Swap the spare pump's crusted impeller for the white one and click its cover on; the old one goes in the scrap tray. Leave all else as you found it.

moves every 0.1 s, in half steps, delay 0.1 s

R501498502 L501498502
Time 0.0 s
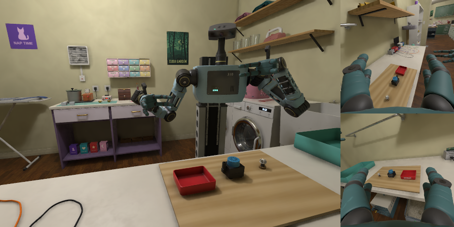C513 R487533429558507419420520444112t519434631i519566631m481566631r481434631e494565529 L589495421426507433434510574112t519566631i519434631m481434631r481566631e678547479

B501497502
B503488507
B505476515
B508463522
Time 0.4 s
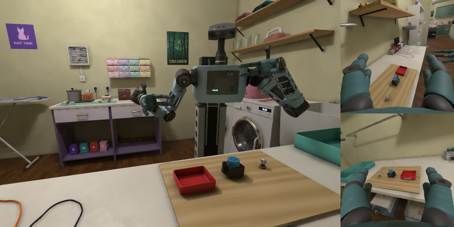C513 R486533426560507420420519443112t519434631i519566631m481566631r481434631e490565526 L588495420427507432432510573112t519566631i519434631m481434631r481566631e674547479

L490500501 B511453529
B514444534
B516439538
B517435539
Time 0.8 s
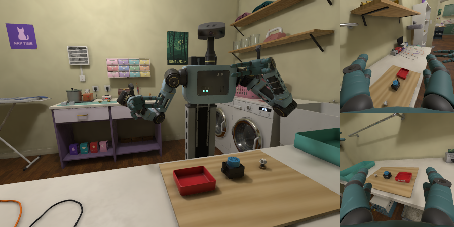C513 R475533414566507425425520437112t519434631i519566631m481566631r481434631e475565516 L577495415433507426427510568112t519566631i519434631m481434631r481566631e663547481

B517434540
B516435540
B515439538
B513446533
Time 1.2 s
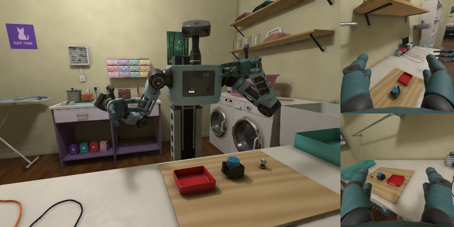C513 R463533394574507433433520428112t519434631i519566631m481566631r481434631e452565495 L564495407442507419420510559112t519566631i519434631m481434631r481566631e642547482

B511454528
B509465522
B506476515
B503489507
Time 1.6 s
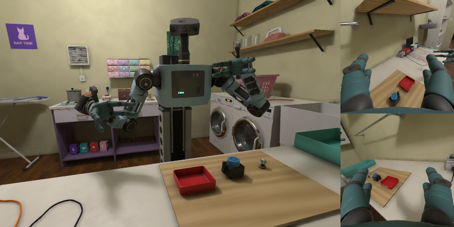C513 R456533380579507439439520424112t519434631i519566631m481566631r481434631e436565479 L556495400448508415416510553112t519566631i519434631m481434631r481566631e626547482

hold
hold
hold
hold
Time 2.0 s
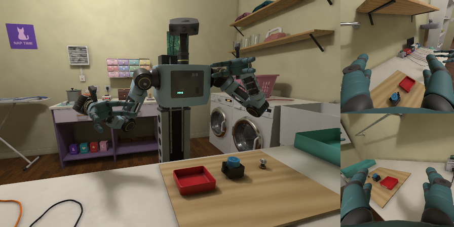C513 R457533379579507439439520423112t519434631i519566631m481566631r481434631e434565476 L556495401448507415415510552112t519566631i519434631m481434631r481566631e624547482

hold
hold
hold
hold
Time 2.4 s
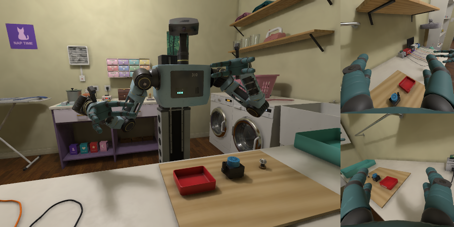C513 R456533379579507439439520423112t519434631i519566631m481566631r481434631e434565476 L556495400448507415415510552112t519566631i519434631m481434631r481566631e624547481

L498498504500502502500
L490498506504504508500e500500500
L478496510508510520500e502498500
L464492518514516534500e502496498
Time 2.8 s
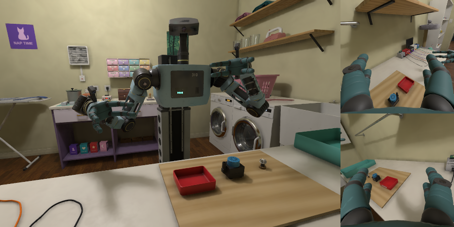C513 R456533379579507439439520423112t519434631i519566631m481566631r481434631e434565476 L555495400447507415416507553112t519566631i519434631m481434631r481566631e624547481

L450488526520524548500e504496498
L438482534528532562500e504496498
L428480544540538574500e504494498
L426474552552546586500e504492500
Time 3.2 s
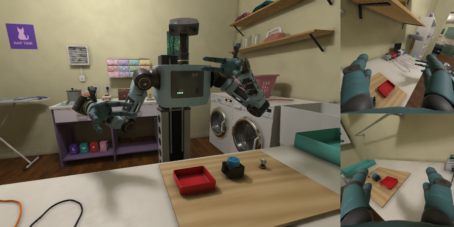C513 R456533379579507439439520423112t519434631i519566631m481566631r481434631e434565476 L546493405434500425427476564112t519566631i519434631m481434631r481566631e625546481

L426468560565552596500e506490500
L432462564579560604500e508490500
L442456564593566609500e508488498
L456450560607572615500e508488498
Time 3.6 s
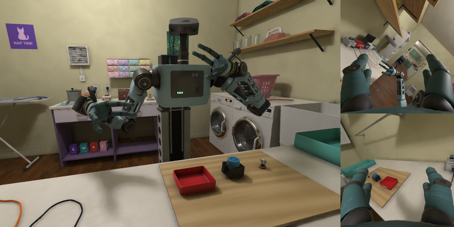C513 R456533379579507439439520423112t519434631i519566631m481566631r481434631e434565476 L533487415418483445477421557112t519566631i519434631m481434631r481566631e625545481

L472444552619578619500e510488498
L492446538629582623500e510486500
L510450518637586625500e510486498
L528460496643590629500e508488498
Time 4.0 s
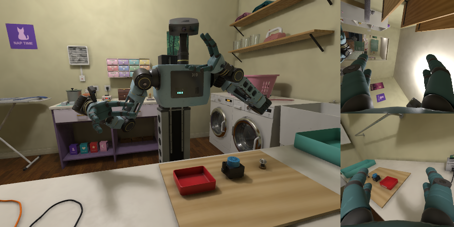C513 R456533379579507439439520423112t519434631i519566631m481566631r481434631e434565476 L529477424421452462559424472112t519566631i519434631m481434631r481566631e627542481

L542474472645590631500e506490496
L556494450643588635500e506492500
L566520432639584639500e506490500
L572548418633574643500e508488500
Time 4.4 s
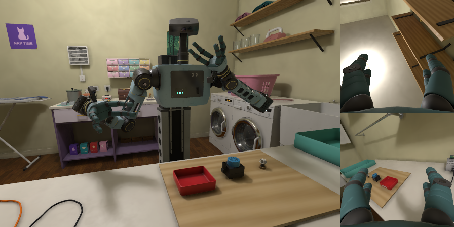C513 R456533379579507439439520423112t519434631i519566631m481566631r481434631e434565476 L536473418441436450554515417112t519566631i519434631m481434631r481566631e628541480

L576578414625562645500e508488500
L578604416617548645500e508488502
L578624424607532643500e508488500
L578640438597518639500e506490502
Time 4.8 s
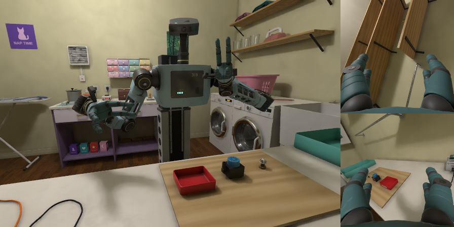C513 R456533379579507439439520423112t519434631i519566631m481566631r481434631e434565476 L552490400475451417466585460112t519566631i519434631m481434631r481566631e630538481

L576648456585502632500e506490500
L572650474575490622500e506492502
L566644492565480608500e504492500
L560632504555472594500e504492498
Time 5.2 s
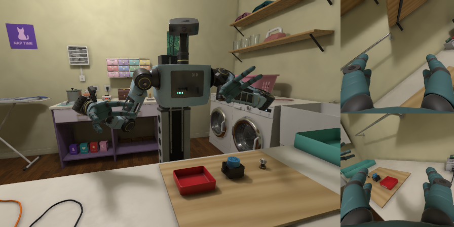C513 R456533379579507439439520423112t519434631i519566631m481566631r481434631e434565476 L563514394498482402417555491112t519566631i519434631m481434631r481566631e631537482

L554618516546468580500e504494498
L548600522538468566500e502494498
L540582524530470552500e502496498
L532562522522474540500e502496498
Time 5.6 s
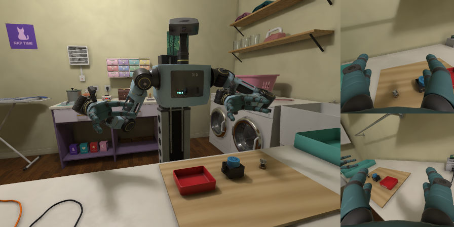C513 R456533379579507439439520423112t519434631i519566631m481566631r481434631e434565476 L573535396517512402402514485112t519566631i519434631m481434631r481566631e632536482

L522544518514480526500e500498496
L514524512508488516500e500498498
L506510506
L502502504502498502500
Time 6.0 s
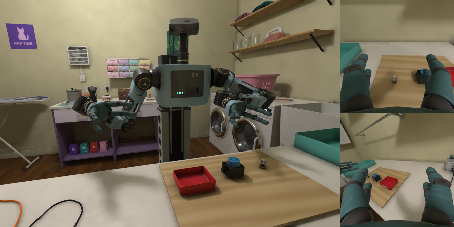C513 R456533379579507439439520423112t519434631i519566631m481566631r481434631e434565476 L577542398525524406403500474112t519566631i519434631m481434631r481566631e632535482

hold
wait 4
L500498504
hold
hold
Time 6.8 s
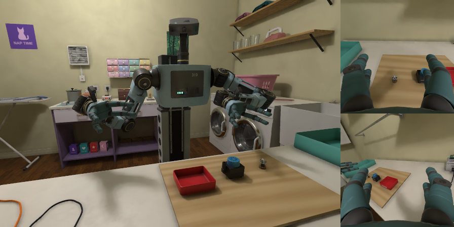C513 R456533379579507439439520423112t519434631i519566631m481566631r481434631e434565476 L577543399525524406403500474112t519566631i519434631m481434631r481566631e632535482

hold
R518504496506502506500t500508500i500492500m500492500r500508500 L496504496t500492500i500508500m500508500r500492500
R538508486514504512500t500512500i500488500m500488500r500512500 L492508488t500495502i500507503m500507503r500493503e488516494
R562514472524508520500t500511500 L488512482t500482504i500528505m500528505r500472505e482524490
R576516462530510524500t500511499i500489499m500489499r500511499 L488516478t500497499i500503499m500503499r500497499e478530492
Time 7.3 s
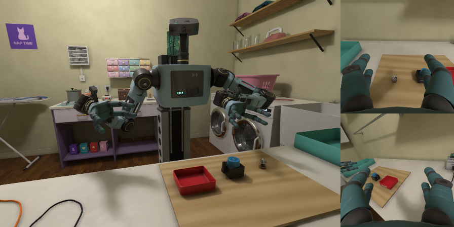C513 R459534378578511439438521424103t519441632i519560632m481560632r481440632e433565476 L576543398525524406403500474106t519561632i519439632m481439632r481561632e632536481

R586518452534512528500t500511500i500489500m500489500r500511500 L484518474t500500498i500498497m500498497r500502497e474534490
R596516445534510530500t500511500i500489500m500489500r500511500 L482520474t500504497i500492496m500492496r500508496e470540492
R610512447534510530500t500512500i500488500m500488500r500512500 L474522484t500496500i500504500m500504500r500496500e464546496
R622508459534510530500t500512500i500489500m500489500r500511500e449434358 L466524498t500477502i500533501m500533501r500467501e460550502
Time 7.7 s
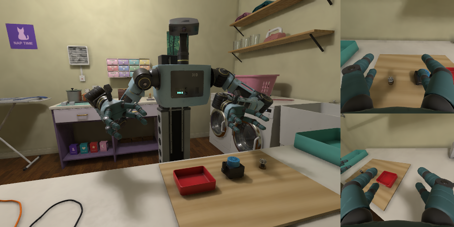C513 R475538368570538440430524433074t519456631i519546631m481546631r481454631e419557461 L573547393525524406403500474098t519557631i519443631m481443632r481557631e626544479

R630504481534512530500t500512500i500489500m500489500r500511500e469424348 L460524514t500493501i500510501m500510501r500490501e458552510
R632502503534512530500t500511500i500488500m500488500r500512500e495422342 L458522522t500505499i500494498m500494498r500506498e456552514
R626504529534514530500t500505500i500489500m500489500r500511500e527434348 L460524518e454552516
R618506545534514530500t500505500i500495500m500495500r500505500e565460358 L460526508e450550514
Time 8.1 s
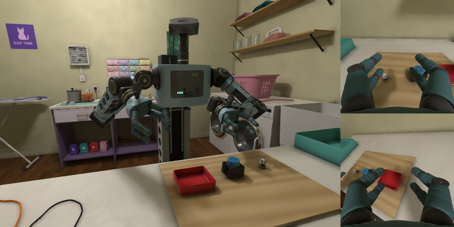C513 R494540364560559445422525442050t519468631i519535631m481535631r481465631e416547441 L567550394525525406403500474073t519547633i519458633m481458633r481542633e620550481

R610510549536512530500t500501500e603482371 L462530500i500494499m500494499r500506499e448548512
R608510543536510530500t500509498i500490497m500490497r500510497e631494383 L462528496e448542514
R608512529536510530500t500501500i500498500m500498500r500502500e643486397 L466526494e450538516
R610512517534510530500r500501500e639464409 L468524494e450534516
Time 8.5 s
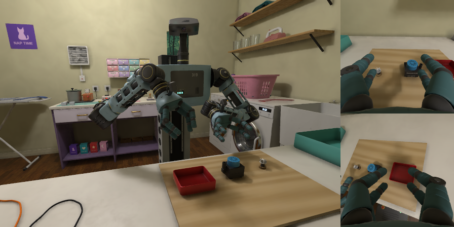C513 R516543372541580458413521455034t519475631i519526631m481526631r481474631e437542414 L560556394526524406404500474094t519555631i519445631m481445631r481555631e609561483

R610512507534510530500e630438419 L470524494e452532518
R610512499534510530500e622420431 L472522494e454530518
R606516495534510528500e620414447 L472520494e460522512
R602524495534510528500e618418465 L472520496e470514502
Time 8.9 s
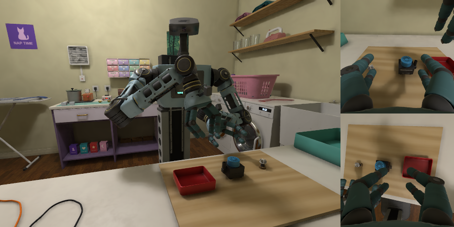C513 R532545373525593472408514463037t519473631i519527631m481527631r481473631e454534404 L555560393526524406404500474094t519555631i519445631m481445631r481555631e602565486

R588538502534510526500e608432481 L474518496
R572552506532510524500e596444493 L476518496
R552556508526510520500 L478514496
R538550508520508514500 L480512498
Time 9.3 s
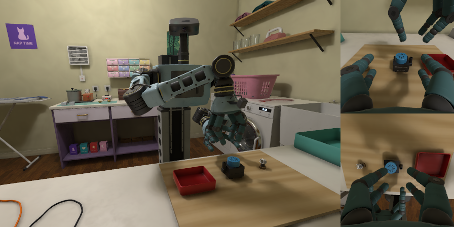C513 R549553373505600493404503471038t519473631i519527631m481527631r481473631e477519399 L550563391526524406404500474094t519555631i519445631m481445631r481555631e597567485

R522532506512504508500 L488508498
L494504500
hold
R500500502
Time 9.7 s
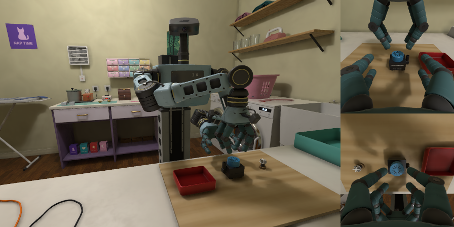C513 R553558374499600500403499474038t519473631i519527631m481527631r481473631e483519400 L548565391525524406403500474094t519555631i519445631m481445631r481555631e596567485

hold
R500502502 L500500500
R500512500500502498500 L504512488e492504506
R502524498 L508524474e486508510
R502530496 L510534464500502500500e484506508
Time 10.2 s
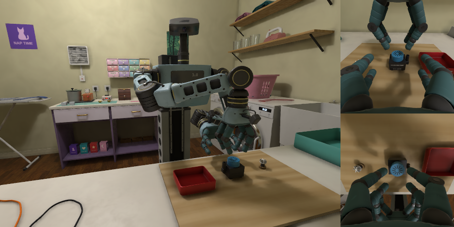C513 R553559374500600500403500474038t519473631i519527631m481527631r481473631e482519400 L548565390525524406403500474094t519555631i519445631m481445631r481555631e595567485

R502532496500502500500 L510538462e484506504
R500530498 L508536462e478508506
R498530500 L510532464e472510508
R498526502 L510524464e470508506
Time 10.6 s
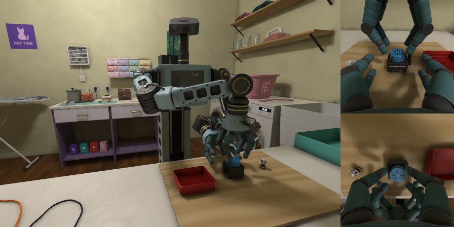C513 R553565373500600500403500475038t519473631i519527631m481527631r481473631e483522401 L550572384525524406403500475094t519555631i519445631m481445631r481555631e592569487

R498524502 L508518470e478504498
R500516502 L504510480e488502496
R500508502
L502500498
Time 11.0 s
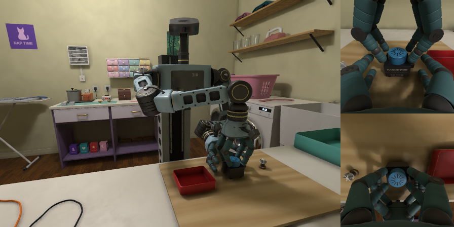C513 R553569373500600500403500475038t519473631i519527631m481527631r481473631e482524401 L551576378524524406403500475094t519555631i519445631m481445631r481555631e588570487

hold
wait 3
R500498504
hold
hold
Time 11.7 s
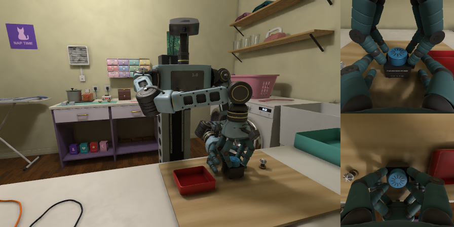C513 R553569374500600500403500475038t519473631i519527631m481527631r481473631e482524401 L552576377524524406403500475094t519555631i519445631m481445631r481555631e588570487

hold
Lm500508500r500492500
Lm500520502r500480502
Lm500522502r500478502
Lm500518502r500482502
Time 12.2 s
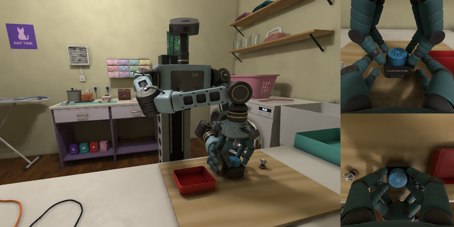C513 R553569374500600500403500475038t519473631i519527631m481527631r481473631e482524401 L552576377524524406403500475094t519555631i519445631m481455632r481545632e588570487

Lm500517500r500482500
Lm500516500r500482499
Lm500517499r500480497
Lm500518498r500479496
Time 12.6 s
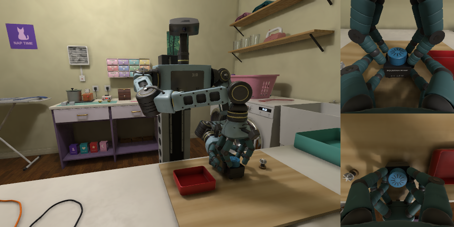C513 R553569374500600500403500475038t519473631i519527631m481527631r481473631e482524401 L552576377524524406403500475094t519555631i519445631m481467634r481533634e588570487

Lm500519497r500480496
Lr500481496
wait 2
R498498500t500511500i500489500m500489500r500511500
Rt500509497i500486496m500486496r500514496
Rt500504500i500495500m500495500r500504500
Rt500504500i500495500m500495500r500504500
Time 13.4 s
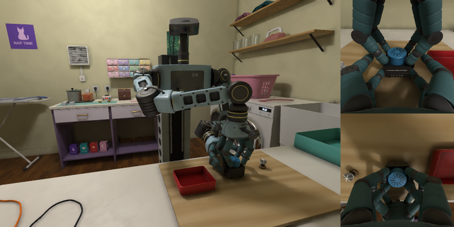C513 R553569373500600500403500475021t519481630i519518630m481518630r481482630e482524401 L552576377524524406403500475094t519555631i519445631m481467635r481532634e588570487

Rt500509498i500487496m500488496r500512496
R500498502t500522490i500468483m500469483r500532484
Rt500524488i500465479m500466479r500535480
Rt500520490i500469482m500470483r500530483
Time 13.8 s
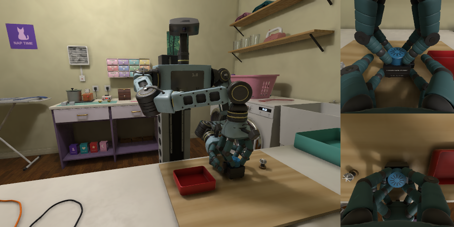C513 R553569373500600500403500475016t519484630i519516630m481515630r481484630e482524401 L552576377524524406403500475094t519555631i519445631m481467635r481532634e588570487

R500494502504500502500
R500492500508500502500i500469482m500471483r500530483
R500492500510500502500i500468481r500530482
R500492500510500502500t499521489i500466478m500468480r500533479
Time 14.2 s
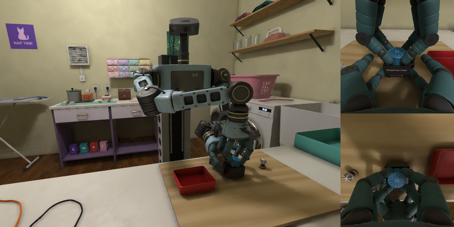C513 R553569373499600502403500475014t520485629i519515630m481514629r481485630e483523401 L552575377524524406403500475094t519555631i519445631m481467635r481532634e588570487

R500492500510500502500t499524487i500463474m500465476r500536475
R500490500512502502500t499526485i500460471m500462473r500539472
R500494498512500504500i500460470m500462472
R500496498512500504500r500539472
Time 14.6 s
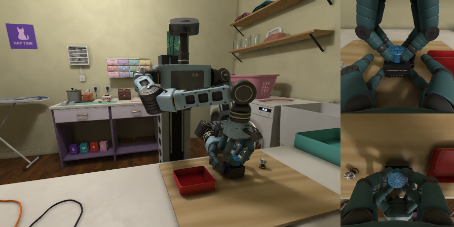C513 R553568373498600508403500475013t520486629i519515630m481513629r481486629e486522402 L552576377524524406403500475094t519555631i519445631m481467635r481532634e588570487

R500498500510500504500r500539471
R500498500510500502500i500459469m500462471
R500496500508500502500
hold
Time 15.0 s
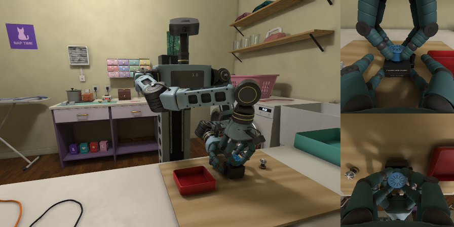C513 R553568373496599515403500475013t520486629i519515630m481513629r481486629e489520403 L552576377524524406403500475094t519555631i519445631m481467635r481532634e588570487

R500492502498500500500
R498490504490500498500
R496486506484500496500
R496484508480500494500
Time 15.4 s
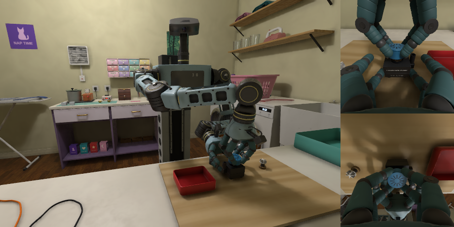C513 R553567372496599516403500475013t520486629i519515630m481513629r481486629e490519403 L552576377524524406403500475094t519555631i519445631m481467635r481532634e588570487

R498480506478500494500
R498480508478500494500
hold
R498492504t498526485i501459469m501461471r501540470
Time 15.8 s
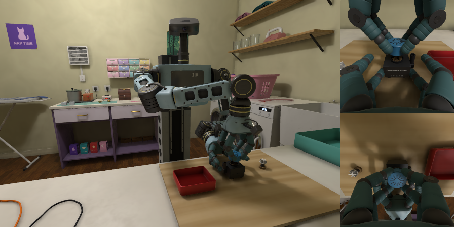C513 R553564373499600503403500475013t520486629i519515630m481513629r481486629e484521401 L552576377524524406403500475094t519555631i519445631m481467635r481532634e588570487

hold
hold
R478484498496500498500 Lm500510499r500490499
R454472494492498498500 Lm500499500r500499500
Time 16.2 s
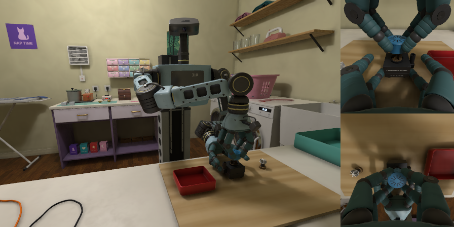C513 R553563373500600500403500475013t519486629i519515630m481513629r481486629e483521401 L552576377524524406403500475094t519555631i519445631m481467635r481532634e588570487

R416476488484494494500 L498498502t500502500i500498500m500498500r500502500
R390490487476488490500 Lt500505500i500495500m500496499r500504499
R372504487468486488500 Lt500510500i500490500m500487497r500514498
R364508487464484486500 L498496504i500491500m500476495r500529495
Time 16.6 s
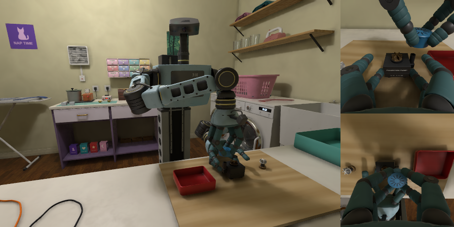C513 R542560371503600492404501472013t519486629i519515630m481513629r481486629e469522398 L552576377524524406403500475098t519557631i519443631m481465635r481534634e588570487

R364510489464484486500 L496484520500502500500t500503500i500497500m500476497r500529496
R364512487466484486500 L494470534502502500500t500497500i500503500m500485498r500516498
R364512487466486488500 L496458538510508500500t500493500i500507500r500504500
R366510487466486488500 L500454530518514500500m500499500r500498501
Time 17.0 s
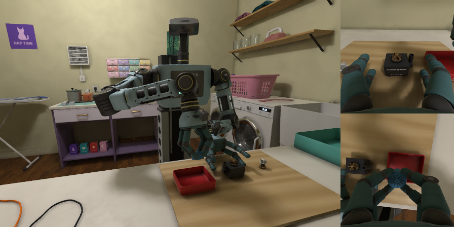C513 R519561368514595471407503463013t519486629i519515630m481513629r481486629e439523404 L551574380524525406403500476111t519563632i519437631m481442631r481561630e588570488

R376508489466486488500 L506454516526522500500m500501500
R388508491470486490500 L510458506532524500500r500498500e538482472
R410506492476490492500 L510462498534526500500
R432504494482492494500t499525486i501459468m501461471r501540470 L510466494534528500500
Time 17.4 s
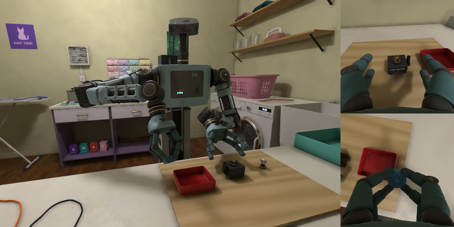C513 R495563365525585453411501454013t519486629i519515630m481513629r481486629e410515424 L551566383512540409401503488100t519558631i519442631m481442631r481559631e595568486

R460502498490496496500 L508470488534528500500
Ri501459469m501461471r501540470 L508474482534528502500
Ri501459469m501461471r501540470 L506480474534528502500
R500498500i501459469m501462471r501540470 L504486466534528502500
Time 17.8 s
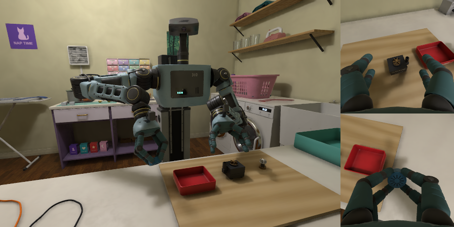C513 R488564364528581449412500452013t520486629i519514629m481513629r481486629e406511430 L552562382500555417400505503099t519558631i519442631m481442631r481558631e598564480

Rt498525486i501459469m501462471r501540470 L502490460532526500500
Ri501459469m501462472r501540470 L500494458530524500500
Ri501459468m501462471r501540469 L498498462526520500500
Ri501459468m501461471r501540469 L498498470520516500500
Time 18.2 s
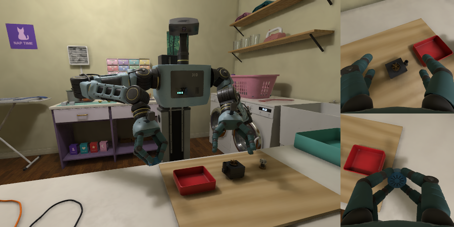C513 R488564364528581449412500452013t519485629i519514629m481513629r481486629e406511430 L552560375488571430402502520099t519558631i519442631m481442631r481558631e598558468

Ri501459468m501461471r501540469 L500498482
Ri501459468m501461471r501540469
Ri501459468m502461471r501540469
Ri501459468m502461471r501540469 L502498502500500502500
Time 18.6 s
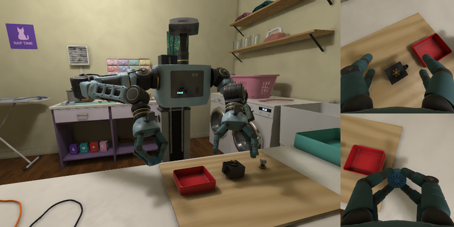C513 R488564364528581449412500452013t519485629i519514629m481513629r481486629e406511430 L552561371483577438404500527099t519558631i519442631m481442631r481558631e596554463

Ri501459468m502461471r502540469
Ri502459468m502461471r502540469
Ri502459468m502461471r502540469 L502500502t500495500i500505500m500506500r500494500
Ri502459468m502461471r502540469 L502506502t500489500i500511500m500512500r500488500
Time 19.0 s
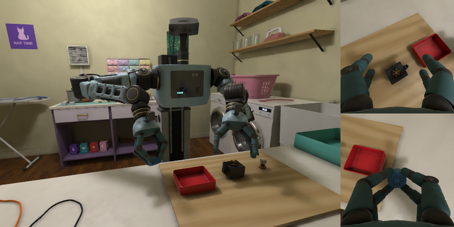C513 R488564364528581449412500452013t519485629i519514629m481513629r481486629e406511430 L552560371482577438404500527099t519558631i519442631m481442631r481558631e596554463

Ri502459468m502461471r502540469 L504512502t500489500i500511500m500512500r500488500
Ri502459468m502461471r502540469 L504516502t500489500i500511500m500512500r500488500
Ri502459468m502461471r502540469 L504516502500500498500t500489500i500511500m500512500r500488500e508500504
Ri502459468m502461471r502540469 L502516502t500489500i500511500m500512500r500488500
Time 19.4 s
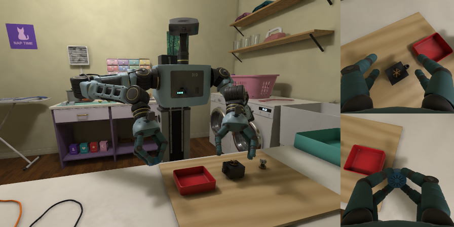C513 R488564364528581449412500452013t519485629i519514629m481513629r481486629e406511430 L552562371482577438404500527078t519546631i519453631m481454631r481546631e596555463

Ri502459468m502461471r502540469 L502514502t500489500i500511500m500512500r500488500
Ri502459468m502461471r502540469 L500512502t500489500i500511500m500512500r500488500
Ri502459468m502461471r502540469 L502510502t500488500i500512500m500512500r500488500
Ri502459468m502461471r502540469 L500510502t500495500i500511500m500505500r500495500
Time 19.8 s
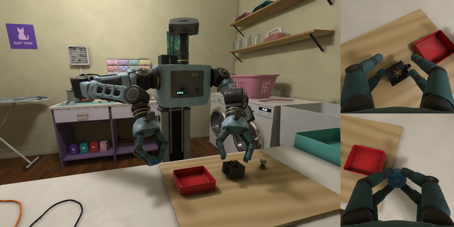C513 R488564364528581449412500452013t519485629i519514629m481513629r481486629e406511430 L552565370483577438404500527052t519533632i519465631m481467631r481533631e597555464

Ri502459468m502461471r502540469 L502510502t500494500i500506500m500505500r500495500
Ri502459468m502461471r502540469 Lt500498499i500502499
Ri502459468m502461471r502540469 L502504504t500494498i500506498m500508498r500492498
Ri502459467m502461470r502540468 Lt500499500i500502500m500502500r500498500
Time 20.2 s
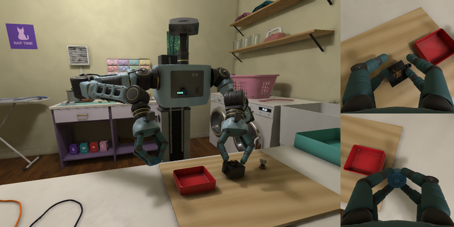C513 R488564364528581449412500452013t519485629i519514629m481513629r481486629e406511430 L552567370483577438404500527035t519525631i519474631m481474631r481526631e597556465

Ri502459467m502461470r502540468
Ri502459467m502461470r502540468
Rt498526486i502459467m502461470r502540468 Lt500495500i500505500m500504500r500496500
Ri502458467m502461470r502540468 L500496502m500505500r500495500
Ri502458467m502461470r502540468 L500496502500500502500t500494500i500505500m500505500
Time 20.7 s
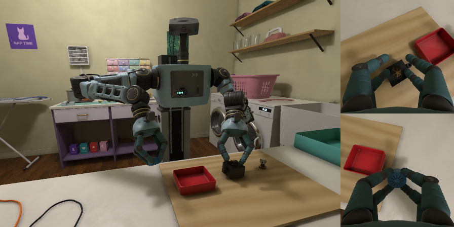C513 R488564364528581449412500452013t519485629i519514629m481513629r481486629e406511430 L552567371483577438404500527031t519523631i519477631m481477631r481523631e597556465

Ri502458467m502461470r502540468 Lt500495500i500505500m500505500r500495500
Ri502459467m502461470r502540468 Lt500498500i500502500m500502500r500498500
Ri502459467m502461471r502540469 Lt500496498i500506498m500506498r500494498
Ri502459467m502461471r502540469 L500496502t500498500i500502500m500502500r500497500
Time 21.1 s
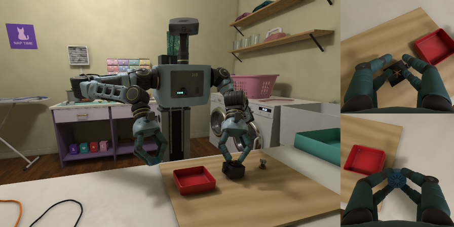C513 R488564364528581449412500452013t519485629i519514629m481513629r481486629e406511430 L552567371483577438404500527018t519517631i519483631m481482631r481518631e597556465

Rt499525486i502459468m502461471r502540469 L500482502t500496499i500506498m500506498r500495498
Ri502459468m502461471r502540469 L502466502t500493498i500510497m500510497r500490497
Ri502459468m502461471r502540469 L502454502t500491496i500514494m500515494r500486494
Rt498525486i502459467m502461471r502540469 L498450502t500503501i500497502m500499501r500500501
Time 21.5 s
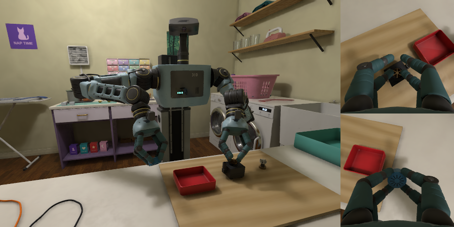C513 R488564364528581449412500452013t519485629i519514629m481513629r481486629e406511430 L552564370483577438404500527005t519511629i519490629m481486630r481514630e597554463

Ri502459468m502461471r502540469 L480452498498502500500
Ri502459468m502461471r502540469 L460458492498504500500
Ri502459467m502461470r502540468 L428474482498508500500
Ri502459467m502461470r502540468 L402490477498512502500
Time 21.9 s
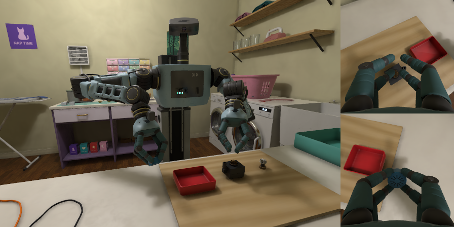C513 R488563364528581449412500452013t519485629i519514629m481513629r481486629e406511430 L550557370482576438404500528011t519514631i519487631m481486631r481513630e595552460

Ri502459467m502461470r502540468 L386502473496514502500i500499500e440478462
Ri502459467m502461470r502540468 L384510473496514502500r500501500
Rt499526486i502458467m502461470r502540468 L398524477494510502500
Ri502458467m502461470r502540468 L418542482496508502500
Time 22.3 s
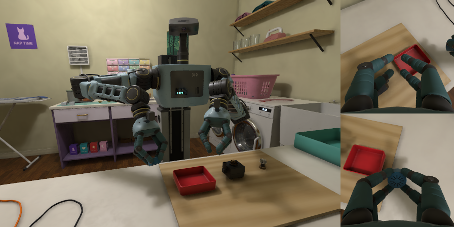C513 R488564364528581449412500452013t519485629i519514629m481513629r481486629e406511430 L532556365477576439406500534014t519515631i519485631m481485631r481514631e585549454

Ri502458466m502461470r502540468 L450558490
Ri502459466m502461470r502540468 L478564498
Rt498525486i502459467m502461471r502540468 L496558502
Ri502459467m502461471r502540468 L502544504
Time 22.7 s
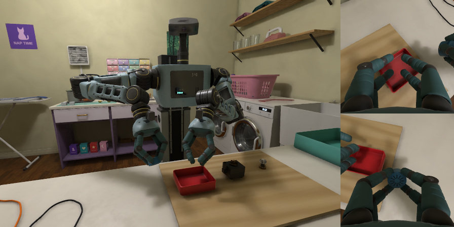C513 R488564364528581449412500452013t519485629i519514629m481513629r481486629e406511429 L520566362475575438407500538014t519515631i519485631m481485631r481515631e579550454

Ri502459468m502461471r502540469 L502526502
Ri502459467m502461470r502540468
Ri502459467m502461470r502540468
Ri502459467m502461470r502540468
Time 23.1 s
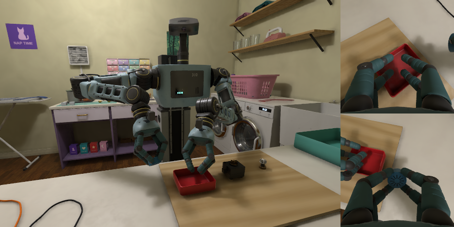C513 R488563364528581449412500452013t519485629i519514629m481513629r481486629e406511429 L520571362474574438407500538014t519515631i519485631m481485631r481515631e579551455

Ri502459467m502461470r502540468
Ri502458466m502461470r502541468 L502494504t500506500i500494500m500494500r500506500
Ri502458466m502461470r502541468 L500472504t500510500i500490500m500490500r500510500
Ri502458466m502461470r502541467 L504446504
Ri502459466m502461470r502541467 L524428508500498500500e516480484
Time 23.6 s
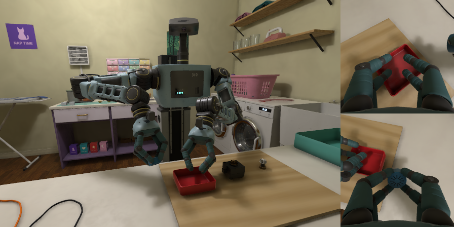C513 R488564364528581449412500452013t519485629i519514629m481513629r481486629e406511429 L520567362474574438407499538030t519523631i519478631m481478631r481522631e579550454

Ri502459466m502461470r502540467 L550428514502494500500e532484488
Ri502459466m502461470r502540467 L584450522502490498500e550496504
Ri502458466m502461470r502541467 L606474527504486498500e558510520
Rt498526486i502458466m502460470r502541467 L618494531504486498500e564518532
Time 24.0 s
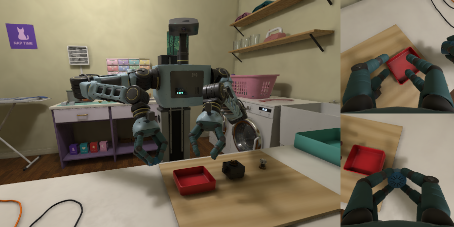C513 R488563364528581449412500452013t519485629i519514629m481513629r481486629e406511429 L530558364477575438406500534034t519525631i519475631m481475631r481525631e583549453

Ri502458466m502460470r502541467 L614506531504486498500e562520536
Ri502458466m502460470r502541467 L598514527e554518536
Ri502458466m503461470r502541468 L578520522502494498500e544514534
Ri502459466m503461470r502540468 L548516514
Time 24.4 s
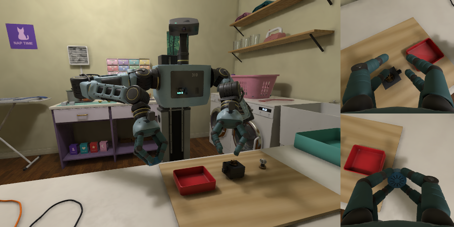C513 R488563364528581449412500452013t519485629i519514629m481513629r481486629e406511430 L548559369482576438404500528034t519525631i519475631m481475631r481525631e594552459

Ri502459467m503461471r502540468 L524508508
Rt499525487i502459467m503461471r502540468
Ri502459467m503461471r502540468
Ri502459467m503461471r502540468
Ri502459467m503461471r502540468 L500502502t500499500i500502500m500502500r500498500
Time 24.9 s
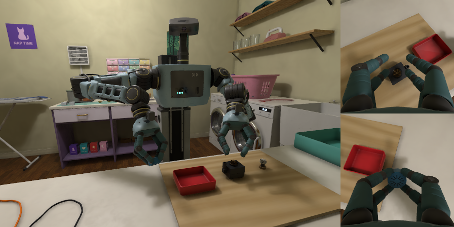C513 R488564364528581449412500452013t519485629i519514629m481513629r481486629e406511430 L552560370483577438404500527034t519525631i519475631m481475631r481525631e598553462

Ri502459467m503461471r503540468 L500514504500504500500t500496499i500507498m500507498r500493498
Ri502459467m503461471r503540468 L500528504500508500500t500499500i500502500m500501500r500499500
Rt498525487i503459468m503462472r503540469 L500536504i500499500
Ri503459468m503462472r503540469 L502532504
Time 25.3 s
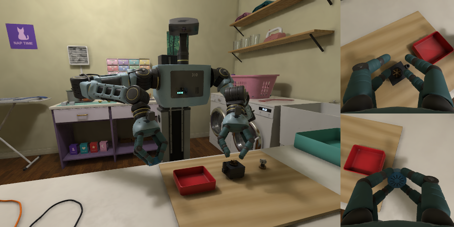C513 R488564364528581449412500452013t519485629i519514629m481513629r481486629e406511430 L552563370481577439404500529028t519523631i519479631m481478630r481522630e598554463

Ri503459468m503462472r503540469 L502520504
Ri503459468m503462472r503540469 L502510504
Ri503459468m503462472r503540469
Ri503459468m503462472r503540469
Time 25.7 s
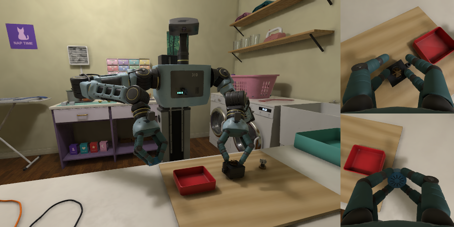C513 R488564364528581449412500452013t519485629i519514629m481513629r481486629e406511430 L552567371481577439405500530032t519524631i519476631m481476631r481523631e598556465

Ri503459468m503462472r503540469
Ri503459468m503462472r503540469 Lt500495500i500505500m500505500r500495500
Ri503459468m503462472r503540469 L502496500
Ri503459468m503462472r503540469 Li500505500m500505500
Ri503459468m503462472r503540469 Lt500495500i500505500m500505500r500495500
Ri503459468m503462472r503540469 Lt500496500i500505500m500505500r500495500
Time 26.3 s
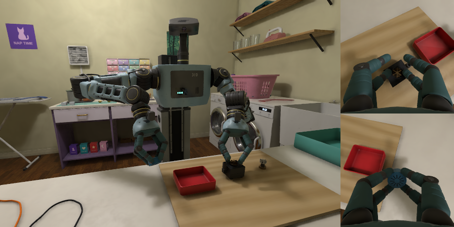C513 R488564364528581449412500452013t519485629i519514629m481513629r481486629e406511430 L552567370481577439405500530023t519519631i519480631m481481631r481519631e598555465

Ri503459468m503462472r503540469 Lt500499500i500501500m500502500r500499500
Ri503459468m503462472r503540469 Lt500496499i500507498m500507498r500494498
Ri503459468m503462472r503540469 Lt500492497i500512495m500512495r500488495
Ri503459468m503462472r503540469 Lt500489496i500516493m500517493r500483493
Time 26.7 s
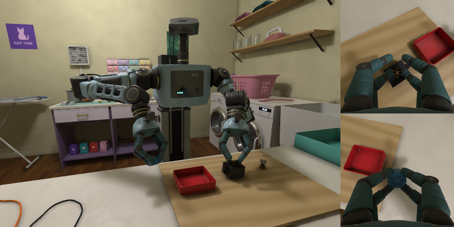C513 R488564364528581449412500452013t519485629i519514629m481513629r481486629e406511430 L552567370481577439405500530016t519516631i519484631m481484631r481516631e598555465

Ri503459468m503462472r503540469 Lt500492497i500512495m500515494r500485494
Ri503459468m503462472r503540469 L500498502
Ri503459468m503462472r503540469 L500492502t500506503i500491504m500498501r500501501
Ri503459468m503462472r503540469 L500484502i500490505r500502502
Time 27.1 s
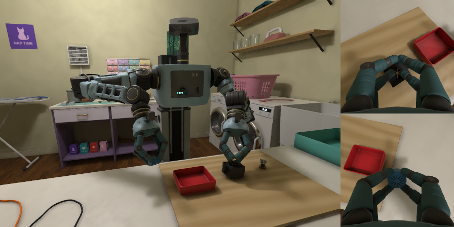C513 R488563364528581449412500452013t519485629i519514629m481513629r481486629e406511430 L552567370481577439405500530000t519508628i519495626m481487630r481513630e598555465

Ri503459468m503462472r503540469 L502474502i500491504
Ri503459468m503462472r503540469 L502468502m500499501
Ri503459468m503462472r503540469 L500462502
Ri503459468m503462472r503540469 L500462502r500499499
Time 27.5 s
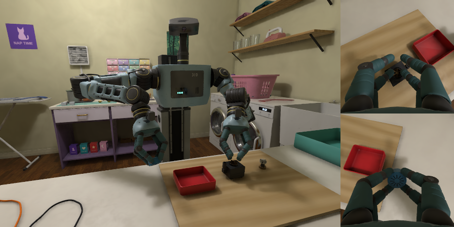C513 R488564364528581449412500452013t519485629i519514629m481513629r481486629e406511430 L552563370481577439405500530011t519514631i519486631m481486631r481515632e598554464

Ri503459468m503462472r503540469 L500472504
Ri503459468m503462472r503540469
Ri503459468m503462472r503540469
Ri503459468m503462472r503540469
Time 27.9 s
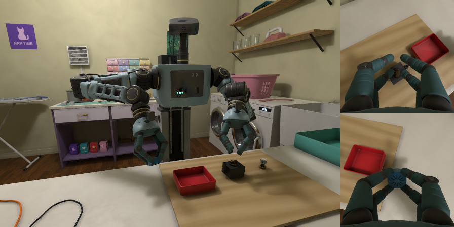C513 R488564364528581449412500452013t519485629i519514629m481513629r481486629e406511430 L552558371481577439405500530012t519514631i519486631m481485632r481514631e598553462

Ri503459468m503462472r503540469
Ri503459468m503462472r503540469 Lt500507500i500494500m500495499r500506500
Ri503459468m503462472r503540469 Lt500508500i500492500m500493499r500508500
Ri503459468m503462472r503540469 L502498502t500507500
Ri503459468m503462472r503540469 Lm500496500
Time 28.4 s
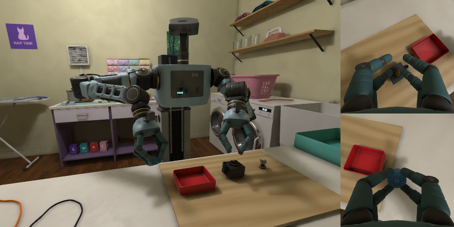C513 R488564364528581449412500452013t519485629i519514629m481513629r481486629e406511430 L552558370481577439405500530025t519521631i519480631m481480631r481520631e598553462

Ri503459468m503462472r503540469 L502500502
Ri503459468m503462472r503540469 L502512502
Ri503459468m503462472r503540469 L502524502
Ri503459468m503462472r503540469 L502532502
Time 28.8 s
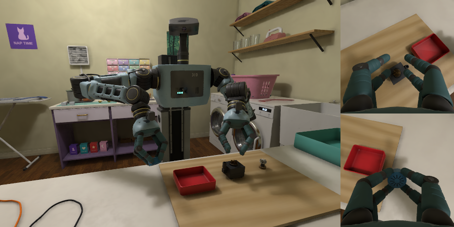C513 R488564364528581449412500452013t519485629i519514629m481513629r481486629e406511430 L552559370481577439405500530028t519522631i519478631m481479631r481522631e598553462

Ri503459468m503462472r503540469 L500534502
Ri503459468m503462472r503540469 L500530502
Ri503459468m503462472r503540469 L500528504
Rt498524488i503459468m503462472r503540469
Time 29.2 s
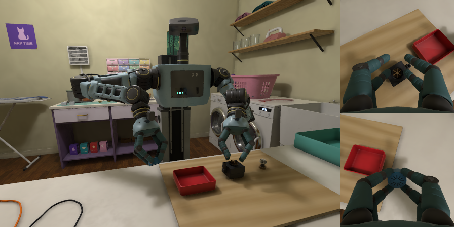C513 R488564364528581449412500452013t519485629i519514629m481513629r481486629e406511430 L552565370481577439405500530028t519522631i519478631m481479631r481522631e597555464

Ri503459468m503462472r503540469 L502510502
Ri503459468m503462472r503540469
Ri503459468m503462472r503540469 L502500502
Ri503460468m503462472r503539469
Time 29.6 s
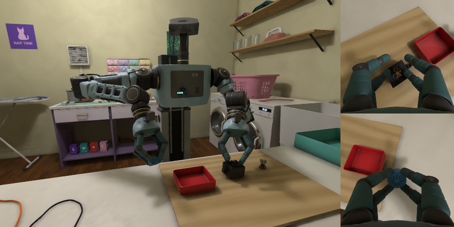C513 R488564364528581449412500452013t519485629i519514629m481513629r481486629e406511430 L552567370481577439405500530028t519522631i519478631m481479631r481522631e597556465

Ri503460468m503462472r503539469 Lt500495500i500505500m500505500r500496500
Ri503460469m503462473r503539470
Ri503460468m503462472r503539469
Ri503460468m503462472r503539469 Lt500496500i500505500m500504500r500496500
Ri503460468m503462472r503539469 Lm500503500r500496500
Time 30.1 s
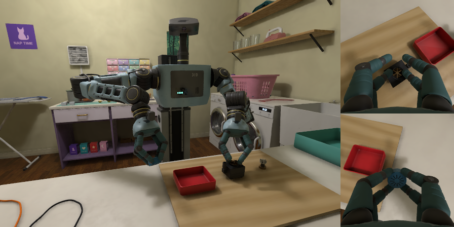C513 R488564364528581449412500452013t519485629i519514629m481513629r481486629e406511430 L552567370481577439405500530019t519517631i519482631m481483631r481518631e597556465

Ri503460468m503462472r503539469 Lt500498499i500503499m500504499r500497499
Ri503460468m503462472r503539469 Lt500494498i500509497m500509497r500492497
Ri503460468m503462472r503539469 Lt500491496i500513494m500515494r500486494
Ri503460468m503462472r503539469 Lt500491496i500514494m500516493r500485494
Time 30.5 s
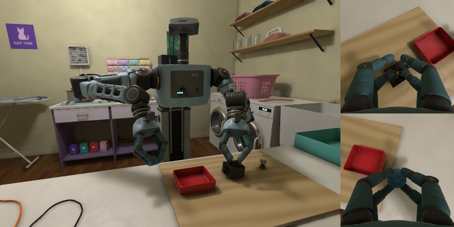C513 R488564364528581449412500452013t519485629i519514629m481513629r481486629e406511430 L553567370481577439405500530004t519511629i519491629m481486630r481515630e597556465

Ri503460468m503462472r503539469 Lt500494498i500509496
Ri503460468m503462472r503539469 Lt500506503i500491504m500498501r500499501
Ri503460468m503462472r503539469
Ri503460468m503462472r503539469 Lt500506503r500499502
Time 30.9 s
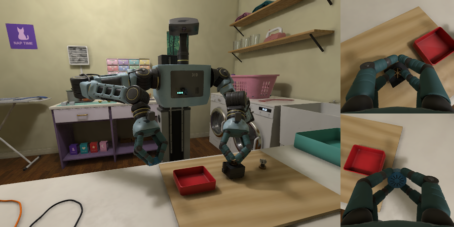C513 R488564364528581449412500452013t519485629i519514629m481513629r481486629e406511430 L553567370481577439405500530001t519510629i519492628m481486631r481516631e597556465

Ri503460468m503462472r503539469
Ri503460468m503462472r503539469 Lt500504501i500495501m500497501r500502501
Ri503460468m503462472r503539469 Lt500504500m500496501r500502500
Ri503460468m503462472r503539469 Lm500496500r500503499
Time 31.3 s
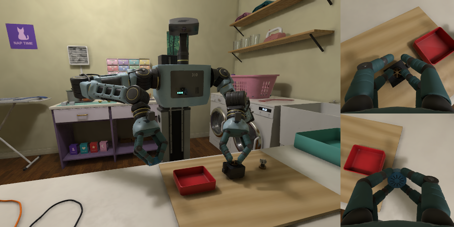C513 R488564364528581449412500452013t519485629i519514629m481513629r481486629e406511430 L553567370481577439405500530014t519515631i519485631m481484632r481516632e597556465

Ri503460468m503462472r503539469 Lm500499499
Ri503460468m503462472r503539469 Lr500501499
Ri503460468m503462472r503539469 L500500502
Ri503460468m503462473r503539469 L500502502m500501500
Ri503460468m503462473r503539469
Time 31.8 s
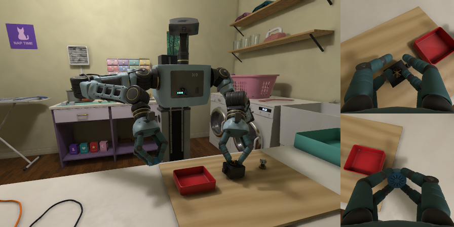C513 R488564364528581449412500452013t519485629i519514629m481513629r481486629e406511430 L552567370481577439405500530019t519518631i519483631m481482631r481518631e597556465

Ri503460468m503462473r503539469
Ri503460468m503462472r503539469
Ri503460468m503462472r503539469
Ri503460468m503462473r503539469
Ri503460468m503462473r503539469 Lt500496500i500503500m500503500r500497500
Ri503460468m503462473r503539469 Lt500496499i500505499m500505499r500495499
Ri503460468m503462473r503539469 L502500502t500493497i500511496m500511496r500489496
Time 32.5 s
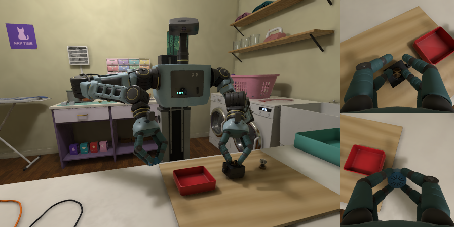C513 R488564364528581449412500452013t519485629i519514629m481513629r481486629e406511430 L552567370481577439405500530015t519515631i519485631m481484631r481516631e597556465

Ri503460468m503462473r503539469 Lt500490496i500517493m500517493r500483494
Ri503460468m503462473r503539469 Lm500517493r500484494
Ri503460468m503462473r503539469 Li500509496
Ri503460468m503462473r503539469 Lt500506503i500490504m500499501r500501501
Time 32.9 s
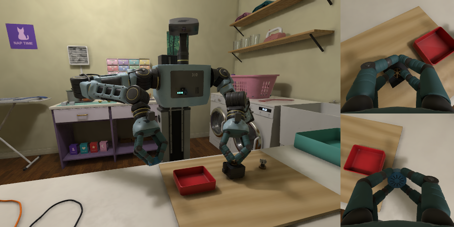C513 R488563364528581449412500452013t519485629i519514629m481513629r481486629e406511430 L552567370481577439405500530000t519508628i519496627m481486630r481514630e597556465

Ri503460468m503462473r503539469
Ri503460468m503462473r503539469
Ri503460468m504462473r503539469
Ri503460468m504462473r503539469
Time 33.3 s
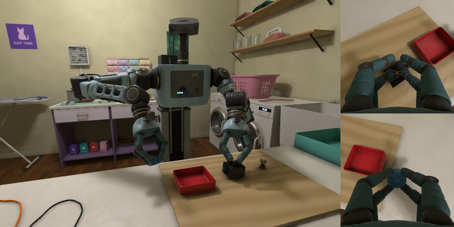C513 R488564364528581449412500452013t519485629i519514629m481513629r481486629e406511430 L553567370481577439405500530012t519514631i519486631m481485631r481515631e597556465

Ri503460468m504462473r503539469
Ri503460468m504462473r503539469 Lm500501500
Ri503460468m504462473r503539469 Lm500502500
Ri503460468m504462473r503539469 Lt500495500i500504500m500501500
Ri503460468m504462473r503539469 L500500502
Ri503460468m504462473r503539469 L500498502t500495500i500504500
Ri503460468m504462473r503539469 Lt500495500i500504500
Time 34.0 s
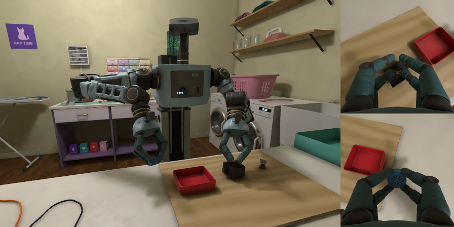C513 R488563364528581449412500452013t519485629i519514629m481513629r481486629e406511430 L553567370481577439405500530005t519510631i519489631m481485631r481515631e597556465

Ri503460468m504462473r503539469 Lt500495500i500504500
Ri503460468m504462473r503539469 Li500504500
Ri503460468m504462473r503539469 Lt500497500i500504500
Ri503460468m504462473r503539469 Lt500498499i500503499m500504499r500496499
Ri503460468m504462473r503539469 Lt500497498i500504498m500506498r500494498
Ri503460468m504462473r503539469
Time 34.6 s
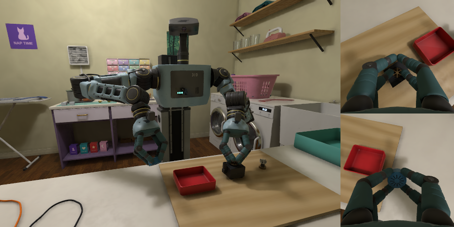C513 R488564364528581449412500452013t519485629i519514629m481513629r481486629e406511430 L552567370481577439405500530000t519505631i519492631m481485631r481515631e597556465

Ri503460468m504462473r503539469
Ri503460468m504462473r503539469
Ri503460468m504462473r503539469 L502498502
Ri503460468m504462473r503539469 L502490502
Ri503460468m504462473r503539469 L502482502
Ri503460468m504462473r503539469 L500472502
Ri503460468m504462473r503539469 L500468502e504486484
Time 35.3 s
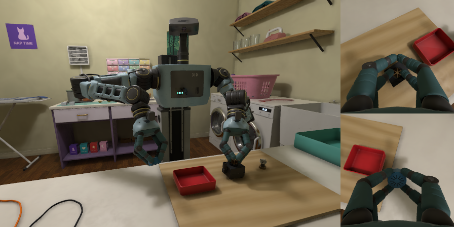C513 R488564364528581449412500452013t519485629i519514629m481513629r481486629e406511430 L553565370481577439405500530000t519505631i519492631m481485631r481515631e597555465

Ri503460468m504462473r503539469 L500462502
Ri503460468m504462473r503539469 L500462502
Ri503460468m504462473r503539469 L500470504
Ri503460468m504462473r503539469
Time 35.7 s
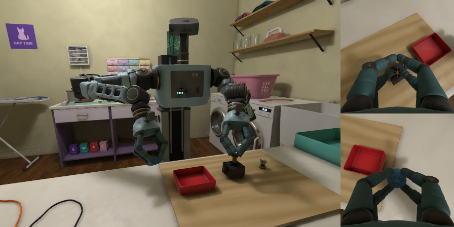C513 R488563364528581449412500452013t519485629i519514629m481513629r481486629e406511430 L552559370481577439405500530000t519505631i519492631m481485631r481515631e598553462

Ri503460468m504462473r503539469 L502494502
Ri503460468m504462473r503539469
Ri503460468m504462473r503539469
Ri503460468m504462473r503539469 Lt500498499
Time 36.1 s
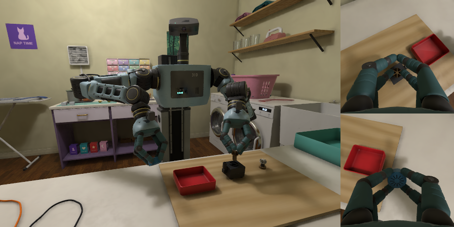C513 R488564364528581449412500452013t519485629i519514629m481513629r481486629e406511430 L553558370481577439405500530000t519505631i519492631m481485631r481515631e598553462

Ri503460468m504462473r503539469 L498496502
Ri503460468m504462473r503539469 L486484498500502500500i500503498
Ri503460468m504462473r503539469 L470474494500504500500
Ri503460468m504462473r503539469 L438478482498508502500
Ri503460468m504462473r503539469 L410492474498510502500
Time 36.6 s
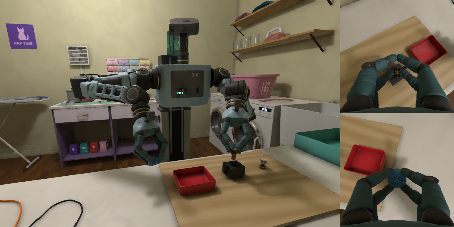C513 R488563364528581449412500452013t519485629i519514629m481513629r481486629e406511430 L549556369480577439405500531000t519505631i519492630m481485631r481515631e595551458

Ri503460468m504462473r503539469 L388504467496512502500
Ri503460468m504462473r503539469 L384510467496512502500
Ri503460468m504462473r503539469 L394524471496512502500e440482474
Ri503460468m504462473r503539469 L412540476496510502500e450488484
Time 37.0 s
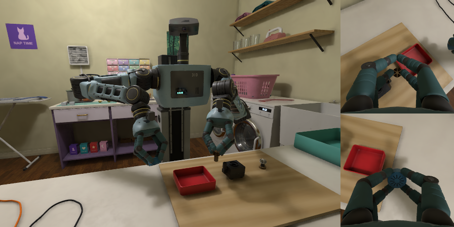C513 R488564364528581449412500452013t519485629i519514629m481513629r481486629e406511430 L533556364476576440407500537000t519505631i519492630m481485631r481515631e586548454

Ri503460468m504462473r503539469 L446556486e470502498
Ri503460468m504462473r503539469 L474564494
Ri503460468m504462473r503539469 L494560502
Ri503460468m504462473r503539469 L500546504
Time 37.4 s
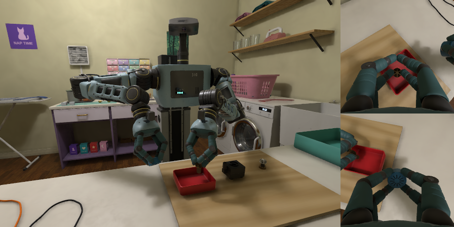C513 R488564364528581449412500452013t519485629i519514629m481513629r481486629e406511429 L521566360473575440409500541000t519505631i519492630m481485631r481515631e579549453

Ri503460468m504463473r503539469 L502528504
Ri503460468m504463473r503539469
Ri503460468m504462473r503539469
Ri503460468m504462473r503540469
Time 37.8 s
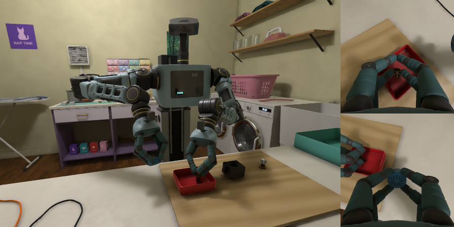C513 R488563364528581449412500452013t519485629i519514629m481513629r481486629e406511429 L521571361472575439409499541000t519505631i519492630m481485631r481515631e579550454

Ri503460468m504462473r503540469
Ri503460468m504462473r503540469 Li500503499
Ri503460468m504462473r503539469 Lt500503500i500498500m500502499r500498499
Ri503460468m504463473r503539469 Lt500513501i500490501m500495500r500505500
Ri503460468m504463473r503539469 Lt500518501i500484501m500491500r500509500
Ri503460468m504463473r503539469 Lm500491500r500509500
Ri503460468m504462473r503540469
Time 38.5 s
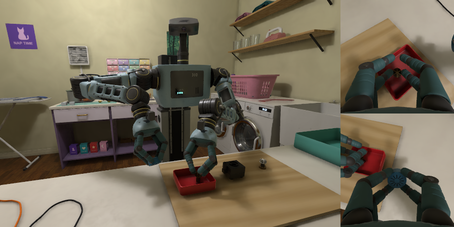C513 R488564364528581449412500452013t519485629i519514629m481513629r481486629e406511429 L521571361472575439409499541020t519519632i519482631m481480631r481520631e579550454

Ri503460468m504462473r503540469 L500498502
Ri503460468m504462473r503540469
Ri503460468m504462473r503540469 L500494502
Ri503460468m504463473r504539469 L502478502
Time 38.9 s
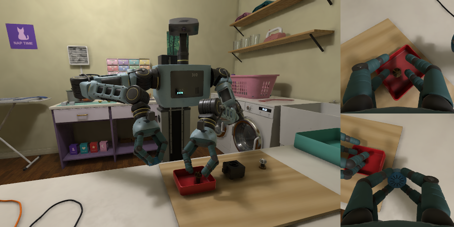C513 R488564364528581449412500452013t519485629i519514629m481513629r481486629e406511429 L521571360472575439409499541032t519524632i519476631m481476631r481524631e579550454

Ri503460468m504463473r504539469 L504456504
Ri503460468m504463473r504539469 L518438508500498500500
Ri503460468m504462473r504540469 L538432514
Ri503460468m504462473r504540469 L572452526500494500500
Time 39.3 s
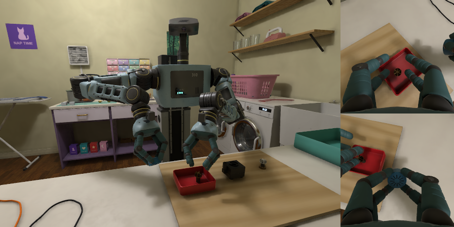C513 R488564364528581449412500452013t519485629i519514629m481513629r481486629e406511429 L523564361473575439409499541032t519524632i519476631m481476631r481524631e580549453

Ri503460468m504462473r504540469 L600476535502492498500e566514526
Ri503460468m504462473r504540469 L620496541502488498500e578522540
Ri504460468m504463473r504539469 L626502543504488498500
Ri504460468m504463473r504539469 L626504545504488500500
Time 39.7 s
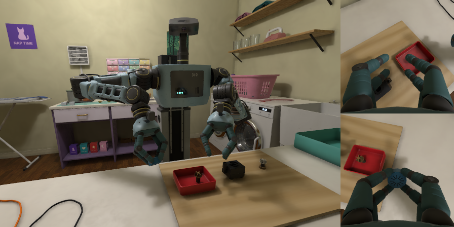C513 R488563364528581449412500452013t519485629i519514629m481513629r481486629e406511430 L542559367477575438406500535032t519524632i519476631m481476631r481524631e593552459

Ri504460468m504463473r504539469 L626502545504488500500
Ri504460468m504462473r504540469 L626504545502488498500
Ri504460468m504462473r504540469 L626504543502490498500
Ri504460468m504462473r504540469 L618512541502492498500e564502560
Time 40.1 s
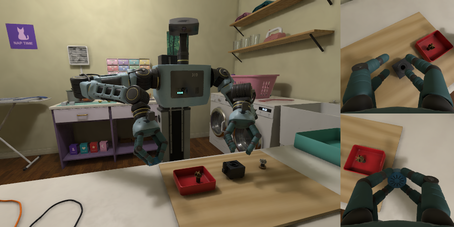C513 R488564364528581449412500452013t519485629i519514629m481513629r481486629e406511430 L561559374480576438404499529032t519524632i519476631m481476631r481524631e602554466

Ri504460468m504462473r504540469 L608518537502494498500
Ri504460468m504463473r504540469 L590524532502496498500
Ri504460468m504463473r504539469 L570524526
Ri504460468m504463473r504539469 L544518518
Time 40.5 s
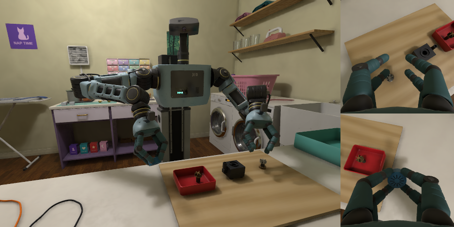C513 R488563364528581449412500452013t519485629i519514629m481513629r481486629e406511430 L578563380483577438404500527032t519524632i519476631m481476631r481524631e612555477

Ri504460468m504463473r504539469
Ri504460468m504462473r504540469
Ri504460468m504462473r504540469
Ri504460468m504462473r504540469
Ri504460468m504463473r504540469 L500502502
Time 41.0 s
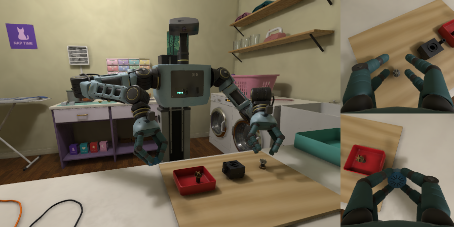C513 R488564364528581449412500452013t519485629i519514629m481513629r481486629e406511430 L582564381483577438404500526032t519524632i519476631m481476631r481524631e614555480

Ri504460468m504463473r504540469 L502518502
Ri504460468m504463473r504539469 L504534502
Ri504460468m504463473r504539469 L504542504
Ri504460468m504463473r504540469 L502538504
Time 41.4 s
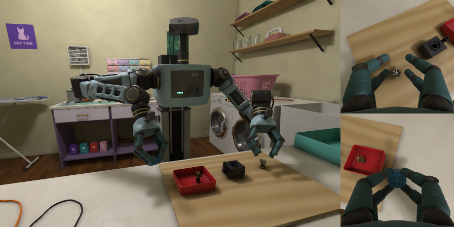C513 R488564364528581449412500452013t519485629i519514629m481513629r481486629e406511430 L583568381483577438404500526032t519524632i519476631m481476631r481524631e614556481

Ri504460468m504462473r504540469 L500524504
Ri504460468m504462473r504540469
Ri504460468m504462473r504540469
Ri504460468m504463473r504540469
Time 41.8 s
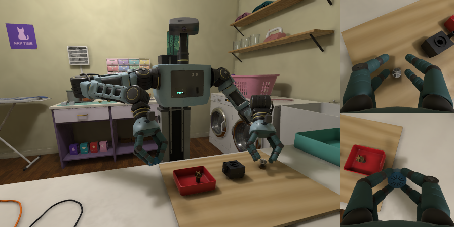C513 R488564364528581449412500452013t519485629i519514629m481513629r481486629e406511430 L583572381483577438404500526032t519524632i519476631m481476631r481524631e614557484

Ri504460468m504463473r504540469
Ri504460468m504463473r504539469 Lt500494500i500506500m500505500r500495500
Ri504460468m504463474r504539469 L502498502
Ri504460468m504463474r504540469 Lt500494500m500505500r500495500
Ri504460468m504463474r504540469 Lt500494500i500506500m500505500r500495500
Ri504460468m504462473r504540468 L502498502t500494500i500506500m500505500r500495500
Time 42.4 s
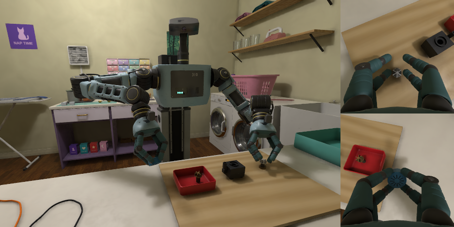C513 R488563364528581449412500452013t519485629i519514629m481513629r481486629e406511430 L583572381483577438404500526020t519518632i519481631m481480631r481520631e614557484

Ri504460468m504463473r504540468 Lt500494500i500506500m500505500r500495500
Ri504460468m504463474r504540469 Lt500494500i500506500m500505500r500495500
Ri504460468m504463474r504539469 Lt500494500i500506500m500505500r500495500
Ri504460468m504463474r504540469 Lt500494500i500506500m500501500r500500499
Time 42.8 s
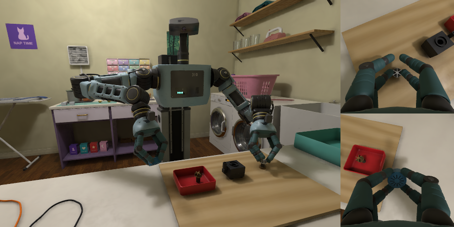C513 R488563364528581449412500452013t519485629i519514629m481513629r481486629e406511430 L583572381483577438404500526005t519510632i519489631m481485632r481515632e614557484

Ri504460468m504463474r504540469 Lt500494500i500506500r500500499
Ri504460468m504463474r504540469 Lt500498499i500502499m500503499r500497499
Ri504460468m504463474r504540469 Lt500496498i500505497m500509497r500491498
Ri504460468m504463474r504540469 L500496502t500497497m500508497r500492498
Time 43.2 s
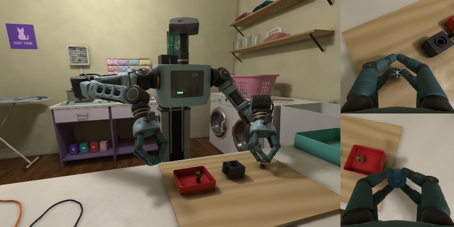C513 R488564364528581449412500452013t519485629i519514629m481513629r481486629e406511430 L583572381483577438404500526000t519506632i519492632m481485632r481516631e614557484

Ri504460468m504463474r504539469 L500482502t500496498i500507497m500510497r500491497
Ri504460468m504463474r504539469 L500466502498500502500t500498499i500504499m500507498r500494498
Ri504460468m504463474r504539469 L500442502
Ri504460468m504463474r504540469 L494426500
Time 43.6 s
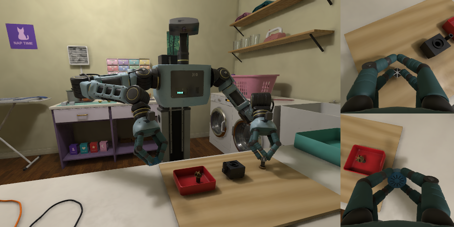C513 R488564364528581449412500452013t519485629i519514629m481513629r481486629e406511430 L583569381483577438403500526000t519506631i519493631m481486632r481515631e614557483

Ri504460468m504463473r504540468 L466426490500504500500i500504498
Ri504460468m504463473r504540468 L434438478500508500500
Ri504460468m504463474r504540469 L404462467500512498500
Ri504460468m504463474r504540469 L390482463500514500500e454486430
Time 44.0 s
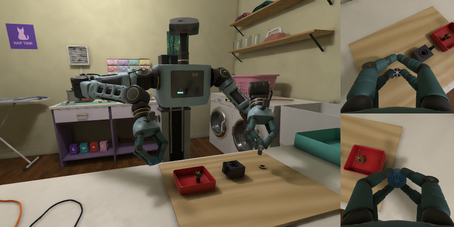C513 R488563364528581449412500452013t519485629i519514629m481513629r481486629e406511430 L576557379481576438404500529000t519506631i519493631m481486632r481515631e613554476

Ri504460468m504463473r504540468 L392498465500514500500
Ri504460468m504463473r504540468 L404506469500512500500
Ri504460468m504463474r504540469 L424514476
Ri504460468m504463474r504540469 L444520482498504500500
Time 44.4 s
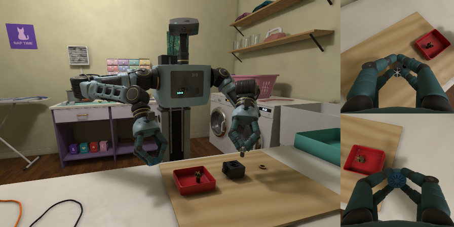C513 R488564364528581449412500452013t519485629i519514629m481513629r481486629e406511430 L558557372477577440407500536000t519506631i519493631m481486632r481515631e604552465

Ri504460468m504463473r504540468 L468518492498502502500
Ri504460468m504463473r504540468 Lt500498499i500503499
Ri504460468m504463474r504540469
Ri504460468m504463474r504540469
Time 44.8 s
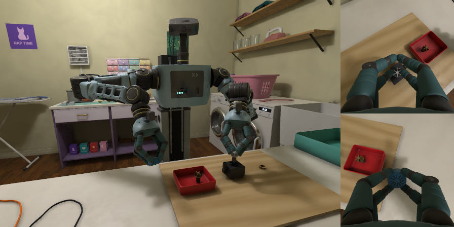C513 R488563364528581449412500452013t519485629i519514629m481513629r481486629e406511430 L552559370476576440407500537000t519506631i519493631m481486632r481515631e600552462

Ri504460468m504463473r504540468 Li500503498
Ri504460468m504463473r504540468 L500500502
Ri504460468m504463474r504540469 L502506502
Ri504460468m504463474r504540469 L502514502
Ri504460468m504463473r504540468 L502520502
Ri504460468m504463473r504540468 L502522502
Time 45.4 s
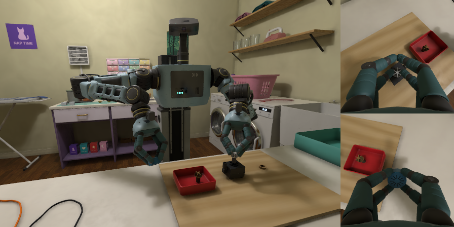C513 R488564364528581449412500452013t519485629i519514629m481513629r481486629e406511430 L552561370476576440407500537000t519506631i519492630m481486632r481515631e600553463

Ri504460468m504463474r504540469 L500526502
Ri504460468m504463474r504540469 L502528504
Ri504460468m504463473r504540468 L502520504
Ri504460468m504463473r504540468 L502510502
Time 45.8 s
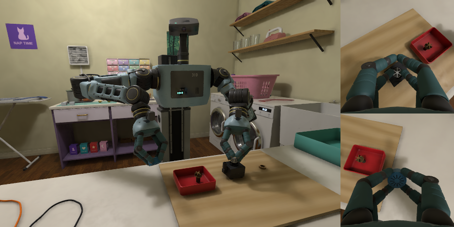C513 R488564364528581449412500452013t519485629i519514629m481513629r481486629e406511430 L552565370476576440407500537000t519506631i519492630m481486632r481515631e600554464

Ri504460468m504463474r504540469
Ri504460468m504463474r504540469
Ri504460468m504463473r504540468
Ri504460468m504463473r504540468 Lt500499499i500503499
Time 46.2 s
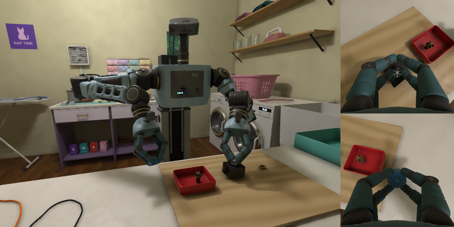C513 R488564364528581449412500452013t519485629i519514629m481513629r481486629e406511430 L552566370476576440407500537000t519506631i519492630m481486632r481515631e600555465

Ri504460468m504463474r504540469 Lt500503500i500498500m500503498r500497499
Ri504460468m504463474r504540469 Lt500512501i500490501m500496499r500504500
Ri504460468m504463473r504540468 Lt500517501i500484501m500491500r500509500
Ri504460468m504463473r504540468 Lm500490500r500509500
Ri504460468m504463474r504540469 Lt500509500
Ri504460468m504463474r504540469 Lm500496500
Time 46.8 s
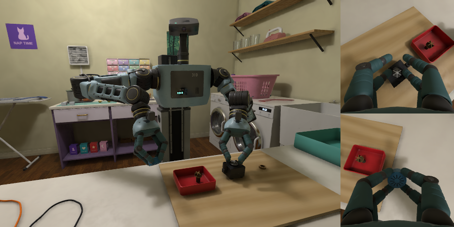C513 R488564364528581449412500452013t519485629i519514629m481513629r481486629e406511430 L552566370476576440407500537024t519521632i519480631m481479631r481521631e600555465

Ri504460468m504463473r504540468 Lm500499500
R504498502i504460468m504463473r504540468 L502496504
R522498504504502502500i504460468m504463474r504540468 L504486514
R546496508512504506500i504460468m504463474r504540468 L508476526498498500500
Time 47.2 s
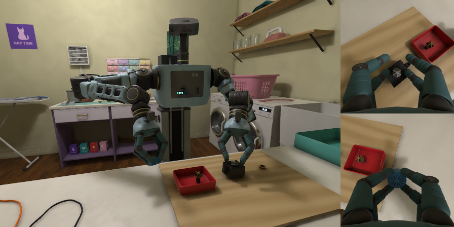C513 R488564364528581449412500452013t519485629i519514629m481513629r481486629e406511429 L552566371476576440407500537032t519524631i519476631m481476631r481524631e600555465

R576494512520508508500i504460468m504463474r504540468 L512476546492494502500
R598492513526510512500i504460468m504463473r504540468 L516484560484488504500
R614492513530512514500i504460468m504463474r504540468 L514496572476480506500
R622490515532512514500i504460468m504463474r504540468 L510504574470476508500e521540596
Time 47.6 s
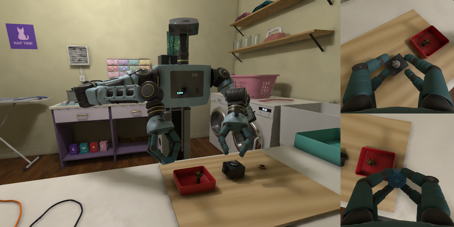C513 R501563365522588458410501456013t519485629i519514629m481513629r481486629e415518419 L554563378478572435406501533032t519524631i519476631m481476631r481524631e602557470

R626490517534512514500i504460468m504463474r504540468 L506510572470476508500
R628490517534512514500i504460468m504463474r504540468 L504510566472478508500
R628490517534512516500i504460468m504463474r504540468 L504508556476480506500
R628490517532512516500i504460468m504463474r504540468 L504506544480484504500
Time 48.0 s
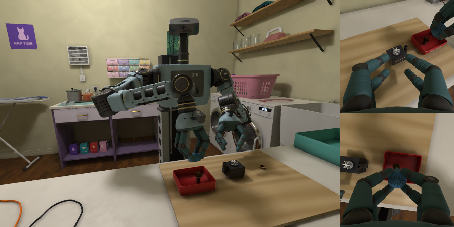C513 R522562368511596476407502463013t519485629i519514629m481513629r481486629e440525404 L556564389485559421402500519032t519524631i519476631m481476631r481524631e605564487

R624490517532512514500i504460468m504463474r504540468 L502504526
R618492515530512512500i504460468m504463474r504540468 L500502514
R600502515524508510500i504460468m504463474r504540468
R580510514514506506500i504460468m504463474r504540468
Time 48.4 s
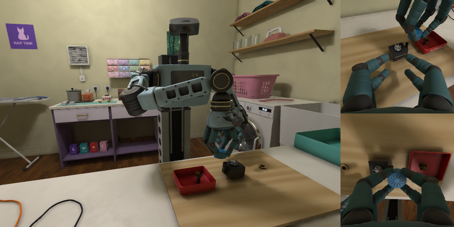C513 R543561371501600496404500471013t519485629i519514629m481513629r481486629e469522399 L556564394488553416401500514032t519524631i519476631m481476631r481524631e605566496

R558518512506502502500i504460468m504463474r504540468
R540520510i504460468m504463474r504540468
R522516508500500498500i504460468m504463474r504540468
Ri504460468m504463474r504540468 L498498500
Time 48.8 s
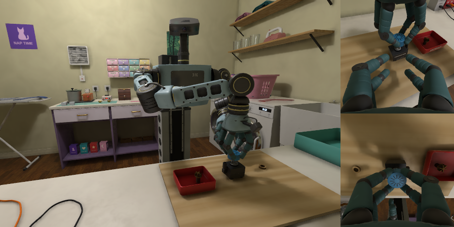C513 R553564373498600501404499472013t519485629i519514629m481513629r481486629e483520401 L556564394488553416401500514032t519524631i519476631m481476631r481524631e605566496

Ri504460468m504463474r504540468
Ri504460468m504463474r504540468
Ri504460468m504463474r504540468
R498500500i504460468m504463474r504540468
R498504498508500500500i504460468m504463474r504540468
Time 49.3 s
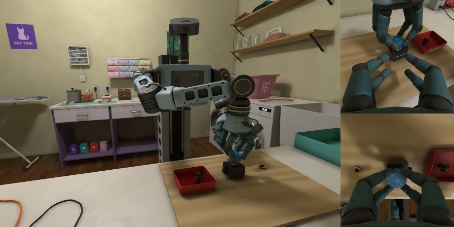C513 R554565373499600501404499472013t519485629i519514629m481513629r481486629e484521401 L556564394488553416401500514032t519524631i519476631m481476631r481524631e605566496

R496510496518500502500i504460468m504463474r504540468
R498512494526500506500i504460468m504463474r504540468
R498512494526500508500i504460468m504463474r504540468
R500510496518500506500i504460468m504463474r504540468
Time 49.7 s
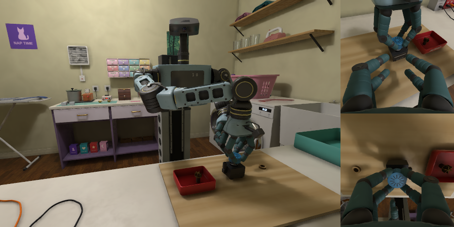C513 R553566372498600509404500472013t519485629i519514629m481513629r481486629e487520402 L556564394488553416401500514032t519524631i519476631m481476631r481524631e605566496

R500508498i504460468m504463474r504540468
R498506500i504460468m504463474r504540468
R498504502i504460468m504463474r504540468
R498502504i504460468m504463474r504540468
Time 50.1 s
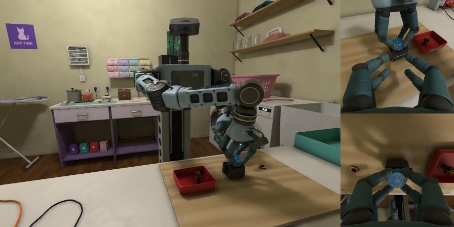C513 R553568372495598517404500472013t519485629i519514629m481513629r481486629e491519403 L556564394488553416401500514032t519524631i519476631m481476631r481524631e605566496

R498502506t498524488i504460468m504463474r504540468
R496500506i504460468m504463474r504540468
R496500506498500498500i504460468m504463474r504540468
R496500508490500496500i504460468m504463474r504540468
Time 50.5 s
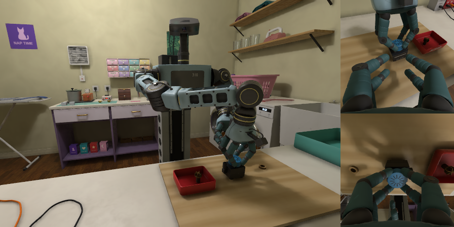C513 R553568372495598517404500472013t519485629i519514629m481513629r481486629e491519403 L556564394488553416401500514032t519524631i519476631m481476631r481524631e605566496

R496502508482500494500i504460468m504463474r504540468
R496502510476500492500i504460468m504463474r504540468
R496504508476500492500i504460468m504463474r504540468
R498502506482500494500i504460468m504463474r504540468
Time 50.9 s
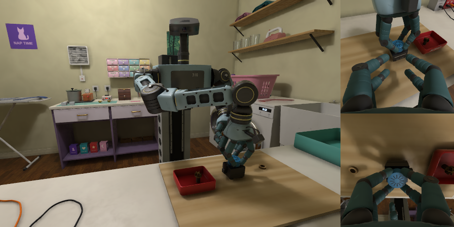C513 R553569373498600508404500472013t519485629i519514629m481513629r481486629e485522402 L556564394488553416401500514032t519524631i519476631m481476631r481524631e605566496

Ri504460468m504463474r504540468
Ri504460468m504463474r504540468
Ri504460468m504463474r504540468
Ri504460468m504463474r504540468
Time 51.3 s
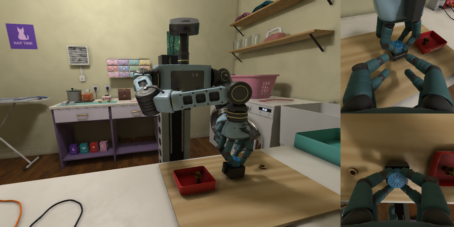C513 R553569373500600500404501472013t519485629i519514629m481513629r481486629e482523401 L556564394488553416401500514032t519524631i519476631m481476631r481524631e605566496

Ri504460468m504463474r504540468
R498502502i504460468m504463474r504540468
R498508502i504460468m504463474r504540468
R498512502i504460468m504463474r504540468
R498516502i504460468m504463474r504540468
R498518502i504460468m504463474r504540468
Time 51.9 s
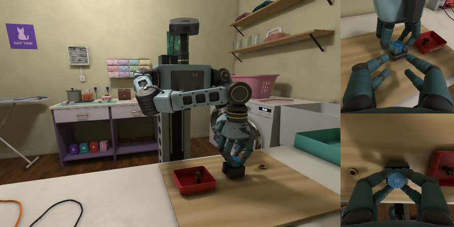C513 R553570373501600500404501472013t519485629i519514629m481513629r481486629e482523401 L556564394488553416401500514032t519524631i519476631m481476631r481524631e605566496

R498522502i504459467m504462473r504540467
R498522502t498525487i504459467m504462473r504540467
R498522502t500527484i500460470m500461470r500539471
hold
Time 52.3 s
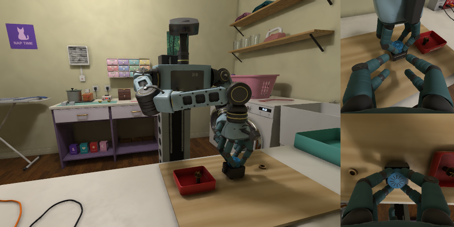C513 R553570373501600500404501472013t519485629i519514629m481513629r481486629e482523401 L556564394488553416401500514032t519524631i519476631m481476631r481524631e605566496

hold
R498514502t499528483i500458467m500460468r500541468
R498508502
R498500502i500458466m500459467r500541467
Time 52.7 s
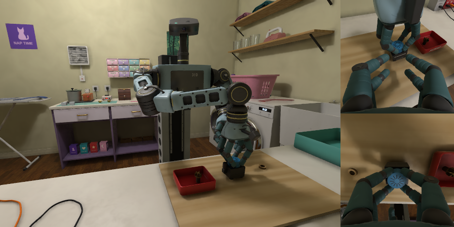C513 R553570373501600500404501472012t520486628i519514629m481513629r481486629e482523401 L556564394488553416401500514032t519524631i519476631m481476631r481524631e605566495

R498494502
R498490502
hold
R498490502
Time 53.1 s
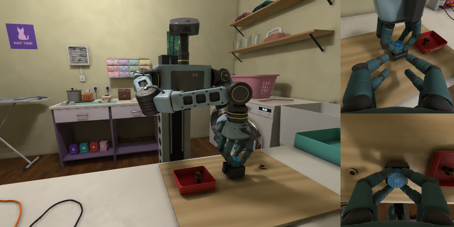C513 R553569373500600501404500472012t520486629i519514629m481513629r481486629e482523401 L556564393488553416401500514032t519524631i519476631m481476631r481524631e605566495

hold
R500496502
hold
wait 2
R498502502t498524487i500462474m500464475r500537475
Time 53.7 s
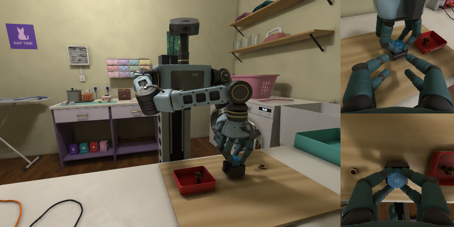C513 R553569373500600500404501472012t520486629i519514629m481513629r481486629e482523401 L556564394488553416401500514032t519524631i519476631m481476631r481524631e605566496

R498508502t498519491i500469481m500471482r500530482
Rt499513495i500476488m500478489r500523489
Rt499511496i500480491m500482491r500519491
Rt499509497i500483493m500485493r500516493
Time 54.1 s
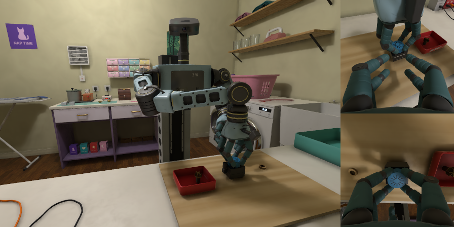C513 R553570373500600500404501472014t520485629i519515629m481513629r481485629e482523401 L556564394488553416401500514032t519524631i519476631m481476631r481524631e605566496

Rt499508497i500485494m500487494r500514494
Rt499507497i500487495m500488495r500513495
Rt499505498i500491496m500492496r500509496
Rt500502499i500497499m500497499r500503499
Rt500499500i500501500m500501500r500499500
Rt500497500i500503500m500503500r500497500
Rt500496500i500505500m500505500r500496500
Ri500504500m500504500
hold
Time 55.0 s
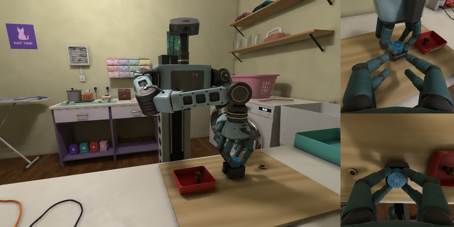C513 R553570373500600500404501472021t520481630i519518630m481517629r481481630e482523401 L556564394488553416401500514032t519524631i519476631m481476631r481524631e605566496

Ri500502500m500502500r500498500
Rt499498501i500503501m500503501r500497501 L500498502
R500496500t499497501i500503501m500504501r500497501 L504492504502500500500
R500490500m500504501r500497501 L510486506504500500500
R500470500m500503501 L516480506506500500500
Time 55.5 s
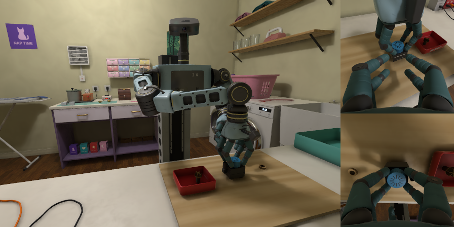C513 R553570373500600500404501472028t519478630i519522631m481521630r481478630e482523401 L557564394488554416401500514032t519524631i519476631m481476631r481524631e605566495

R496450502496500500500i500501500e500484496 L520476506508500500500
R482438504488496496500i500501500e474492492 L520474506508500498500
R466440506476490492500e446494486 L518474506508500498500
R450448506468486488500e418502486 L518474506508500498500
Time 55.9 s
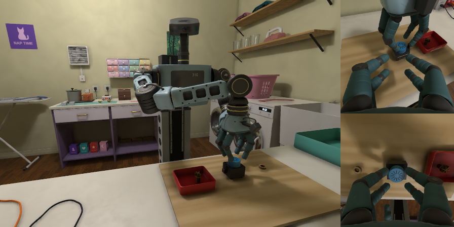C513 R552563373501600498404500472031t519476631i519524631m481524631r481476631e481521400 L560561395488557419401500514032t519524631i519476631m481476631r481524631e607565494

R442454506462484486500 L518472508508500500500
R442460506462484486500 L520474508508500498500
R446464506464486486500 L518476508508500498500
R454470506470488488500 L516480506508500498500
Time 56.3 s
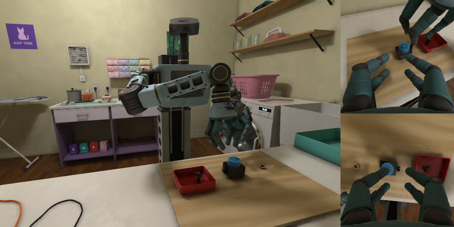C513 R544554373510597477407501463032t519476631i519524631m481524631r481476631e466521398 L563556396489561422401500514032t519524631i519476631m481476631r481524631e609563491

R464478506476490492500 L514482504
R478486504486494496500
L504494502502498500500
hold
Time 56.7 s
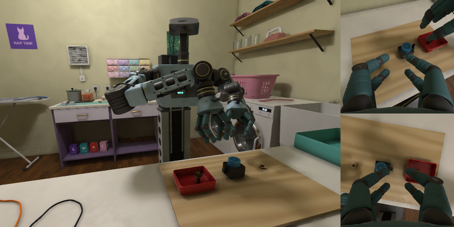C513 R537550374517591463410500457032t519476631i519524631m481524631r481476631e455521399 L566553396489564424401500514032t519524631i519476631m481476631r481524631e610562489

L500498502
hold
hold
hold
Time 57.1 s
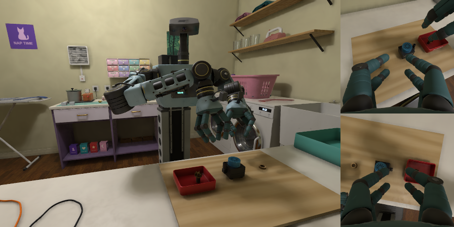C513 R537550374517591463410500457032t519476631i519524631m481524631r481476631e454521399 L566553396490564424401500513032t519524631i519476631m481476631r481524631e609562488

hold
hold
hold
hold
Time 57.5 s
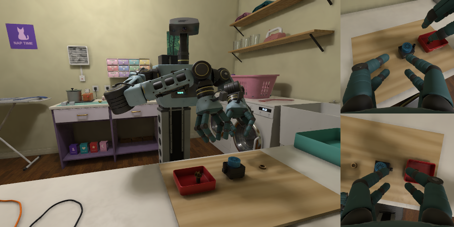C513 R537550374517591463410500457032t519476631i519524631m481524631r481476631e454521399 L566553396490564424401500513032t519524631i519476631m481476631r481524631e609562488

hold
hold
hold
hold
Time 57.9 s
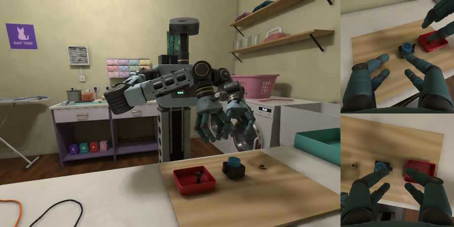C513 R537550374517591463410500457032t519476631i519524631m481524631r481476631e454521399 L566553396490564424401500513032t519524631i519476631m481476631r481524631e609562488

done
